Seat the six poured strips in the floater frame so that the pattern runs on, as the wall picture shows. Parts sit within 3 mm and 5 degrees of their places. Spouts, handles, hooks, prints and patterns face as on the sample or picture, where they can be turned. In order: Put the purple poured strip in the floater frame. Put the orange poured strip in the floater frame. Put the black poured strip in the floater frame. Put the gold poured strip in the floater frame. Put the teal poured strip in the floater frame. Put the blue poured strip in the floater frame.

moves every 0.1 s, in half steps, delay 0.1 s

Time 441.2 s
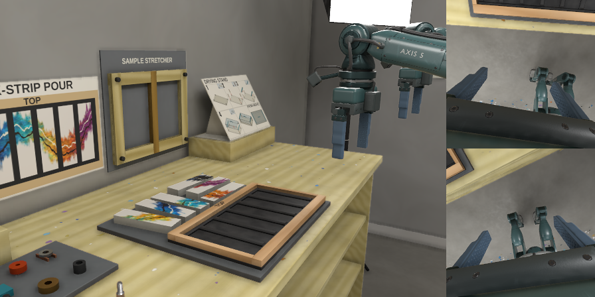C513 R631541530500600500566500575110e704501537 L565547449500600500566500575110e618511399

hold
R500496500 L500496500
R500486500e500486500 L500486500e500486500
R500472500e500470500 L500472500e500472500
R500460500e500458500 L500460500e500460500
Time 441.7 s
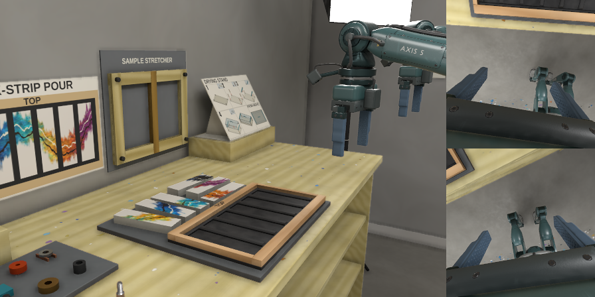C513 R631539530500600500566500575110e704500537 L565545449500600500566500575110e618510399

R500450500e498458499 L500452500e501456502
R500446500e498458499 L500448500e501454504
R500452500e498458499 L500452500e501456502
R500458500e500458500 L500456500e500458500
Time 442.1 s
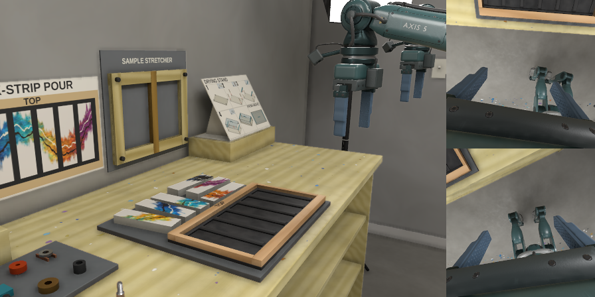C513 R631529530500600500566500575110e704492537 L565535449500600500566500575110e618501400

R500460500e500458500 L500458500e500458500
R500458500e500458500 L500458500e500458500
R500458500e500458500 L500458500e500458500
R500458500e500458500 L500458500e500458500
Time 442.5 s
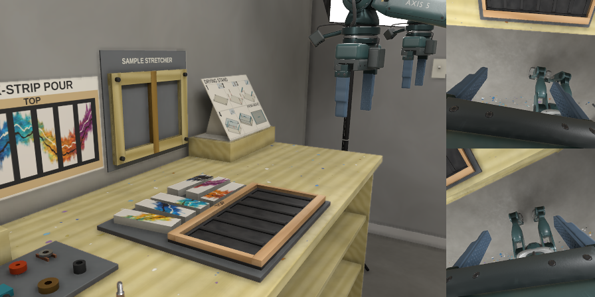C513 R631520530500600500566500575110e704483537 L565526449500600500566500575110e618492400

R500460500e500458500 L500460500e500458500
R500460500e500458500 L500460500e500458500
R500460500e500458500 L500460500e500458500
R500460500e500458500 L500460500e500458500
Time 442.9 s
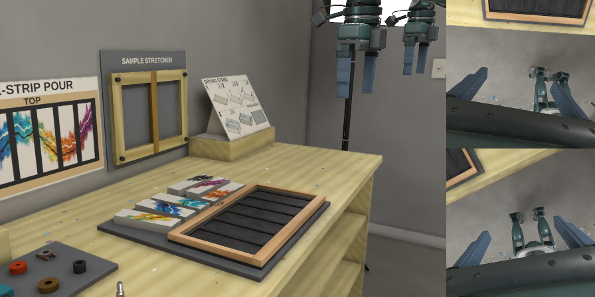C513 R631511530500600500566500575110e704474537 L565517449500600500566500575110e618483400

R500464500e502458501 L500464500e499460498
R500474500e503460503 L500474500e498466493
hold
hold
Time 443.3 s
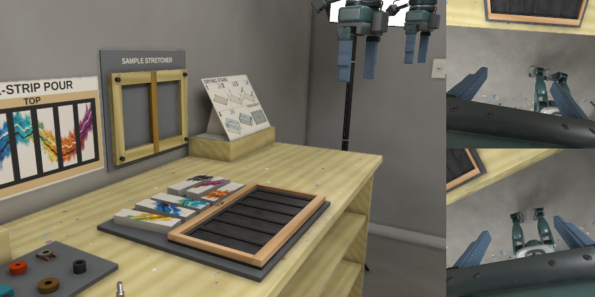C513 R631505530500600500566500575110e704465537 L565511449500600500566500575110e618475399

hold
hold
hold
hold
B501502497
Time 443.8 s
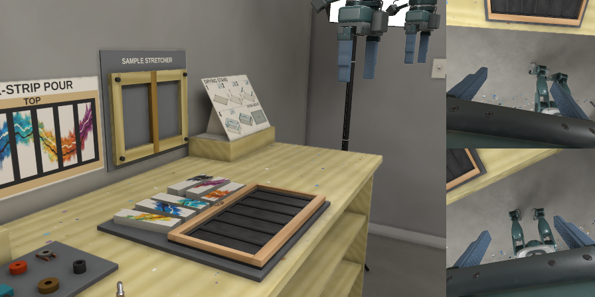C513 R631505530500600500566500575110e704465537 L565511449500600500566500575110e618475399

B503506490
B506511483
B508516476
B511520469
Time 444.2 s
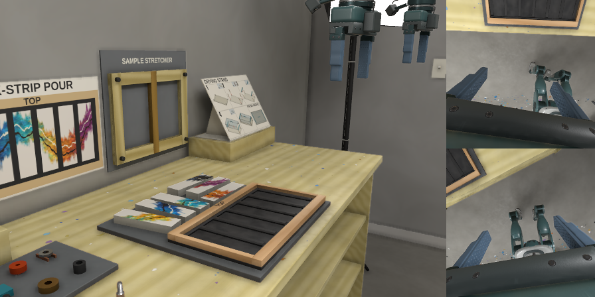C513 R630505532500600500568500573110e704465536 L562511453500600500569500573110e614475401

B513524463
B515527458
B517531453
B518533448
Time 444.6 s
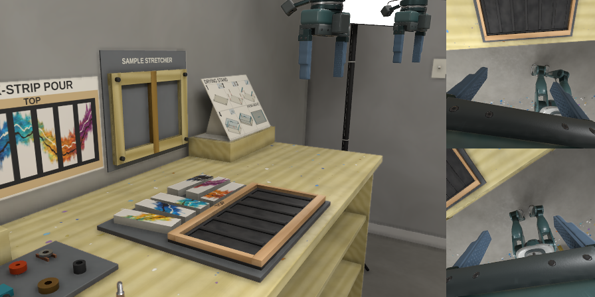C513 R627505536500600500576500565110e701465533 L551511466500600500576500565110e598475407

B520535445
B521536442
B521538441
B521538440
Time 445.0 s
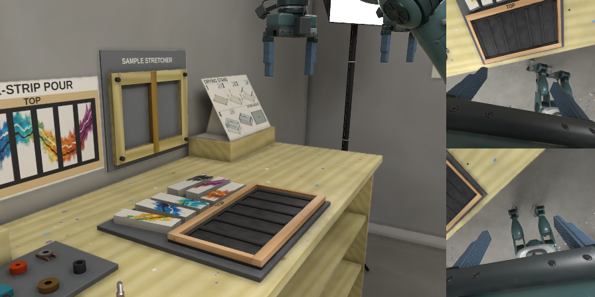C513 R624505544500600500585500552110e696465528 L537511486500600500586500552110e575475421

L500500500 B521538440
B522537441
B521536443
B520534446
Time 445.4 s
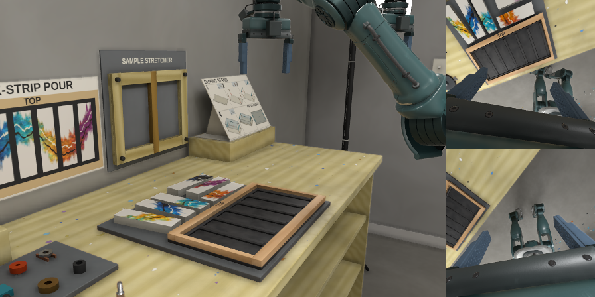C513 R622505552500600500593500536110e691465524 L526511510500600500593500536110e552475439

B518532449
B516530454
B514527459
B512523464
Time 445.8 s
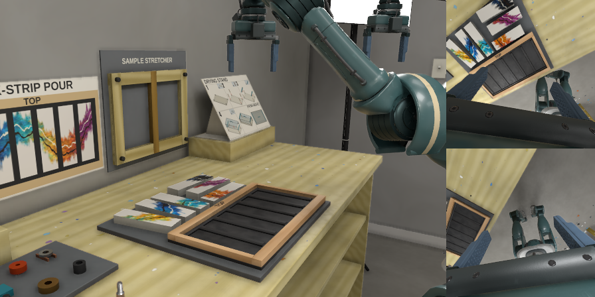C513 R621505559500600500597500523110e685465522 L521511532500600500598500522110e535475459

B510518470
B508514477
B505510485
B503506492
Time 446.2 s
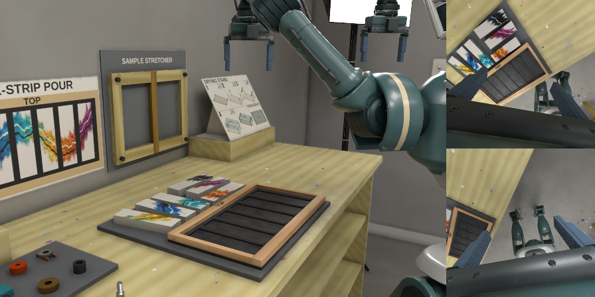C513 R621505563500600500599500515110e682465520 L519511544500600500599500514110e527475471

hold
hold
hold
L494518500500504500460
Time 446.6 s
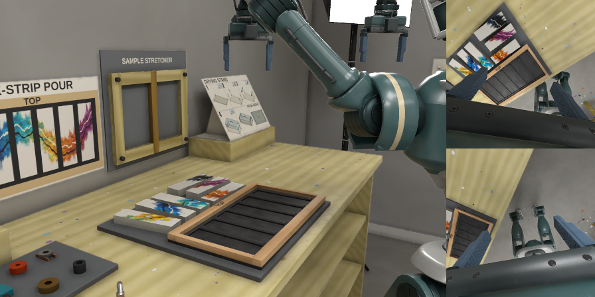C513 R621505563500600500599500514110e681465520 L519511545500600500599500513110e526475473

L485538500500510500460
L477562502500516500460
L470578502500522500460
L466594501500526500460
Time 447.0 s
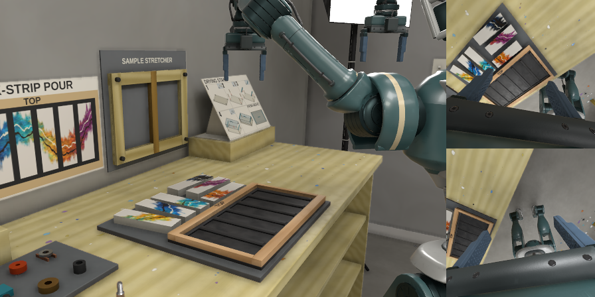C513 R621505563500600500599500514110e681465520 L516520545500600500600500505088e522478472

L465600500500528500500
L465602500500528500500
L462602501500528500500
L462604501500528500500
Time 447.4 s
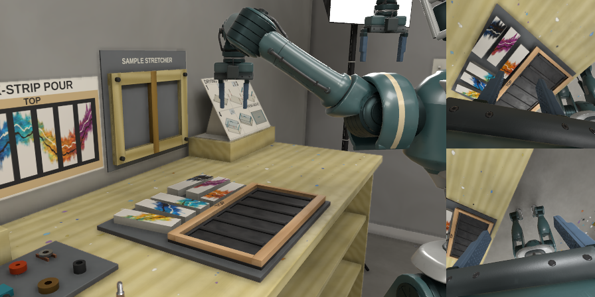C513 R621505563500600500599500514110e681465520 L508541546500600500599500485053e514488471

L462604501500528500500
L462602501500528500500
L463602499500528500500e483538510
L463602499500528500500
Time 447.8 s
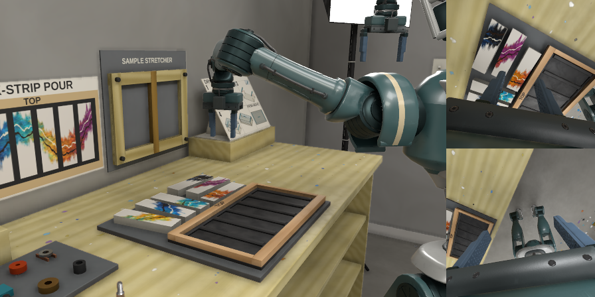C513 R621505563500600500599500514110e681465520 L500562546500600499594499465052e509498472

L465600500501526502500
L466590501501524502500
L471576500500520500500
L479558502500516500500
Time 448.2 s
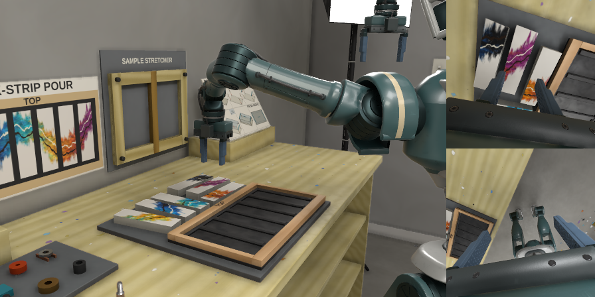C513 R621505563500600500599500514110e681464520 L493582546500600500586500448052e506506475

L485542502502512501500
L491520502
L496506499
L500500500500500500500
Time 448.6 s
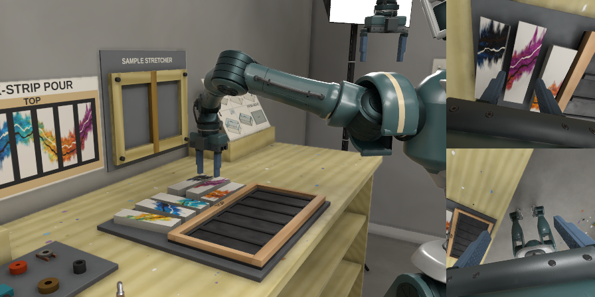C513 R621505563500600500599500514110e681464520 L490590547500600500582500442052e505509477

hold
L502502501
L502514501
L504528501
L501540502
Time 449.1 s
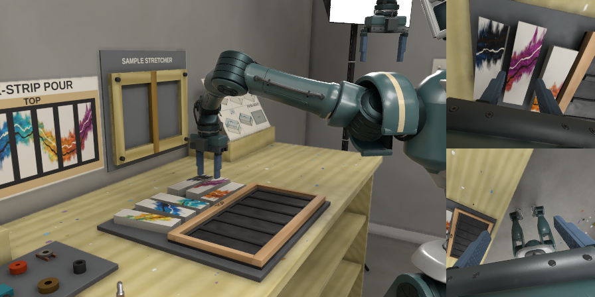C513 R621505563500600500599500514110e681464520 L491592547500600500582500442052e505509478

L501544502502500499500
L500536500
L501524498
hold
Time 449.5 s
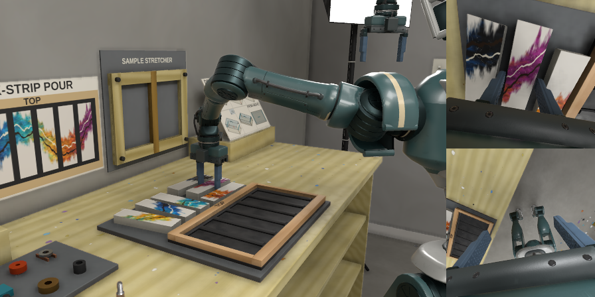C513 R621505563500600500599500514110e681464520 L491600547501600501582500442052e505512480

L500504500
hold
L500500500500500500488
hold
L500500500
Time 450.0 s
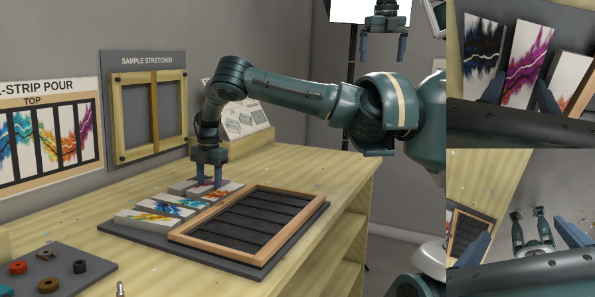C513 R621505563500600500599500514110e681464520 L491600547501600501582500442048e505512480

hold
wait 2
L500488500500500500492
L500474500
L500460500
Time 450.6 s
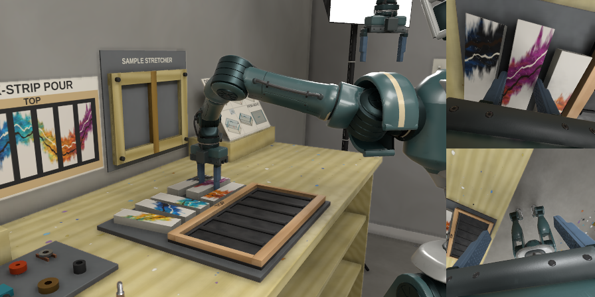C513 R621505563500600500599500514110e681464520 L491599547501600501582500442046e505512480

L502458499498498499500
L512462495498488499500
L525470493500476500500
L539478487500462500500
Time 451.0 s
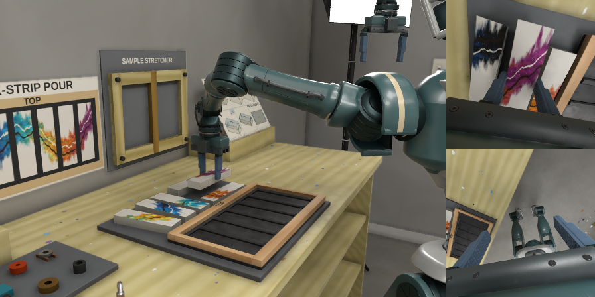C513 R621505563500600500599500514110e681464520 L492591546501600501585500447046e505510477

L552484480500448500500e502486473
L561490476500438500500e502484471
L566492473501434498500e502488473
L569496472499432498500
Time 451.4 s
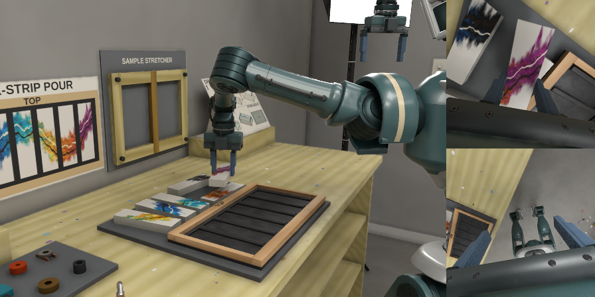C513 R621505563500600500599500514110e681465520 L503588542500600501598500483046e505507472

L568500474499430498500
L570500475498430499500
L570498475500430500500
L568498474500430500500e513468498
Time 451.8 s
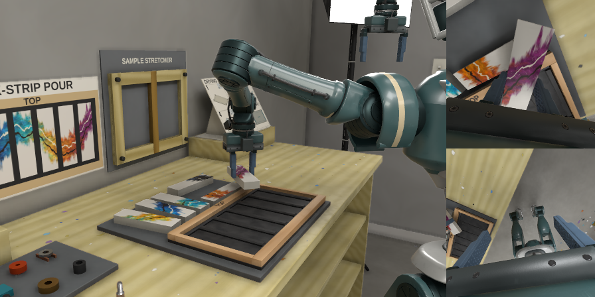C513 R621505563500600500599500514110e681465520 L518588536500600500595500531046e506504468

L568500474501432498500e515466504
L568502474499436498500
L566502473500444500500
L561506476500454500500
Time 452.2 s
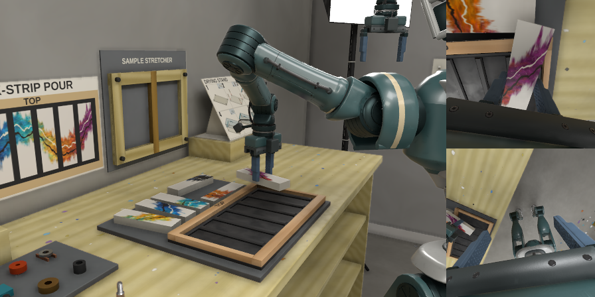C513 R621505563500600500599500514110e681465520 L532588530500600500570500571046e509497468

L552508480501466498500
L539508487499478498500
L528506489
L514504494500496500500
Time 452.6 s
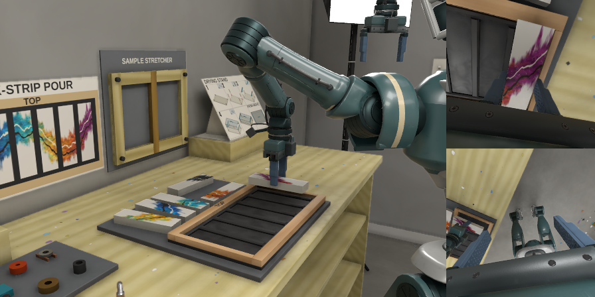C513 R621505563500600500599500514110e681465520 L542590526501600500553500585046e511493471

L505502497
hold
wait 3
L499500502
hold
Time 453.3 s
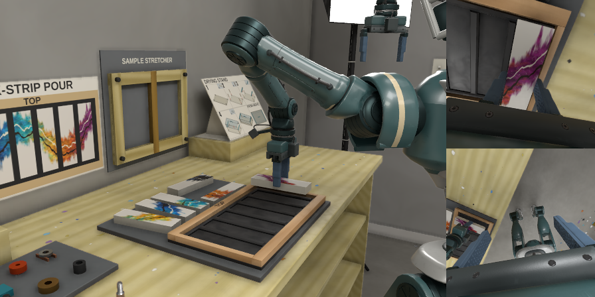C513 R621505563500600500599500514110e681465520 L543590526501600500553500585046e512493472

hold
hold
L501510498
L501522498
L501530498499500502500
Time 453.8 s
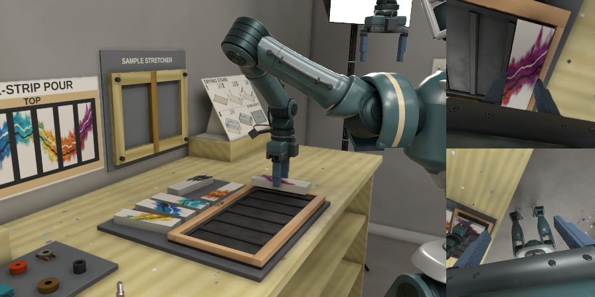C513 R621505563500600500599500514110e681465520 L543591526500600500553500585046e512493472

L499530498
L500526500
L500520500
L500512500
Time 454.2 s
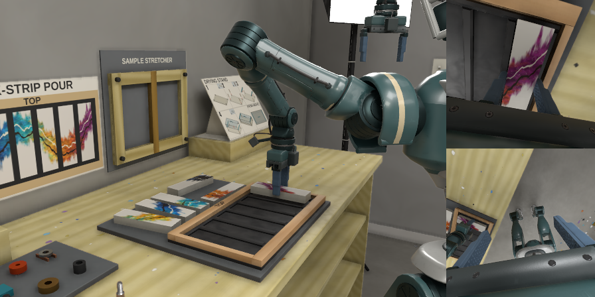C513 R621505563500600500599500514110e681465520 L543597525500600500552500585046e511495476

L500506500
L500504500
L500504500500500500510
L500502500500500500504
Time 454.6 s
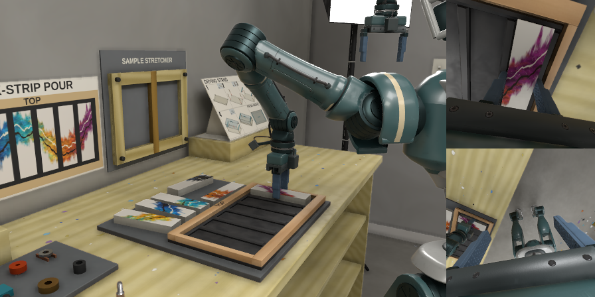C513 R621505563500600500599500514110e681465520 L543599526500600500552500585046e511496478

hold
hold
hold
hold
L500482500
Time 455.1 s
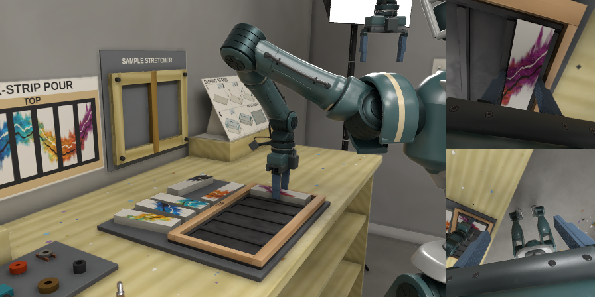C513 R621505563500600500599500514110e681465520 L543599526500600500552500585050e511496478

L498464499500502500500
L492456500501512498500
L482460503500524500500
L469468506500538500500e499498468
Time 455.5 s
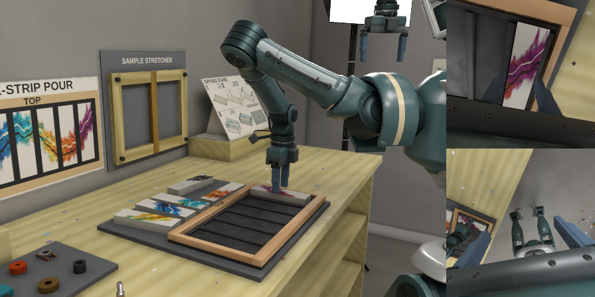C513 R621505563500600500599500514110e681465520 L542593525500600500555500583050e511494473

L458478507500550500500
L452488507500560500500
L448494508498566499500
L445498509500570500500
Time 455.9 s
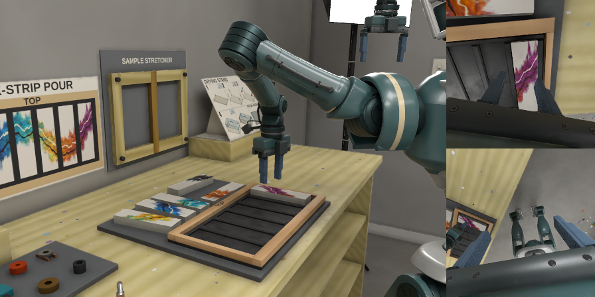C513 R621505563500600500599500514110e681465520 L534588527500600501580499560050e510496466

L446500507499570502500
L446500507499568502500
L447500510500568500500
L447500510500568500500e492520491
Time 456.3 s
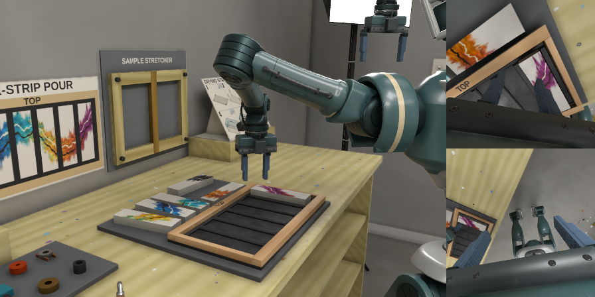C513 R621505563500600500599500514110e681465520 L523587529500600500599500515050e507502462

L446502507500568500500e493518494
L446502507501564502500
L448504508502556501500
L452506507500546500500
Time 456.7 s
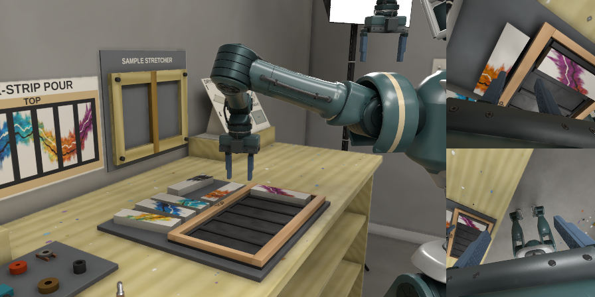C513 R621505563500600500599500514110e681465520 L512588531501600501595499468050e505507460

L461508505500534500500
L470508504499520502500
L478508504499510502500
hold
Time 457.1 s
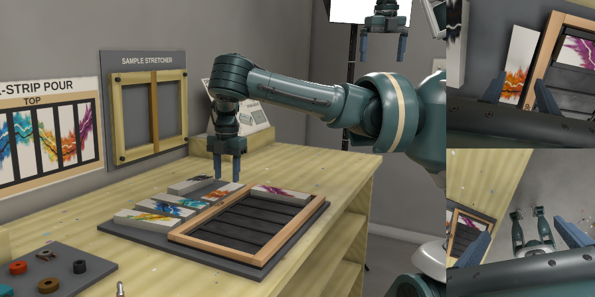C513 R621505563500600500599500514110e681465520 L504589532501600501584499445050e504511460

L496502501
hold
hold
L500516500
L498530499
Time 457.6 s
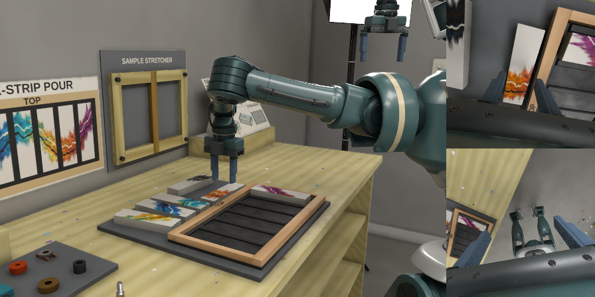C513 R621505563500600500599500514110e681465520 L502590532501600501583500444050e504512461

L498542499
L498544501502500501500e496518507
L500538500
L502524501
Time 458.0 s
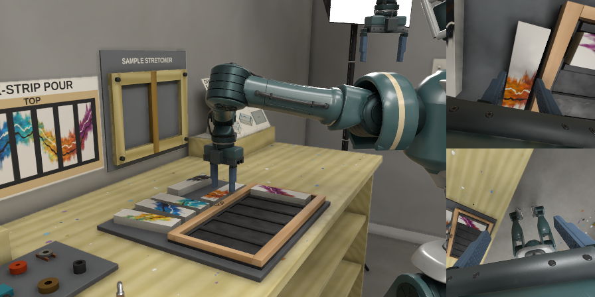C513 R621505563500600500599500514110e681465520 L502597532501600501583500444050e503516462

hold
hold
L500500500
L500500500500500500490
hold
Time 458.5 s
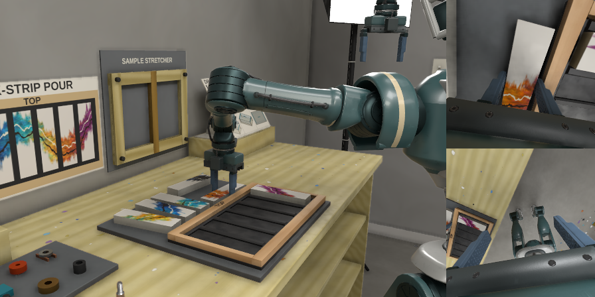C513 R621505563500600500599500514110e681464520 L502601533500600501583500444050e502517462

hold
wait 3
L500502500500500500492
hold
hold
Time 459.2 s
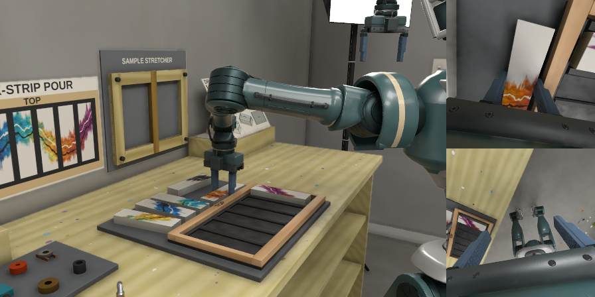C513 R621505563500600500599500514110e681464520 L502601533500600501583500444046e502517462

hold
L500488500
L500474500
L500460500
L502456499500498500500
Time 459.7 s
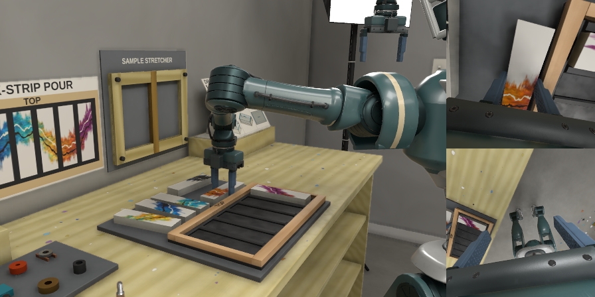C513 R621505563500600500599500514110e681464520 L502598533500600501583500444046e503516462

L507460496500488500500
L515468492500476500500
L525476484500462500500
L533482480500450500500
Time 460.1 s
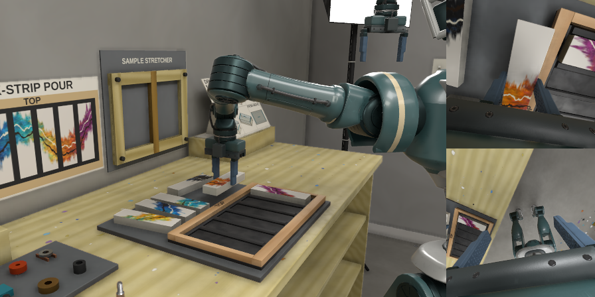C513 R621505563500600500599500514110e681464520 L503590532500600501587501451046e504511460

L538488478499440498500e515458492
L541494474499434498500
L543496475500432500500
L543498475500432500500
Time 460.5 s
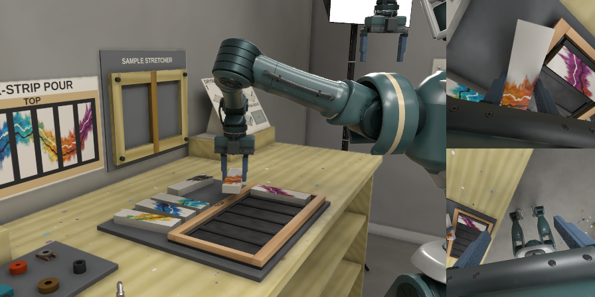C513 R621505563500600500599500514110e681465520 L511588527500600501600500490046e507502458

L543498475500432500500
L543500475500432500500e518462497
L543500473500432500500e521460500
L543500473499432498500e520464502
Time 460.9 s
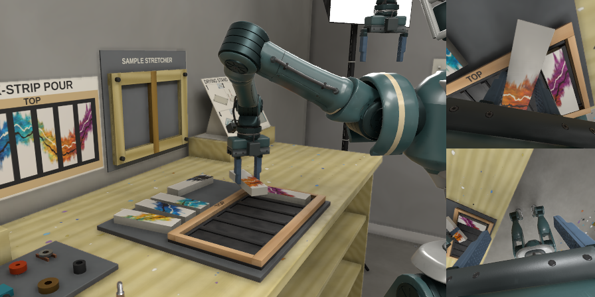C513 R621505563500600500599500514110e681465520 L520587521499600501592500538046e510495457

L543500473499438498500
L541502474500444500500
L538506478500456500500
L533508480500466500500
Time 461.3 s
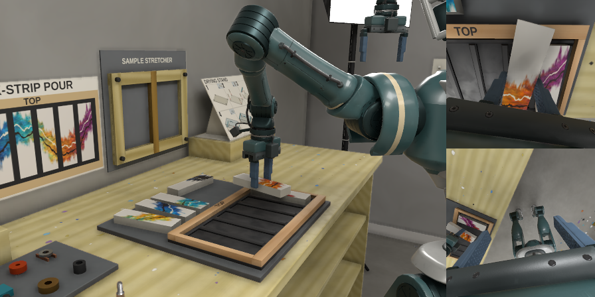C513 R621505563500600500599500514110e681465520 L529588515500600500567500575046e514488457

L525508484500480500500
L518508489500490500500
L510504495
hold
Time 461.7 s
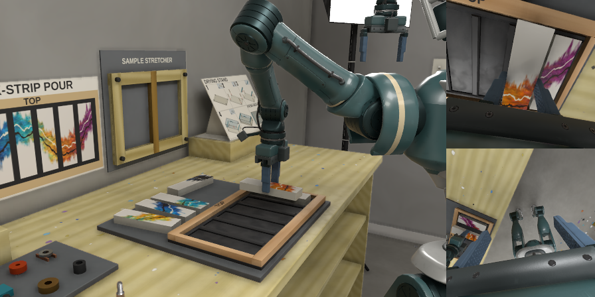C513 R621505563500600500599500514110e681465520 L534590512500600500553500585046e516486458

hold
hold
L500512500
L500524500
L500534500499498498500
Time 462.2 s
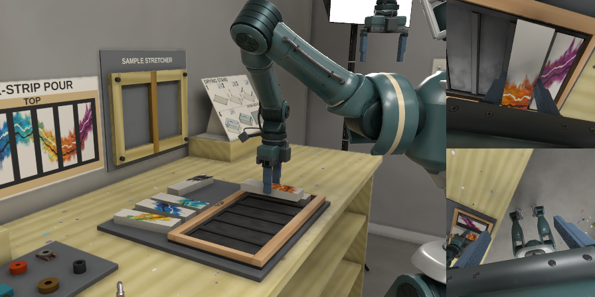C513 R621505563500600500599500514110e681465520 L535590512500600500553500585046e516486459

L500534500
L500528500500500500500
L500520500
L500512500
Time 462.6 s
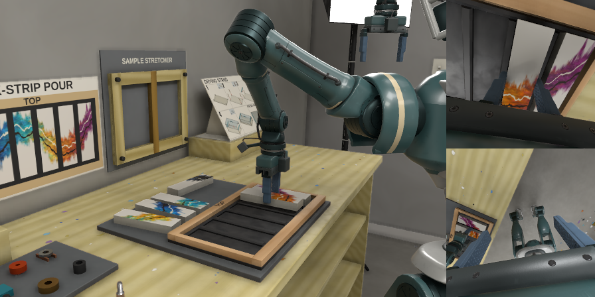C513 R621505563500600500599500514110e681465520 L535597512501600500552500585046e513490462

L500508500
hold
L500504500500500500510
L500504500500500500507
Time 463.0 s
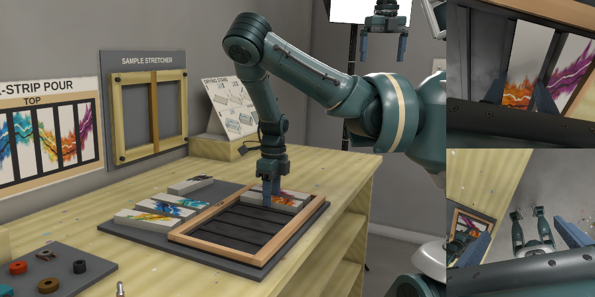C513 R621505563500600500599500514110e681465520 L535599512500600500552500585046e512491463

hold
hold
hold
hold
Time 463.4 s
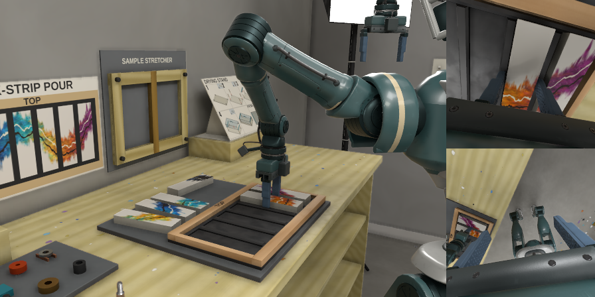C513 R621505563500600500599500514110e681465520 L535599512500600500552500585053e512492464

L500480500
L499462502500502500500e517470484
L489454509500512500500e516474480
L474458519500524500500e508490479
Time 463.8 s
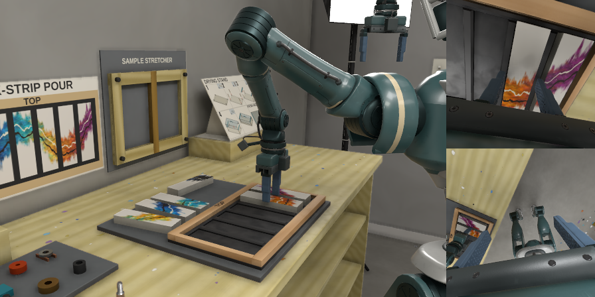C513 R621505563500600500599500514110e681465520 L534594512500600500553500585053e513489462

L455466533501540498500e497510482
L440476541500554500500
L432486549500564500500
L427494551500568500500
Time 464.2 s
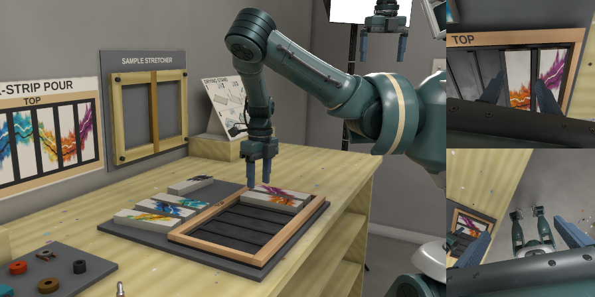C513 R621505563500600500599500514110e681465520 L524588519500600500577500564053e513490458

L424498553500570500500
L424500553500572500500e474556524
L424502555499572502500e478550531
L424502553499572502500e484540539
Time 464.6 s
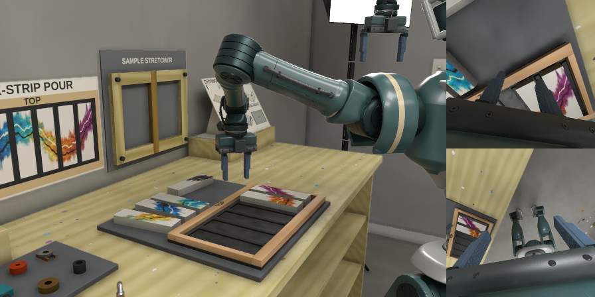C513 R621505563500600500599500514110e681465520 L509587531501600500598499519053e507501461

L422500552502572501500e491528545
L422500554502572501500
L424502555501566502500
L426504553501558502500
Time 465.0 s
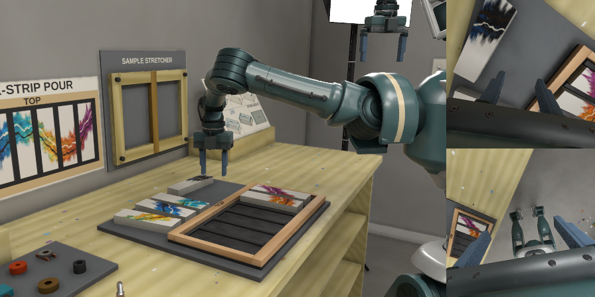C513 R621505563500600500599500514110e681465520 L493588542501600500595499468053e505508471

L433504549502548501500
L441506543502536501500
L454506535501522502500
L468506524501512502500
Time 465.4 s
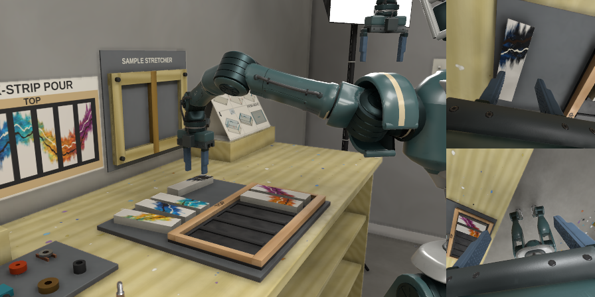C513 R621505563500600500599500514110e681465520 L480589552502600500581499441053e507510485

L483504514
hold
hold
hold
L498514499
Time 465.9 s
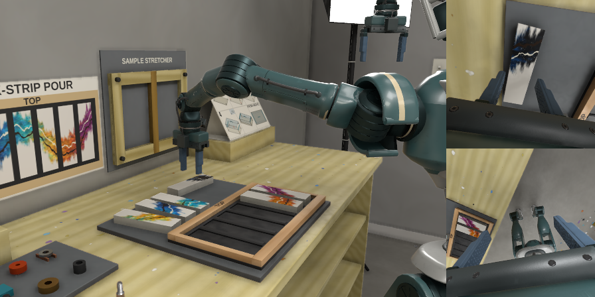C513 R621505563500600500599500514110e681465520 L477590555501600501579500438053e508512490

L498532499
L500544500
L500544500
L500536500
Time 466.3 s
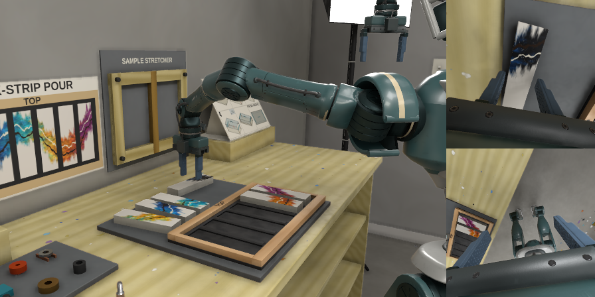C513 R621505563500600500599500514110e681465520 L477595554501600501579500439053e508514491

L500524500
L500510500
hold
L500500500
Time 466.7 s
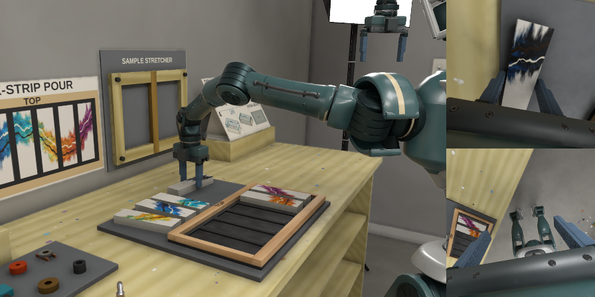C513 R621505563500600500599500514110e681465520 L477601554501600501579500439053e508516493

L500500500500500500487
hold
L500500500
hold
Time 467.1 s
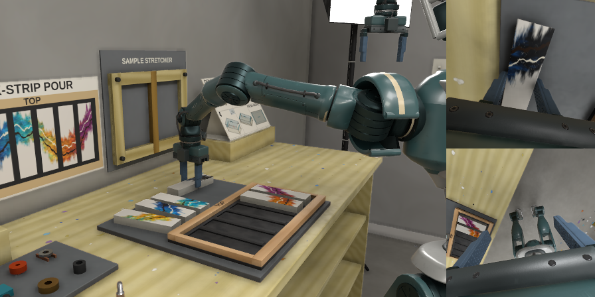C513 R621505563500600500599500514110e681465520 L477601554501600501579500439047e508516493

hold
L500500500500500500491
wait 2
L500488500
L500474500
L500462500
L501456496
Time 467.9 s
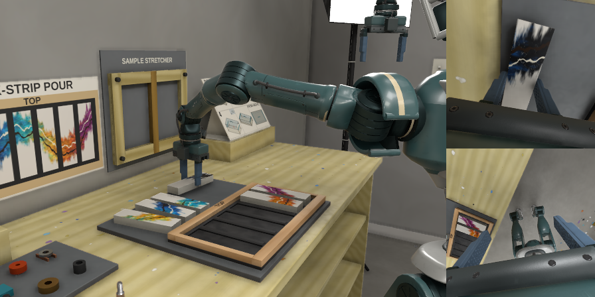C513 R621505563500600500599500514110e681465520 L476598554501600501579500438046e508515492

L506460481500508500500
L510468459498518499500
L517476434499530498500
L522482417499538498500
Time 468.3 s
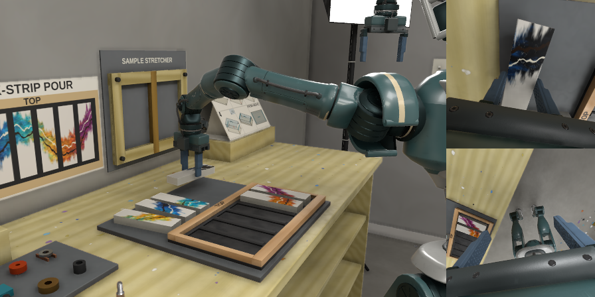C513 R621505563500600500599500514110e681465520 L477590551501600501575500434046e506512485

L525492416501540498500
L525500422499538498500e482606391
L527504431499538498500e496658407
L526502424498540499500e517680426
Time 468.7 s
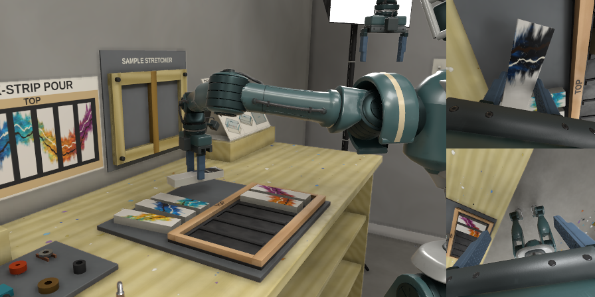C513 R621505563500600500599500514110e681465520 L482587534501600501554500416046e502523462

L524500409498542499500e534650433
L524500397500546500500e540598426
L525502386498550499500e541552410
L526500383498554499500e541522402
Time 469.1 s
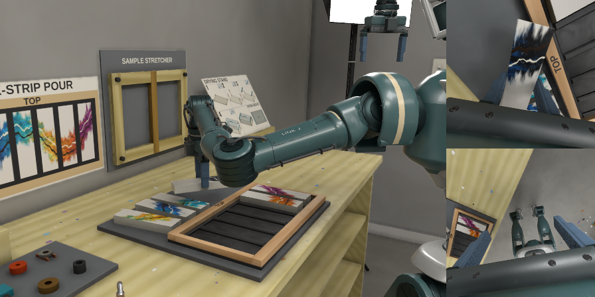C513 R621505563500600500599500514110e681465520 L487587517501600502526502404046e507554447

L528498383498554499500e546508399
L529498386500554500500e557514406
L529498386500554500500e567522413
L527500385498552499500
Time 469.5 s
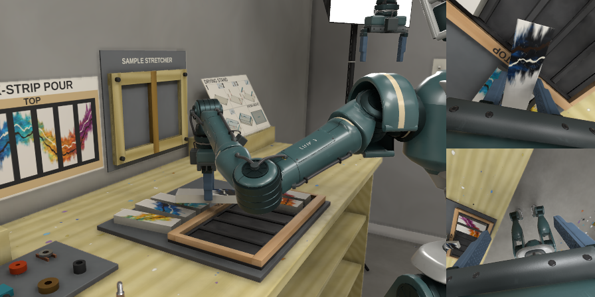C513 R621505563500600500599500514110e681465520 L492587493501600502488502401046e517559426

L527504385498546499500
L527506393500538500500
L526506405500530500500
L519506426498520499500
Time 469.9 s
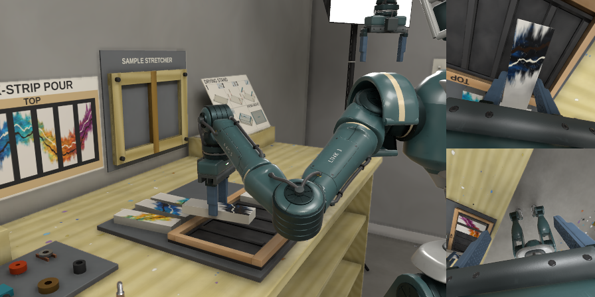C513 R621505563500600500599500514110e681465520 L498588470501600502457502410046e534563411

L514506446498512499500
L508504467
hold
L501500498
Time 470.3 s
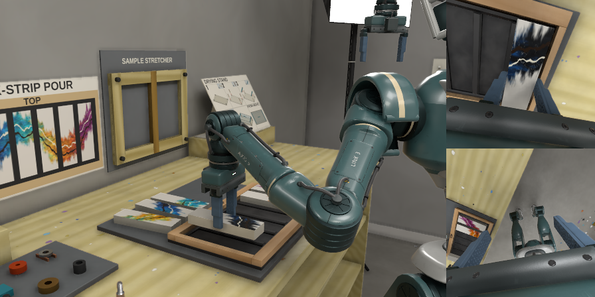C513 R621505563500600500599500514110e681465520 L501589458501600501448501415046e544564403

L500500500
hold
L500506500
L498518501501500502500
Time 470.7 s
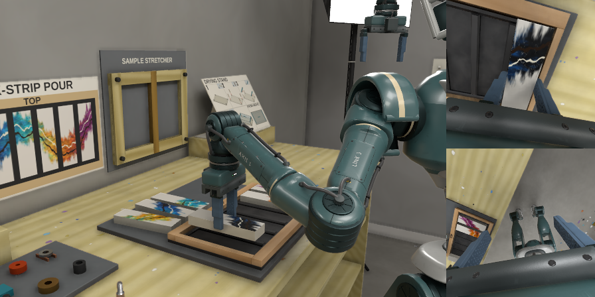C513 R621505563500600500599500514110e681465520 L501590458501600501448501415046e544564403

L498528501
L499532502
L500530500499500502500
L500522500
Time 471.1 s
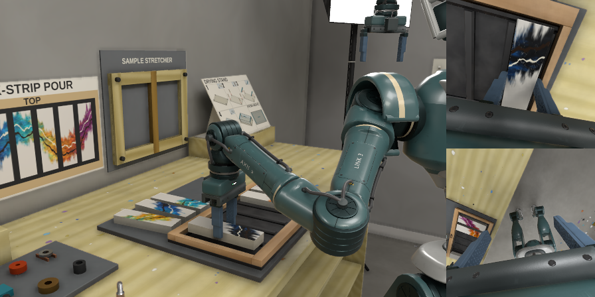C513 R621505563500600500599500514110e681465520 L501595458500600501448501415046e546565403

L500514500
L500510500
L501510498
L502508499502500501510
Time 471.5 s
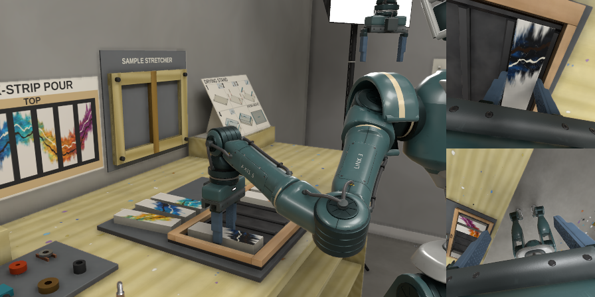C513 R621505563500600500599500514110e681465520 L501598458499600501447500415046e547566403

L502508499500500500507
hold
hold
hold
hold
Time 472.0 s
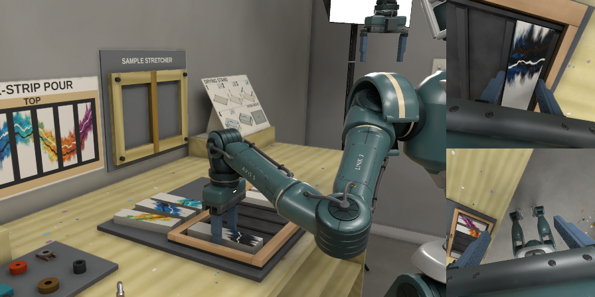C513 R621505563500600500599500514110e681465520 L501599458499600501447500415053e548566403

L500480500
L498462501
L485454508
L470458518500498500500
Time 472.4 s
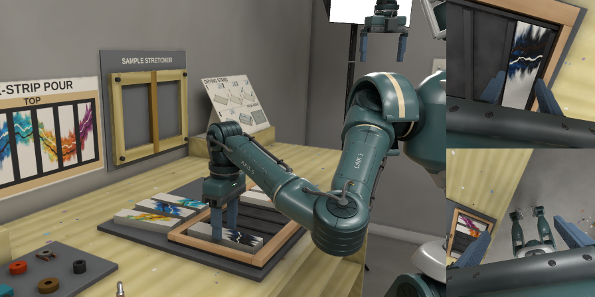C513 R621505563500600500599500514110e681465520 L501594458499600501447500415053e546565403

L450468527500496500500
L433478537500494500500
L423488542500492500500
L418496545500492500500
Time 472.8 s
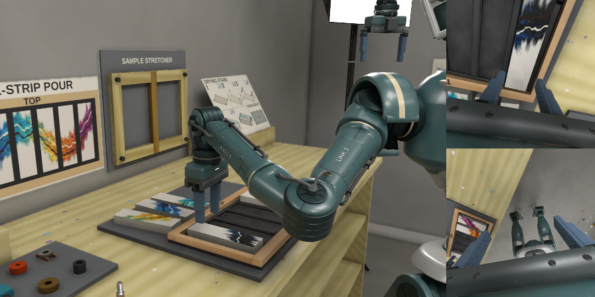C513 R621505563500600500599500514110e681465520 L489588465499600501450501413053e535561408

L416500546500494500500
L414500546500494500500
L414502546499494502500
L416504546499492502500
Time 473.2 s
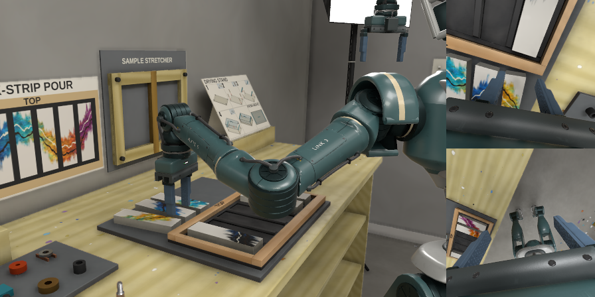C513 R621505563500600500599500514110e681465520 L472587474500600501455501411053e521556419

L423506542499494502500
L434508535499496502500
L451510525499496502500
L465510519
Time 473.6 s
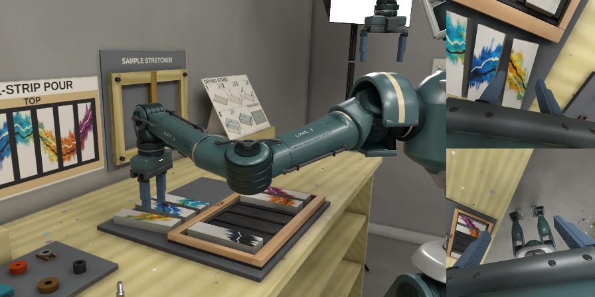C513 R621505563500600500599500514110e681465520 L457589483500600500458500409053e511550431

L480506511502498501500
hold
hold
hold
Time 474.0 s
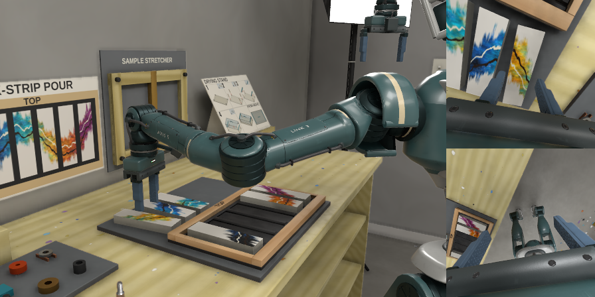C513 R621505563500600500599500514110e681465520 L453590485500600501459501409053e509548435

L498514501
L498530501
L498542501
L498542501500502500500
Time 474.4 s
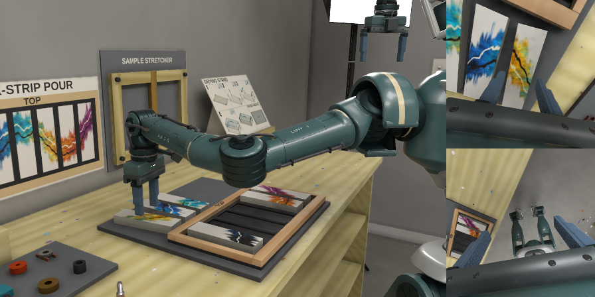C513 R621505563500600500599500514110e681465520 L453593485500600501459501409053e509548435

L498534499
L500522500
L500512500
hold
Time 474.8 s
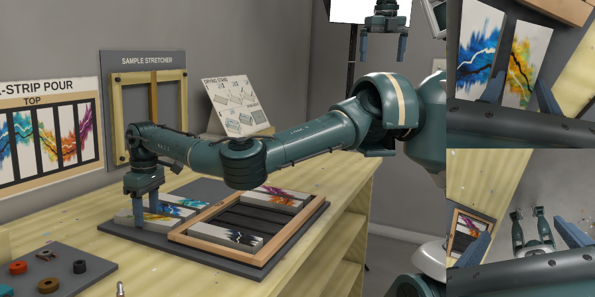C513 R621505563500600500599500514110e681465520 L453600485500600501459501409053e509549435

hold
L500500500500500500487
hold
hold
hold
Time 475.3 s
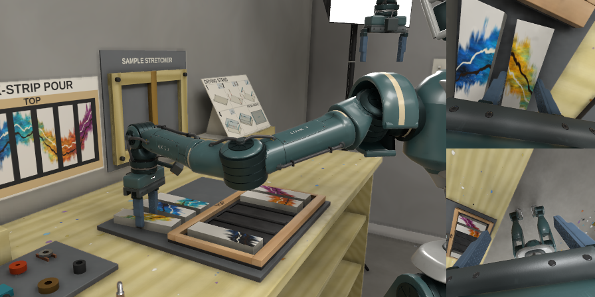C513 R621505563500600500599500514110e681465520 L453600485500600501459501409047e509549435

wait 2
L500488500500500500492
L500474500
L500462500
L504456501
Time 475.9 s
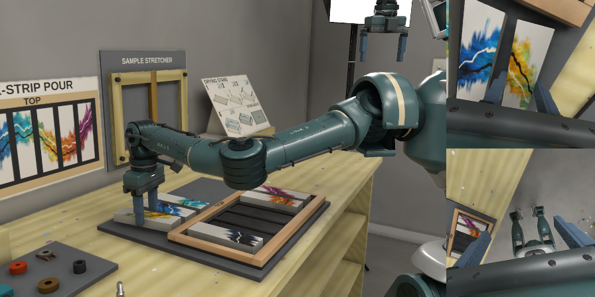C513 R621505563500600500599500514110e681465520 L453598485500600501459501409046e509549435

L520460504
L540470507500502500500
L563478512
L584484518500504500500
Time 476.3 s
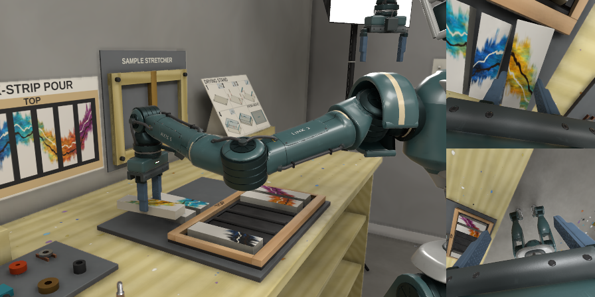C513 R621505563500600500599500514110e681465520 L457590486500600501458501409046e510549434

L600490521500506500500
L608494521501506498500
L610498522501506498500e519516478
L612500522499506498500
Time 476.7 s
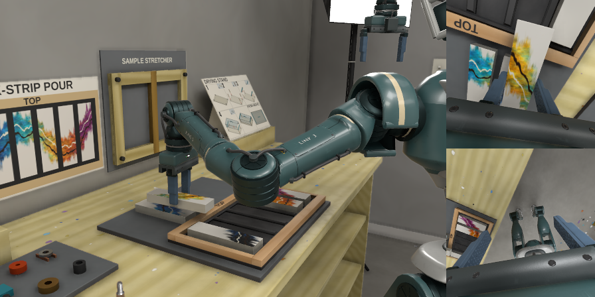C513 R621505563500600500599500514110e681465520 L476587489499600501455500411046e515555428

L612500522499506498500
L612500524501506498500
L612502524501506498500
L612504522
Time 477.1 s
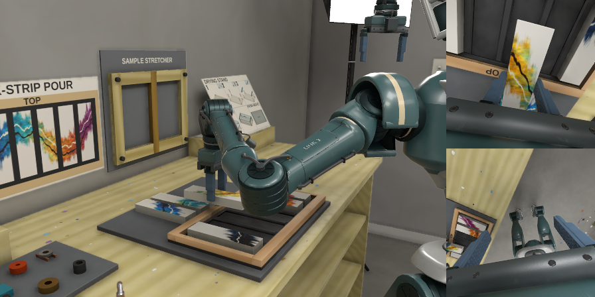C513 R621505563500600500599500514110e681465520 L499587494499600500451500413046e518558425

L601506519501504498500
L587508517501504498500
L564508515501504498500
L547508512e491492510
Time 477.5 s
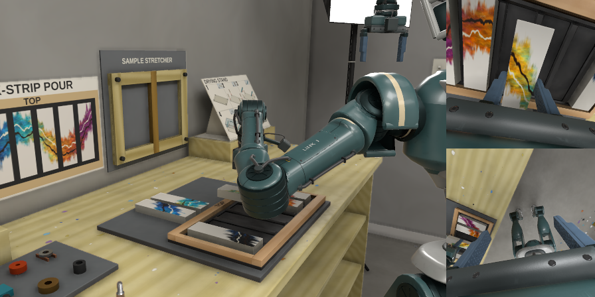C513 R621505563500600500599500514110e681465520 L520589497499600501449500414046e518559426

L526504505501502498500e495490503
hold
hold
hold
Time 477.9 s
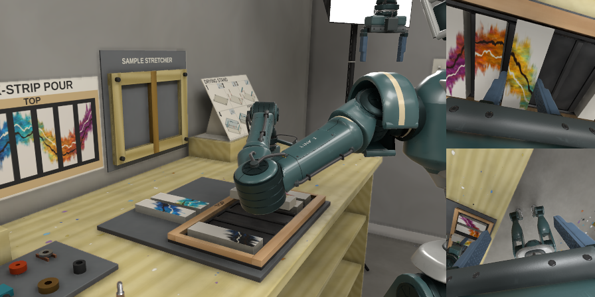C513 R621505563500600500599500514110e681464520 L526590498500600501447500415046e517558427

L498512501
L498524501
L498532501
L500532500
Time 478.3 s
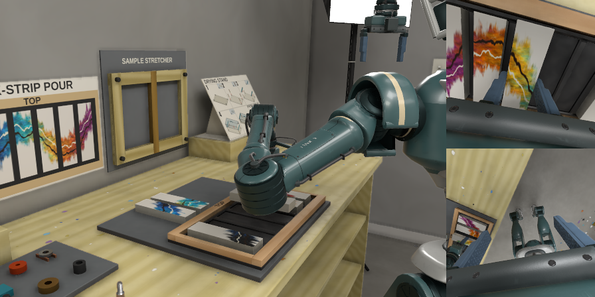C513 R621505563500600500599500514110e681464520 L526592499500600501447501415046e517558426

L500528500
L500518500
L500512500
L500508500
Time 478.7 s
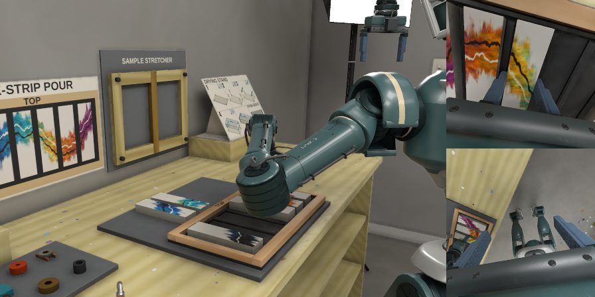C513 R621505563500600500599500514110e681464520 L526598499500600501447501415046e518558425

hold
L500504500500500500510
L500504500500500500506
hold
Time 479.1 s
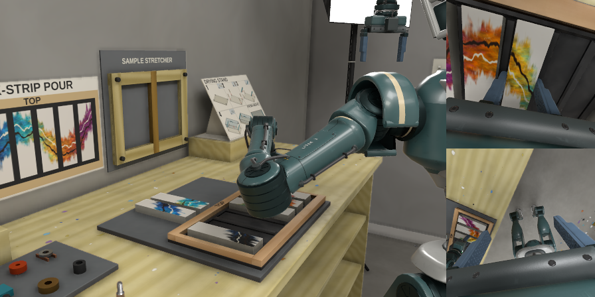C513 R621505563500600500599500514110e681464520 L526598499500600501447501415049e518559425

hold
hold
hold
L500480500
L498462501
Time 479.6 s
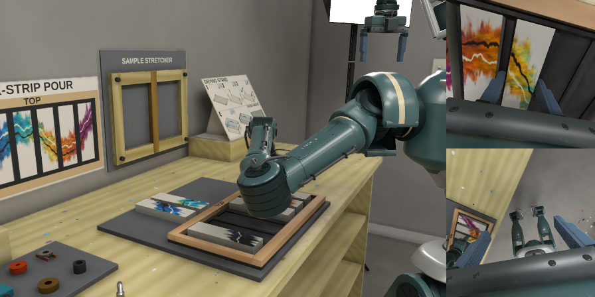C513 R621505563500600500599500514110e681464520 L526599499500600501447501415052e518559425

L484454506
L466458511
L442468514
L424476519
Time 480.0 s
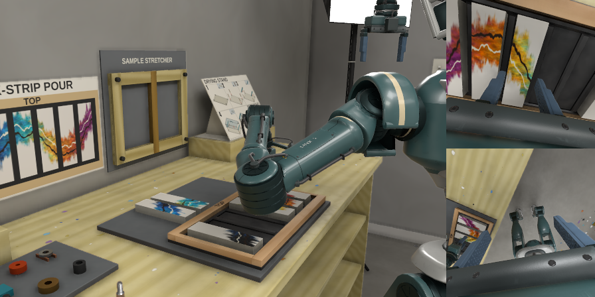C513 R621505563500600500599500514110e681464520 L522591500500600501448501415052e516558427

L410488522500498500500
L405496524
L401500525
L401500525
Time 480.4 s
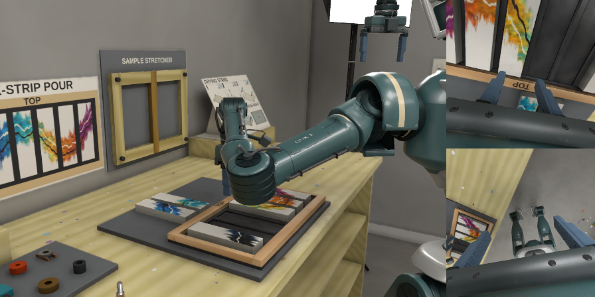C513 R621505563500600500599500514110e681464520 L505587504501600501448501415052e512555432

L401502525499498502500
L401504525
L410506522e477458535
L424510519
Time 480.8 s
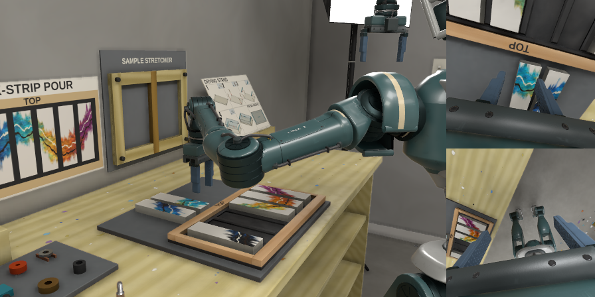C513 R621505563500600500599500514110e681464520 L484587510501600501449501414052e507548440

L442510514
L457510510
L477506506
hold
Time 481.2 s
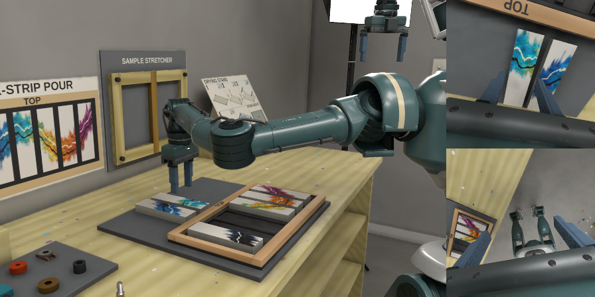C513 R621505563500600500599500514110e681465520 L472589513501600501449501414052e504542446

L500500500
hold
L500504500
L500516500500498500500
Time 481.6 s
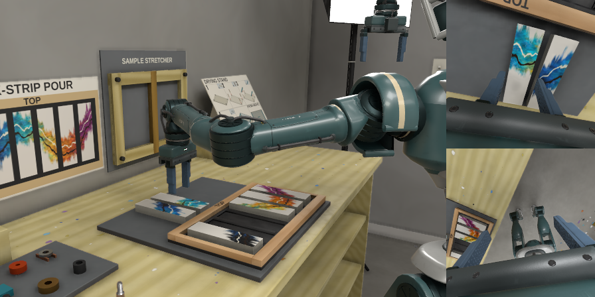C513 R621505563500600500599500514110e681465520 L471589514500600501449501414052e504542446

L500530500
L500540500
L499542502
L500534500
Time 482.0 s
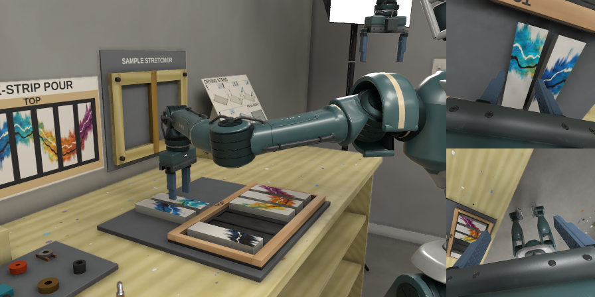C513 R621505563500600500599500514110e681465520 L471595514501600501450501414052e504542446

L500522500
L501512498
L500504500
hold
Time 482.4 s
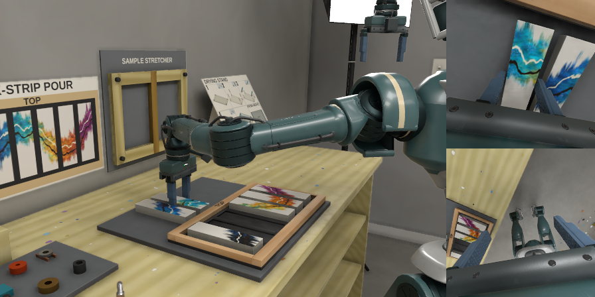C513 R621505563500600500599500514110e681465520 L471600514501600501450501414052e504542446

L500500500500500500488
hold
hold
hold
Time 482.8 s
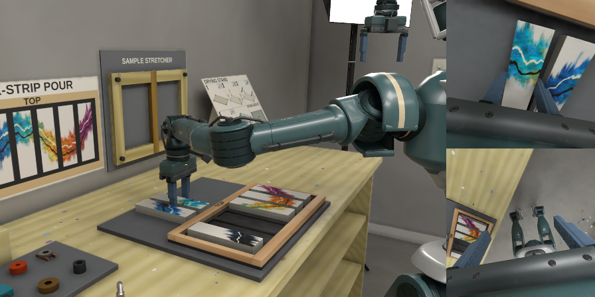C513 R621505563500600500599500514110e681465520 L471600514501600501450501414047e504542446

hold
L500500500500500500491
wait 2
L500488500
L500474500
L499460502
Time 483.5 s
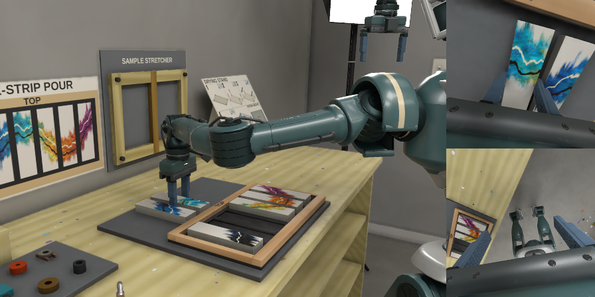C513 R621505563500600500599500514110e681465520 L471599514501600501450501414046e504542446

L502456501500498500500
L507462496500486500500
L515472490500468500500
L525480484500448500500
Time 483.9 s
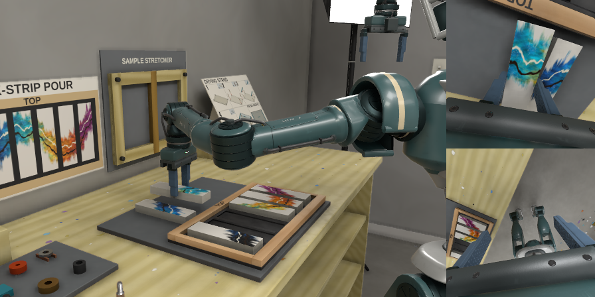C513 R621505563500600500599500514110e681465520 L472591513500600501456501410046e505543446

L535486481500432500500e512520474
L540490478500420500500e515524469
L543494475500414500500e517528470
L543496473501410498500e519532472
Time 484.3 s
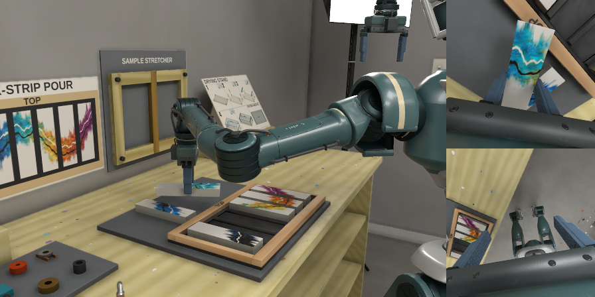C513 R621505563500600500599500514110e681465520 L479588509499600502504502400046e507547441

L543498473499408498500e518530474
L545498474499408498500e519530476
L545500476498410499500e521532477
L543498475500410500500e519514472
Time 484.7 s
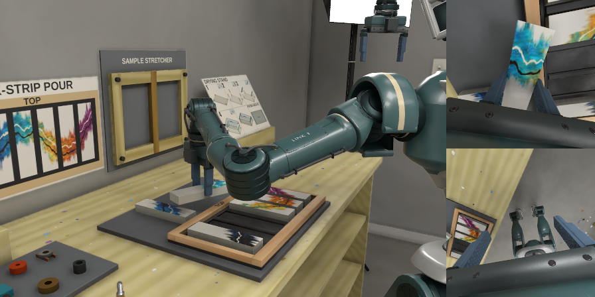C513 R621505563500600500599500514110e681465520 L488587503499600501564502423046e511554435

L543500473500408500500e517506470
L545500474498408499500
L545500474499410498500e521522479
L543498475501410498500e520508473
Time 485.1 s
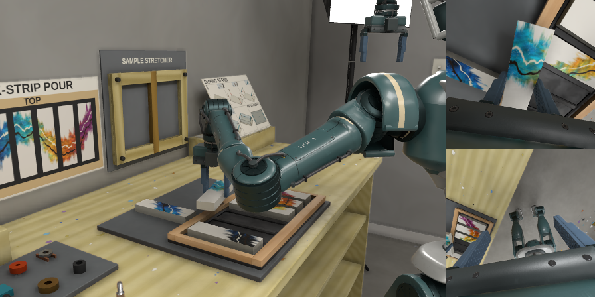C513 R621505563500600500599500514110e681465520 L497587498499600501598502478046e515557429

L543500473500410500500e521506471
L543500473498410499500e523518478
L545502474499410498500e524514476
L545502476501416498500e523500471
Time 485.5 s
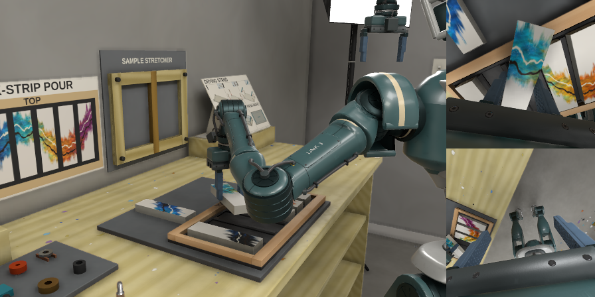C513 R621505563500600500599500514110e681465520 L506588492499600500591501542046e520560424

L543504473500426500500e525504472
L538506476500440500500
L533508480499454498500
L525506484499472498500
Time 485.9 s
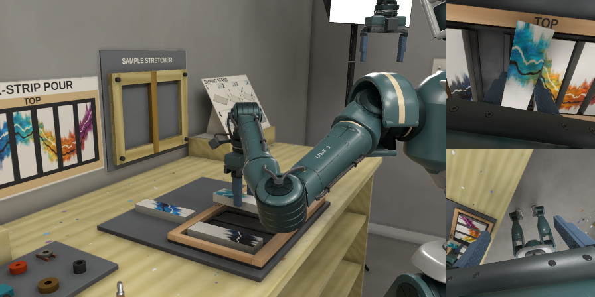C513 R621505563500600500599500514110e681465520 L515589487499600500560500580046e525562418

L518506489500488500500
L510502495500496500500
hold
L500500500
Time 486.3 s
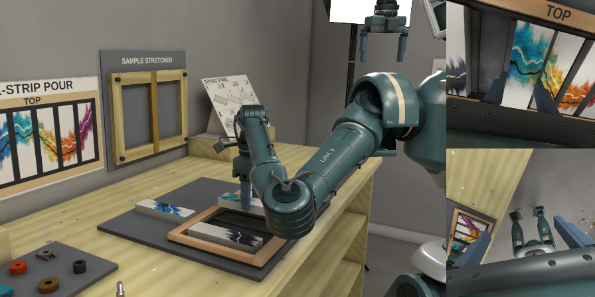C513 R621505563500600500599500514110e681465520 L518590485500600500552500585046e528564416

hold
L500502500
L498510501
L497522503501500502500
L498532501
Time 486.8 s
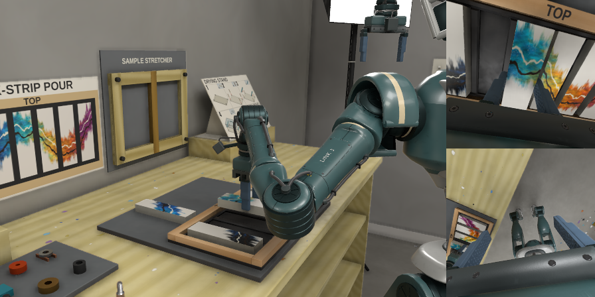C513 R621505563500600500599500514110e681465520 L518590485500600500552500585046e528564416

L500534500501500502500
L500526500
L499518502
L500512500
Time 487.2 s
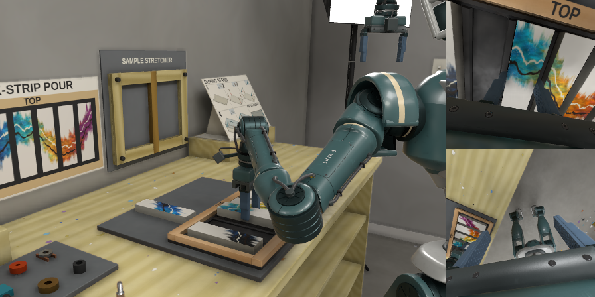C513 R621505563500600500599500514110e681465520 L517597485499600501552500585046e531566414

L500508500
L500504500
L500504500500500500510
L500504500500500500507
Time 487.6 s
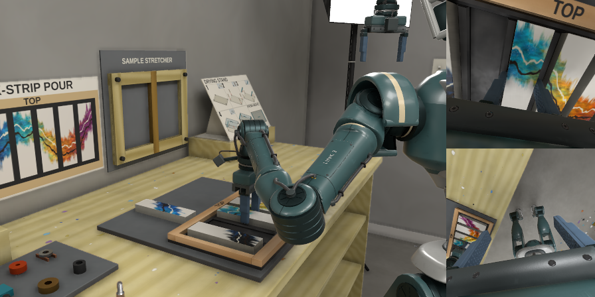C513 R621505563500600500599500514110e681465520 L517598485498600501552500585046e531566414

hold
hold
L500498500
hold
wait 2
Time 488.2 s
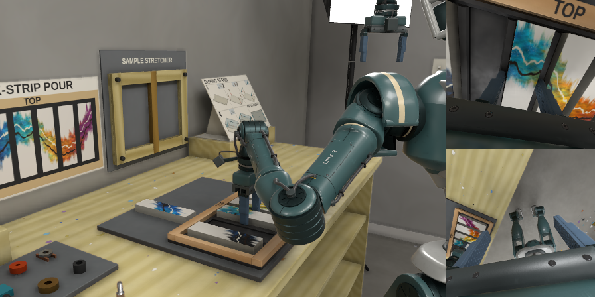C513 R621505563500600500599500514110e681465520 L517599485498600501552500585053e532566414

L500482500
L498464501
L484454506
L466456511
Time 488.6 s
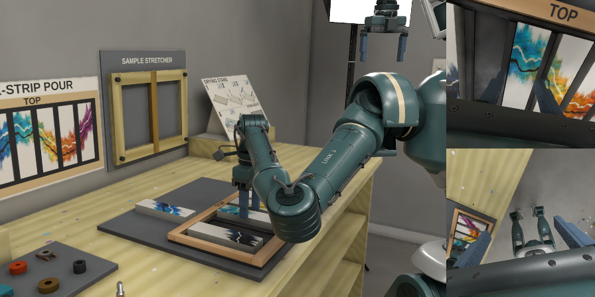C513 R621505563500600500599500514110e681465520 L517594485498600501552500585053e530565415

L441464516
L424476519501500498500e461474528
L412488524
L405496524
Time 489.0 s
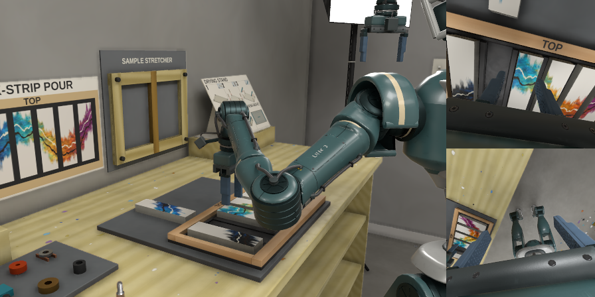C513 R621505563500600500599500514110e681465520 L504587489499600501552499585053e523562420

L400500527
L400502527
L400502527
L403504526
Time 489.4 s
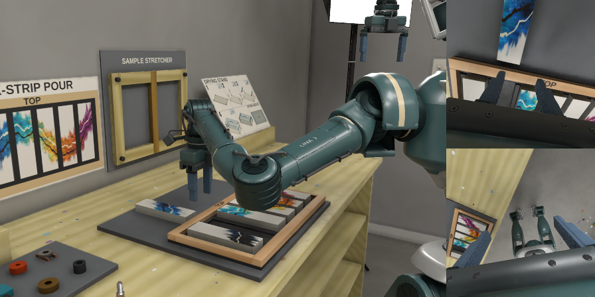C513 R621505563500600500599500514110e681465520 L484587495500600501552499585053e515556428

L410506522e467458542
L424508519
L442510514
L457510510499500502500
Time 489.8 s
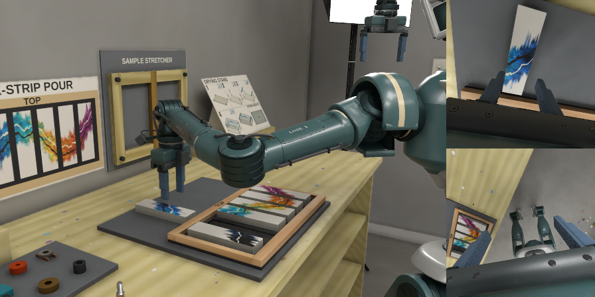C513 R621505563500600500599500514110e681465520 L466588500500600501552499585053e509549437

L478508504
hold
L500500500500500500500
hold
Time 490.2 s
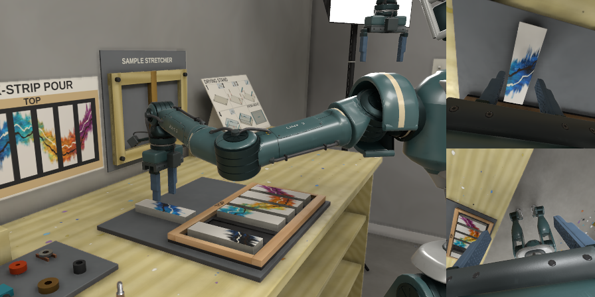C513 R621505563500600500599500514110e681465520 L462589501500600501552499585053e507546440

hold
L499516502
L499530502
L499542502
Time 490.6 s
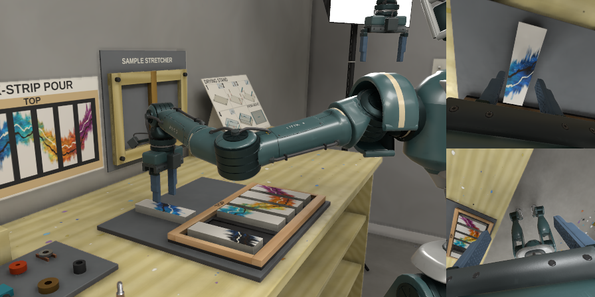C513 R621505563500600500599500514110e681465520 L462591501500600501552499585053e507546441

L500544500
L500536500
L500522500
L500510500
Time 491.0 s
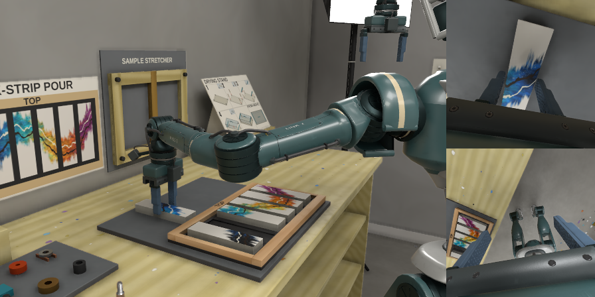C513 R621505563500600500599500514110e681465520 L462599501500600501552499585053e507547440

hold
hold
L500500500502502501487
hold
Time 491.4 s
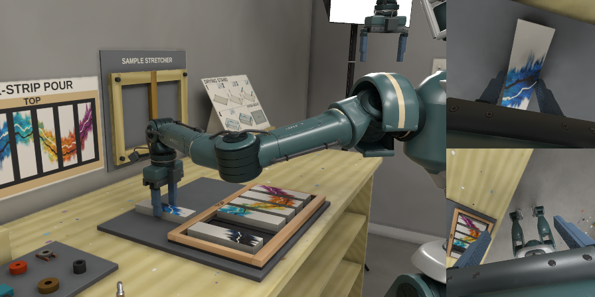C513 R621505563500600500599500514110e681465520 L462600501500600501552499585052e507547440

L500500500500500500500
hold
hold
L498502499500500500491
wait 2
L500500500
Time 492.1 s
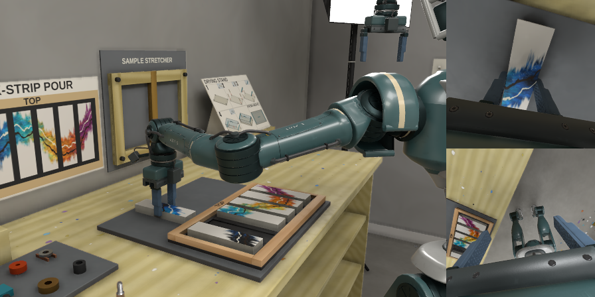C513 R621505563500600500599500514110e681465520 L462600501500600501553499585046e507548440

L500498500
L500488500
L500474500
L502462501
L502458501500502500500
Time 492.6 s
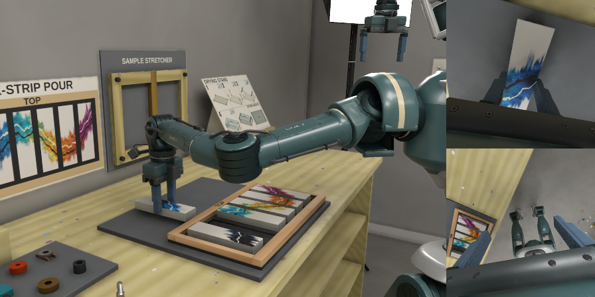C513 R621505563500600500599500514110e681465520 L462597501500600501553499585046e507548440

L507462496500516500500
L515470492500532500500
L525480484500552500500e508504479
L533484480500568500500e513506470
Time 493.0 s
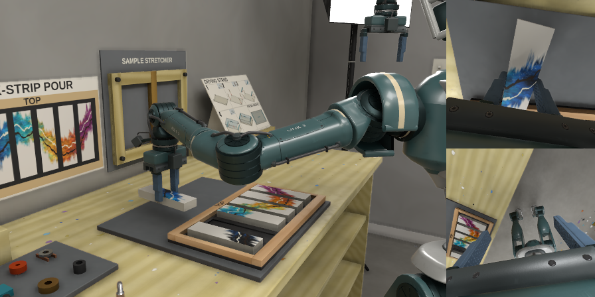C513 R621505563500600500599500514110e681465520 L464589500500600501565499576046e508548439

L540490476500580500500
L543494473501586498500
L543496473501590498500
L543496473501592498500
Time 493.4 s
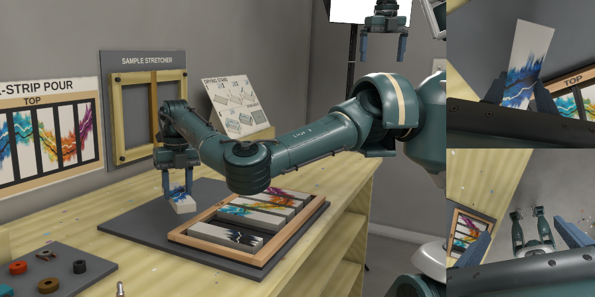C513 R621505563500600500599500514110e681465520 L473588494500600502596499527046e511551433

L545498474500590500500e523510465
L545500474500590500500e523504463
L543500473502590501500e525506464
L543500473502592499500e525504466
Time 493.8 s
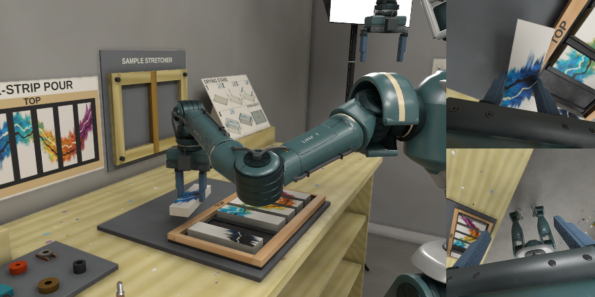C513 R621505563500600500599500514110e681465520 L482587489500600501593500462046e516553425

L543498475500592500500
L543498475500592500500
L543500473500590500500
L544500471500590500500e530520475
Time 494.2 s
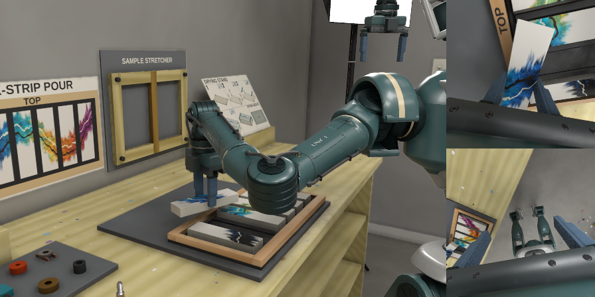C513 R621505563500600500599500514110e681465520 L491587483501600501550501413046e521554418

L545500474500592500500e532524476
L545502476502590501500
L543504473500584500500
L541504473500574500500
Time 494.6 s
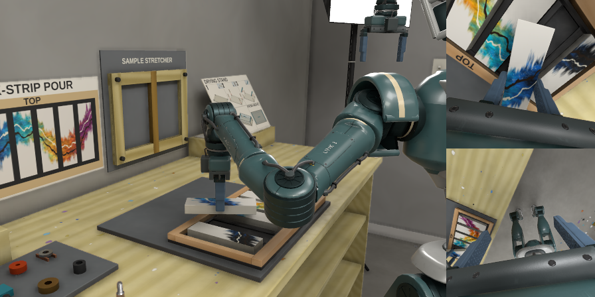C513 R621505563500600500599500514110e681465520 L500588477500600501488501401046e528557413

L538506476500560500500
L533508480500544500500
L525506484500526500500
L518504489500514500500
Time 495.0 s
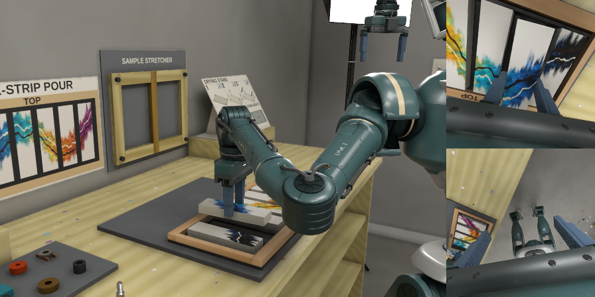C513 R621505563500600500599500514110e681465520 L508589473500600501451501413046e534558407

L510502495
hold
hold
hold
L500512500
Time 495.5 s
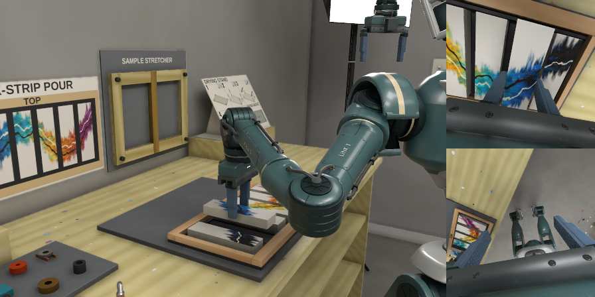C513 R621505563500600500599500514110e681465520 L509589472500600501447500415046e537558405

L498524499
L498532499
L500534500e512518501
L502528501e513526504
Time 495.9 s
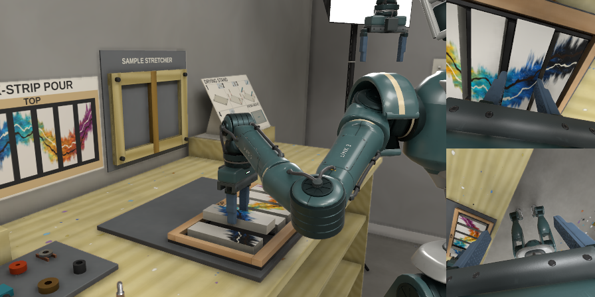C513 R621505563500600500599500514110e681465520 L509594472500600501448501415046e538559405

L500520500e510526507
L500512500
L500510500
hold
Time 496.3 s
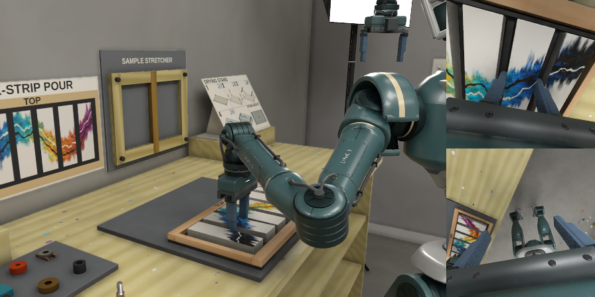C513 R621505563500600500599500514110e681465520 L509598472500600500447500415046e540563406

L501506498500500500510
L501504498499500498507
L500504500
hold
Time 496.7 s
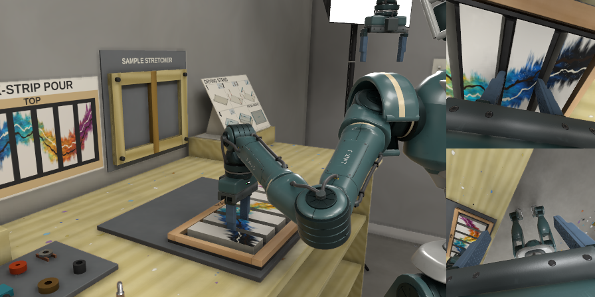C513 R621505563500600500599500514110e681465520 L509599472499600501447500415056e540563405

hold
hold
hold
hold
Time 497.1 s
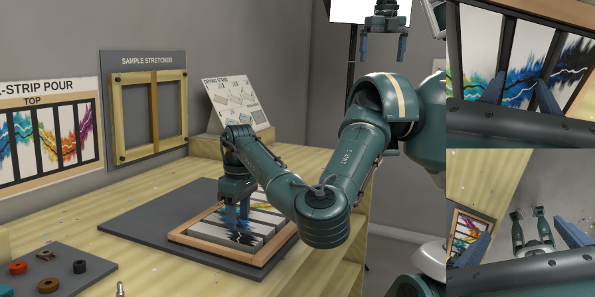C513 R621505563500600500599500514110e681465520 L509599472500600501447500415053e540563405

hold
L500482500
L499462502
L492448506
L485440510
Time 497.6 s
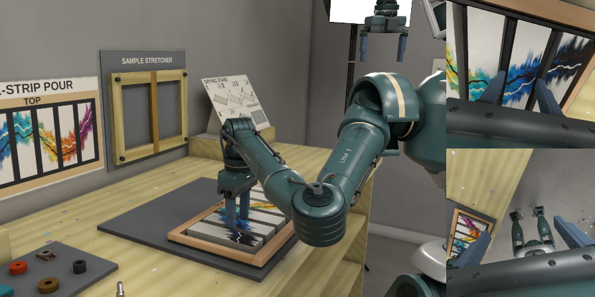C513 R621505563500600500599500514110e681465520 L509594472500600501447500415053e539563406

L477424514
L472410517500500500540e444450521
L475420516500500500540e453438511
L482442513500500500540e466444509
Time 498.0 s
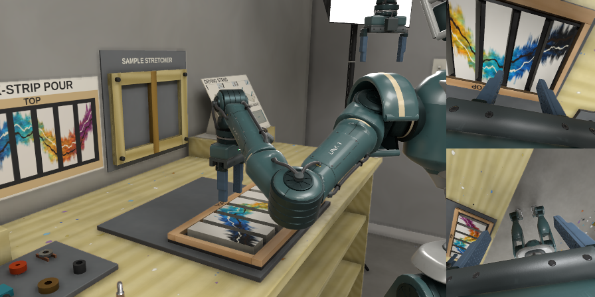C513 R621505563500600500599500514110e681465520 L504578475499600501447500415063e530557410

L490470507500500500540e484470504
L495490503500500500534
hold
hold
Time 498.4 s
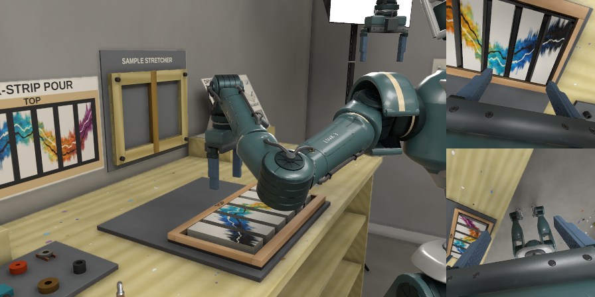C513 R621505563500600500599500514110e681464520 L502572476500600501447500415099e525549412

hold
hold
hold
hold
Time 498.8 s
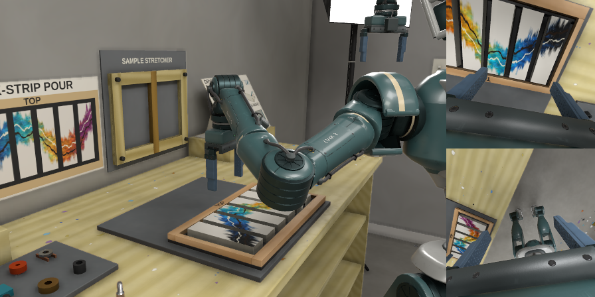C513 R621505563500600500599500514110e681464520 L502572476500600501447500415110e525549412

hold
hold
hold
hold
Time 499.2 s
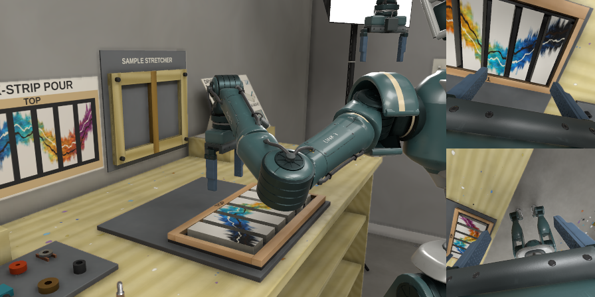C513 R621505563500600500599500514110e681464520 L502572476500600501447500415110e525549412

hold
hold
hold
hold
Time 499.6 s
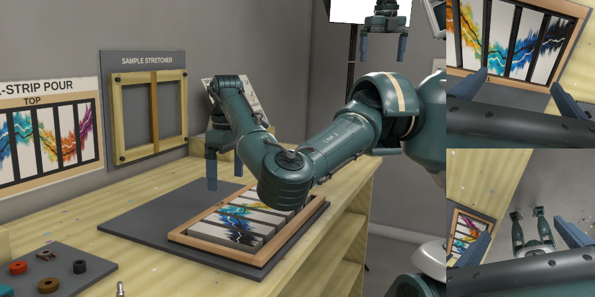C513 R621505563500600500599500514110e681464520 L502572476500600501447500415110e525549412

done
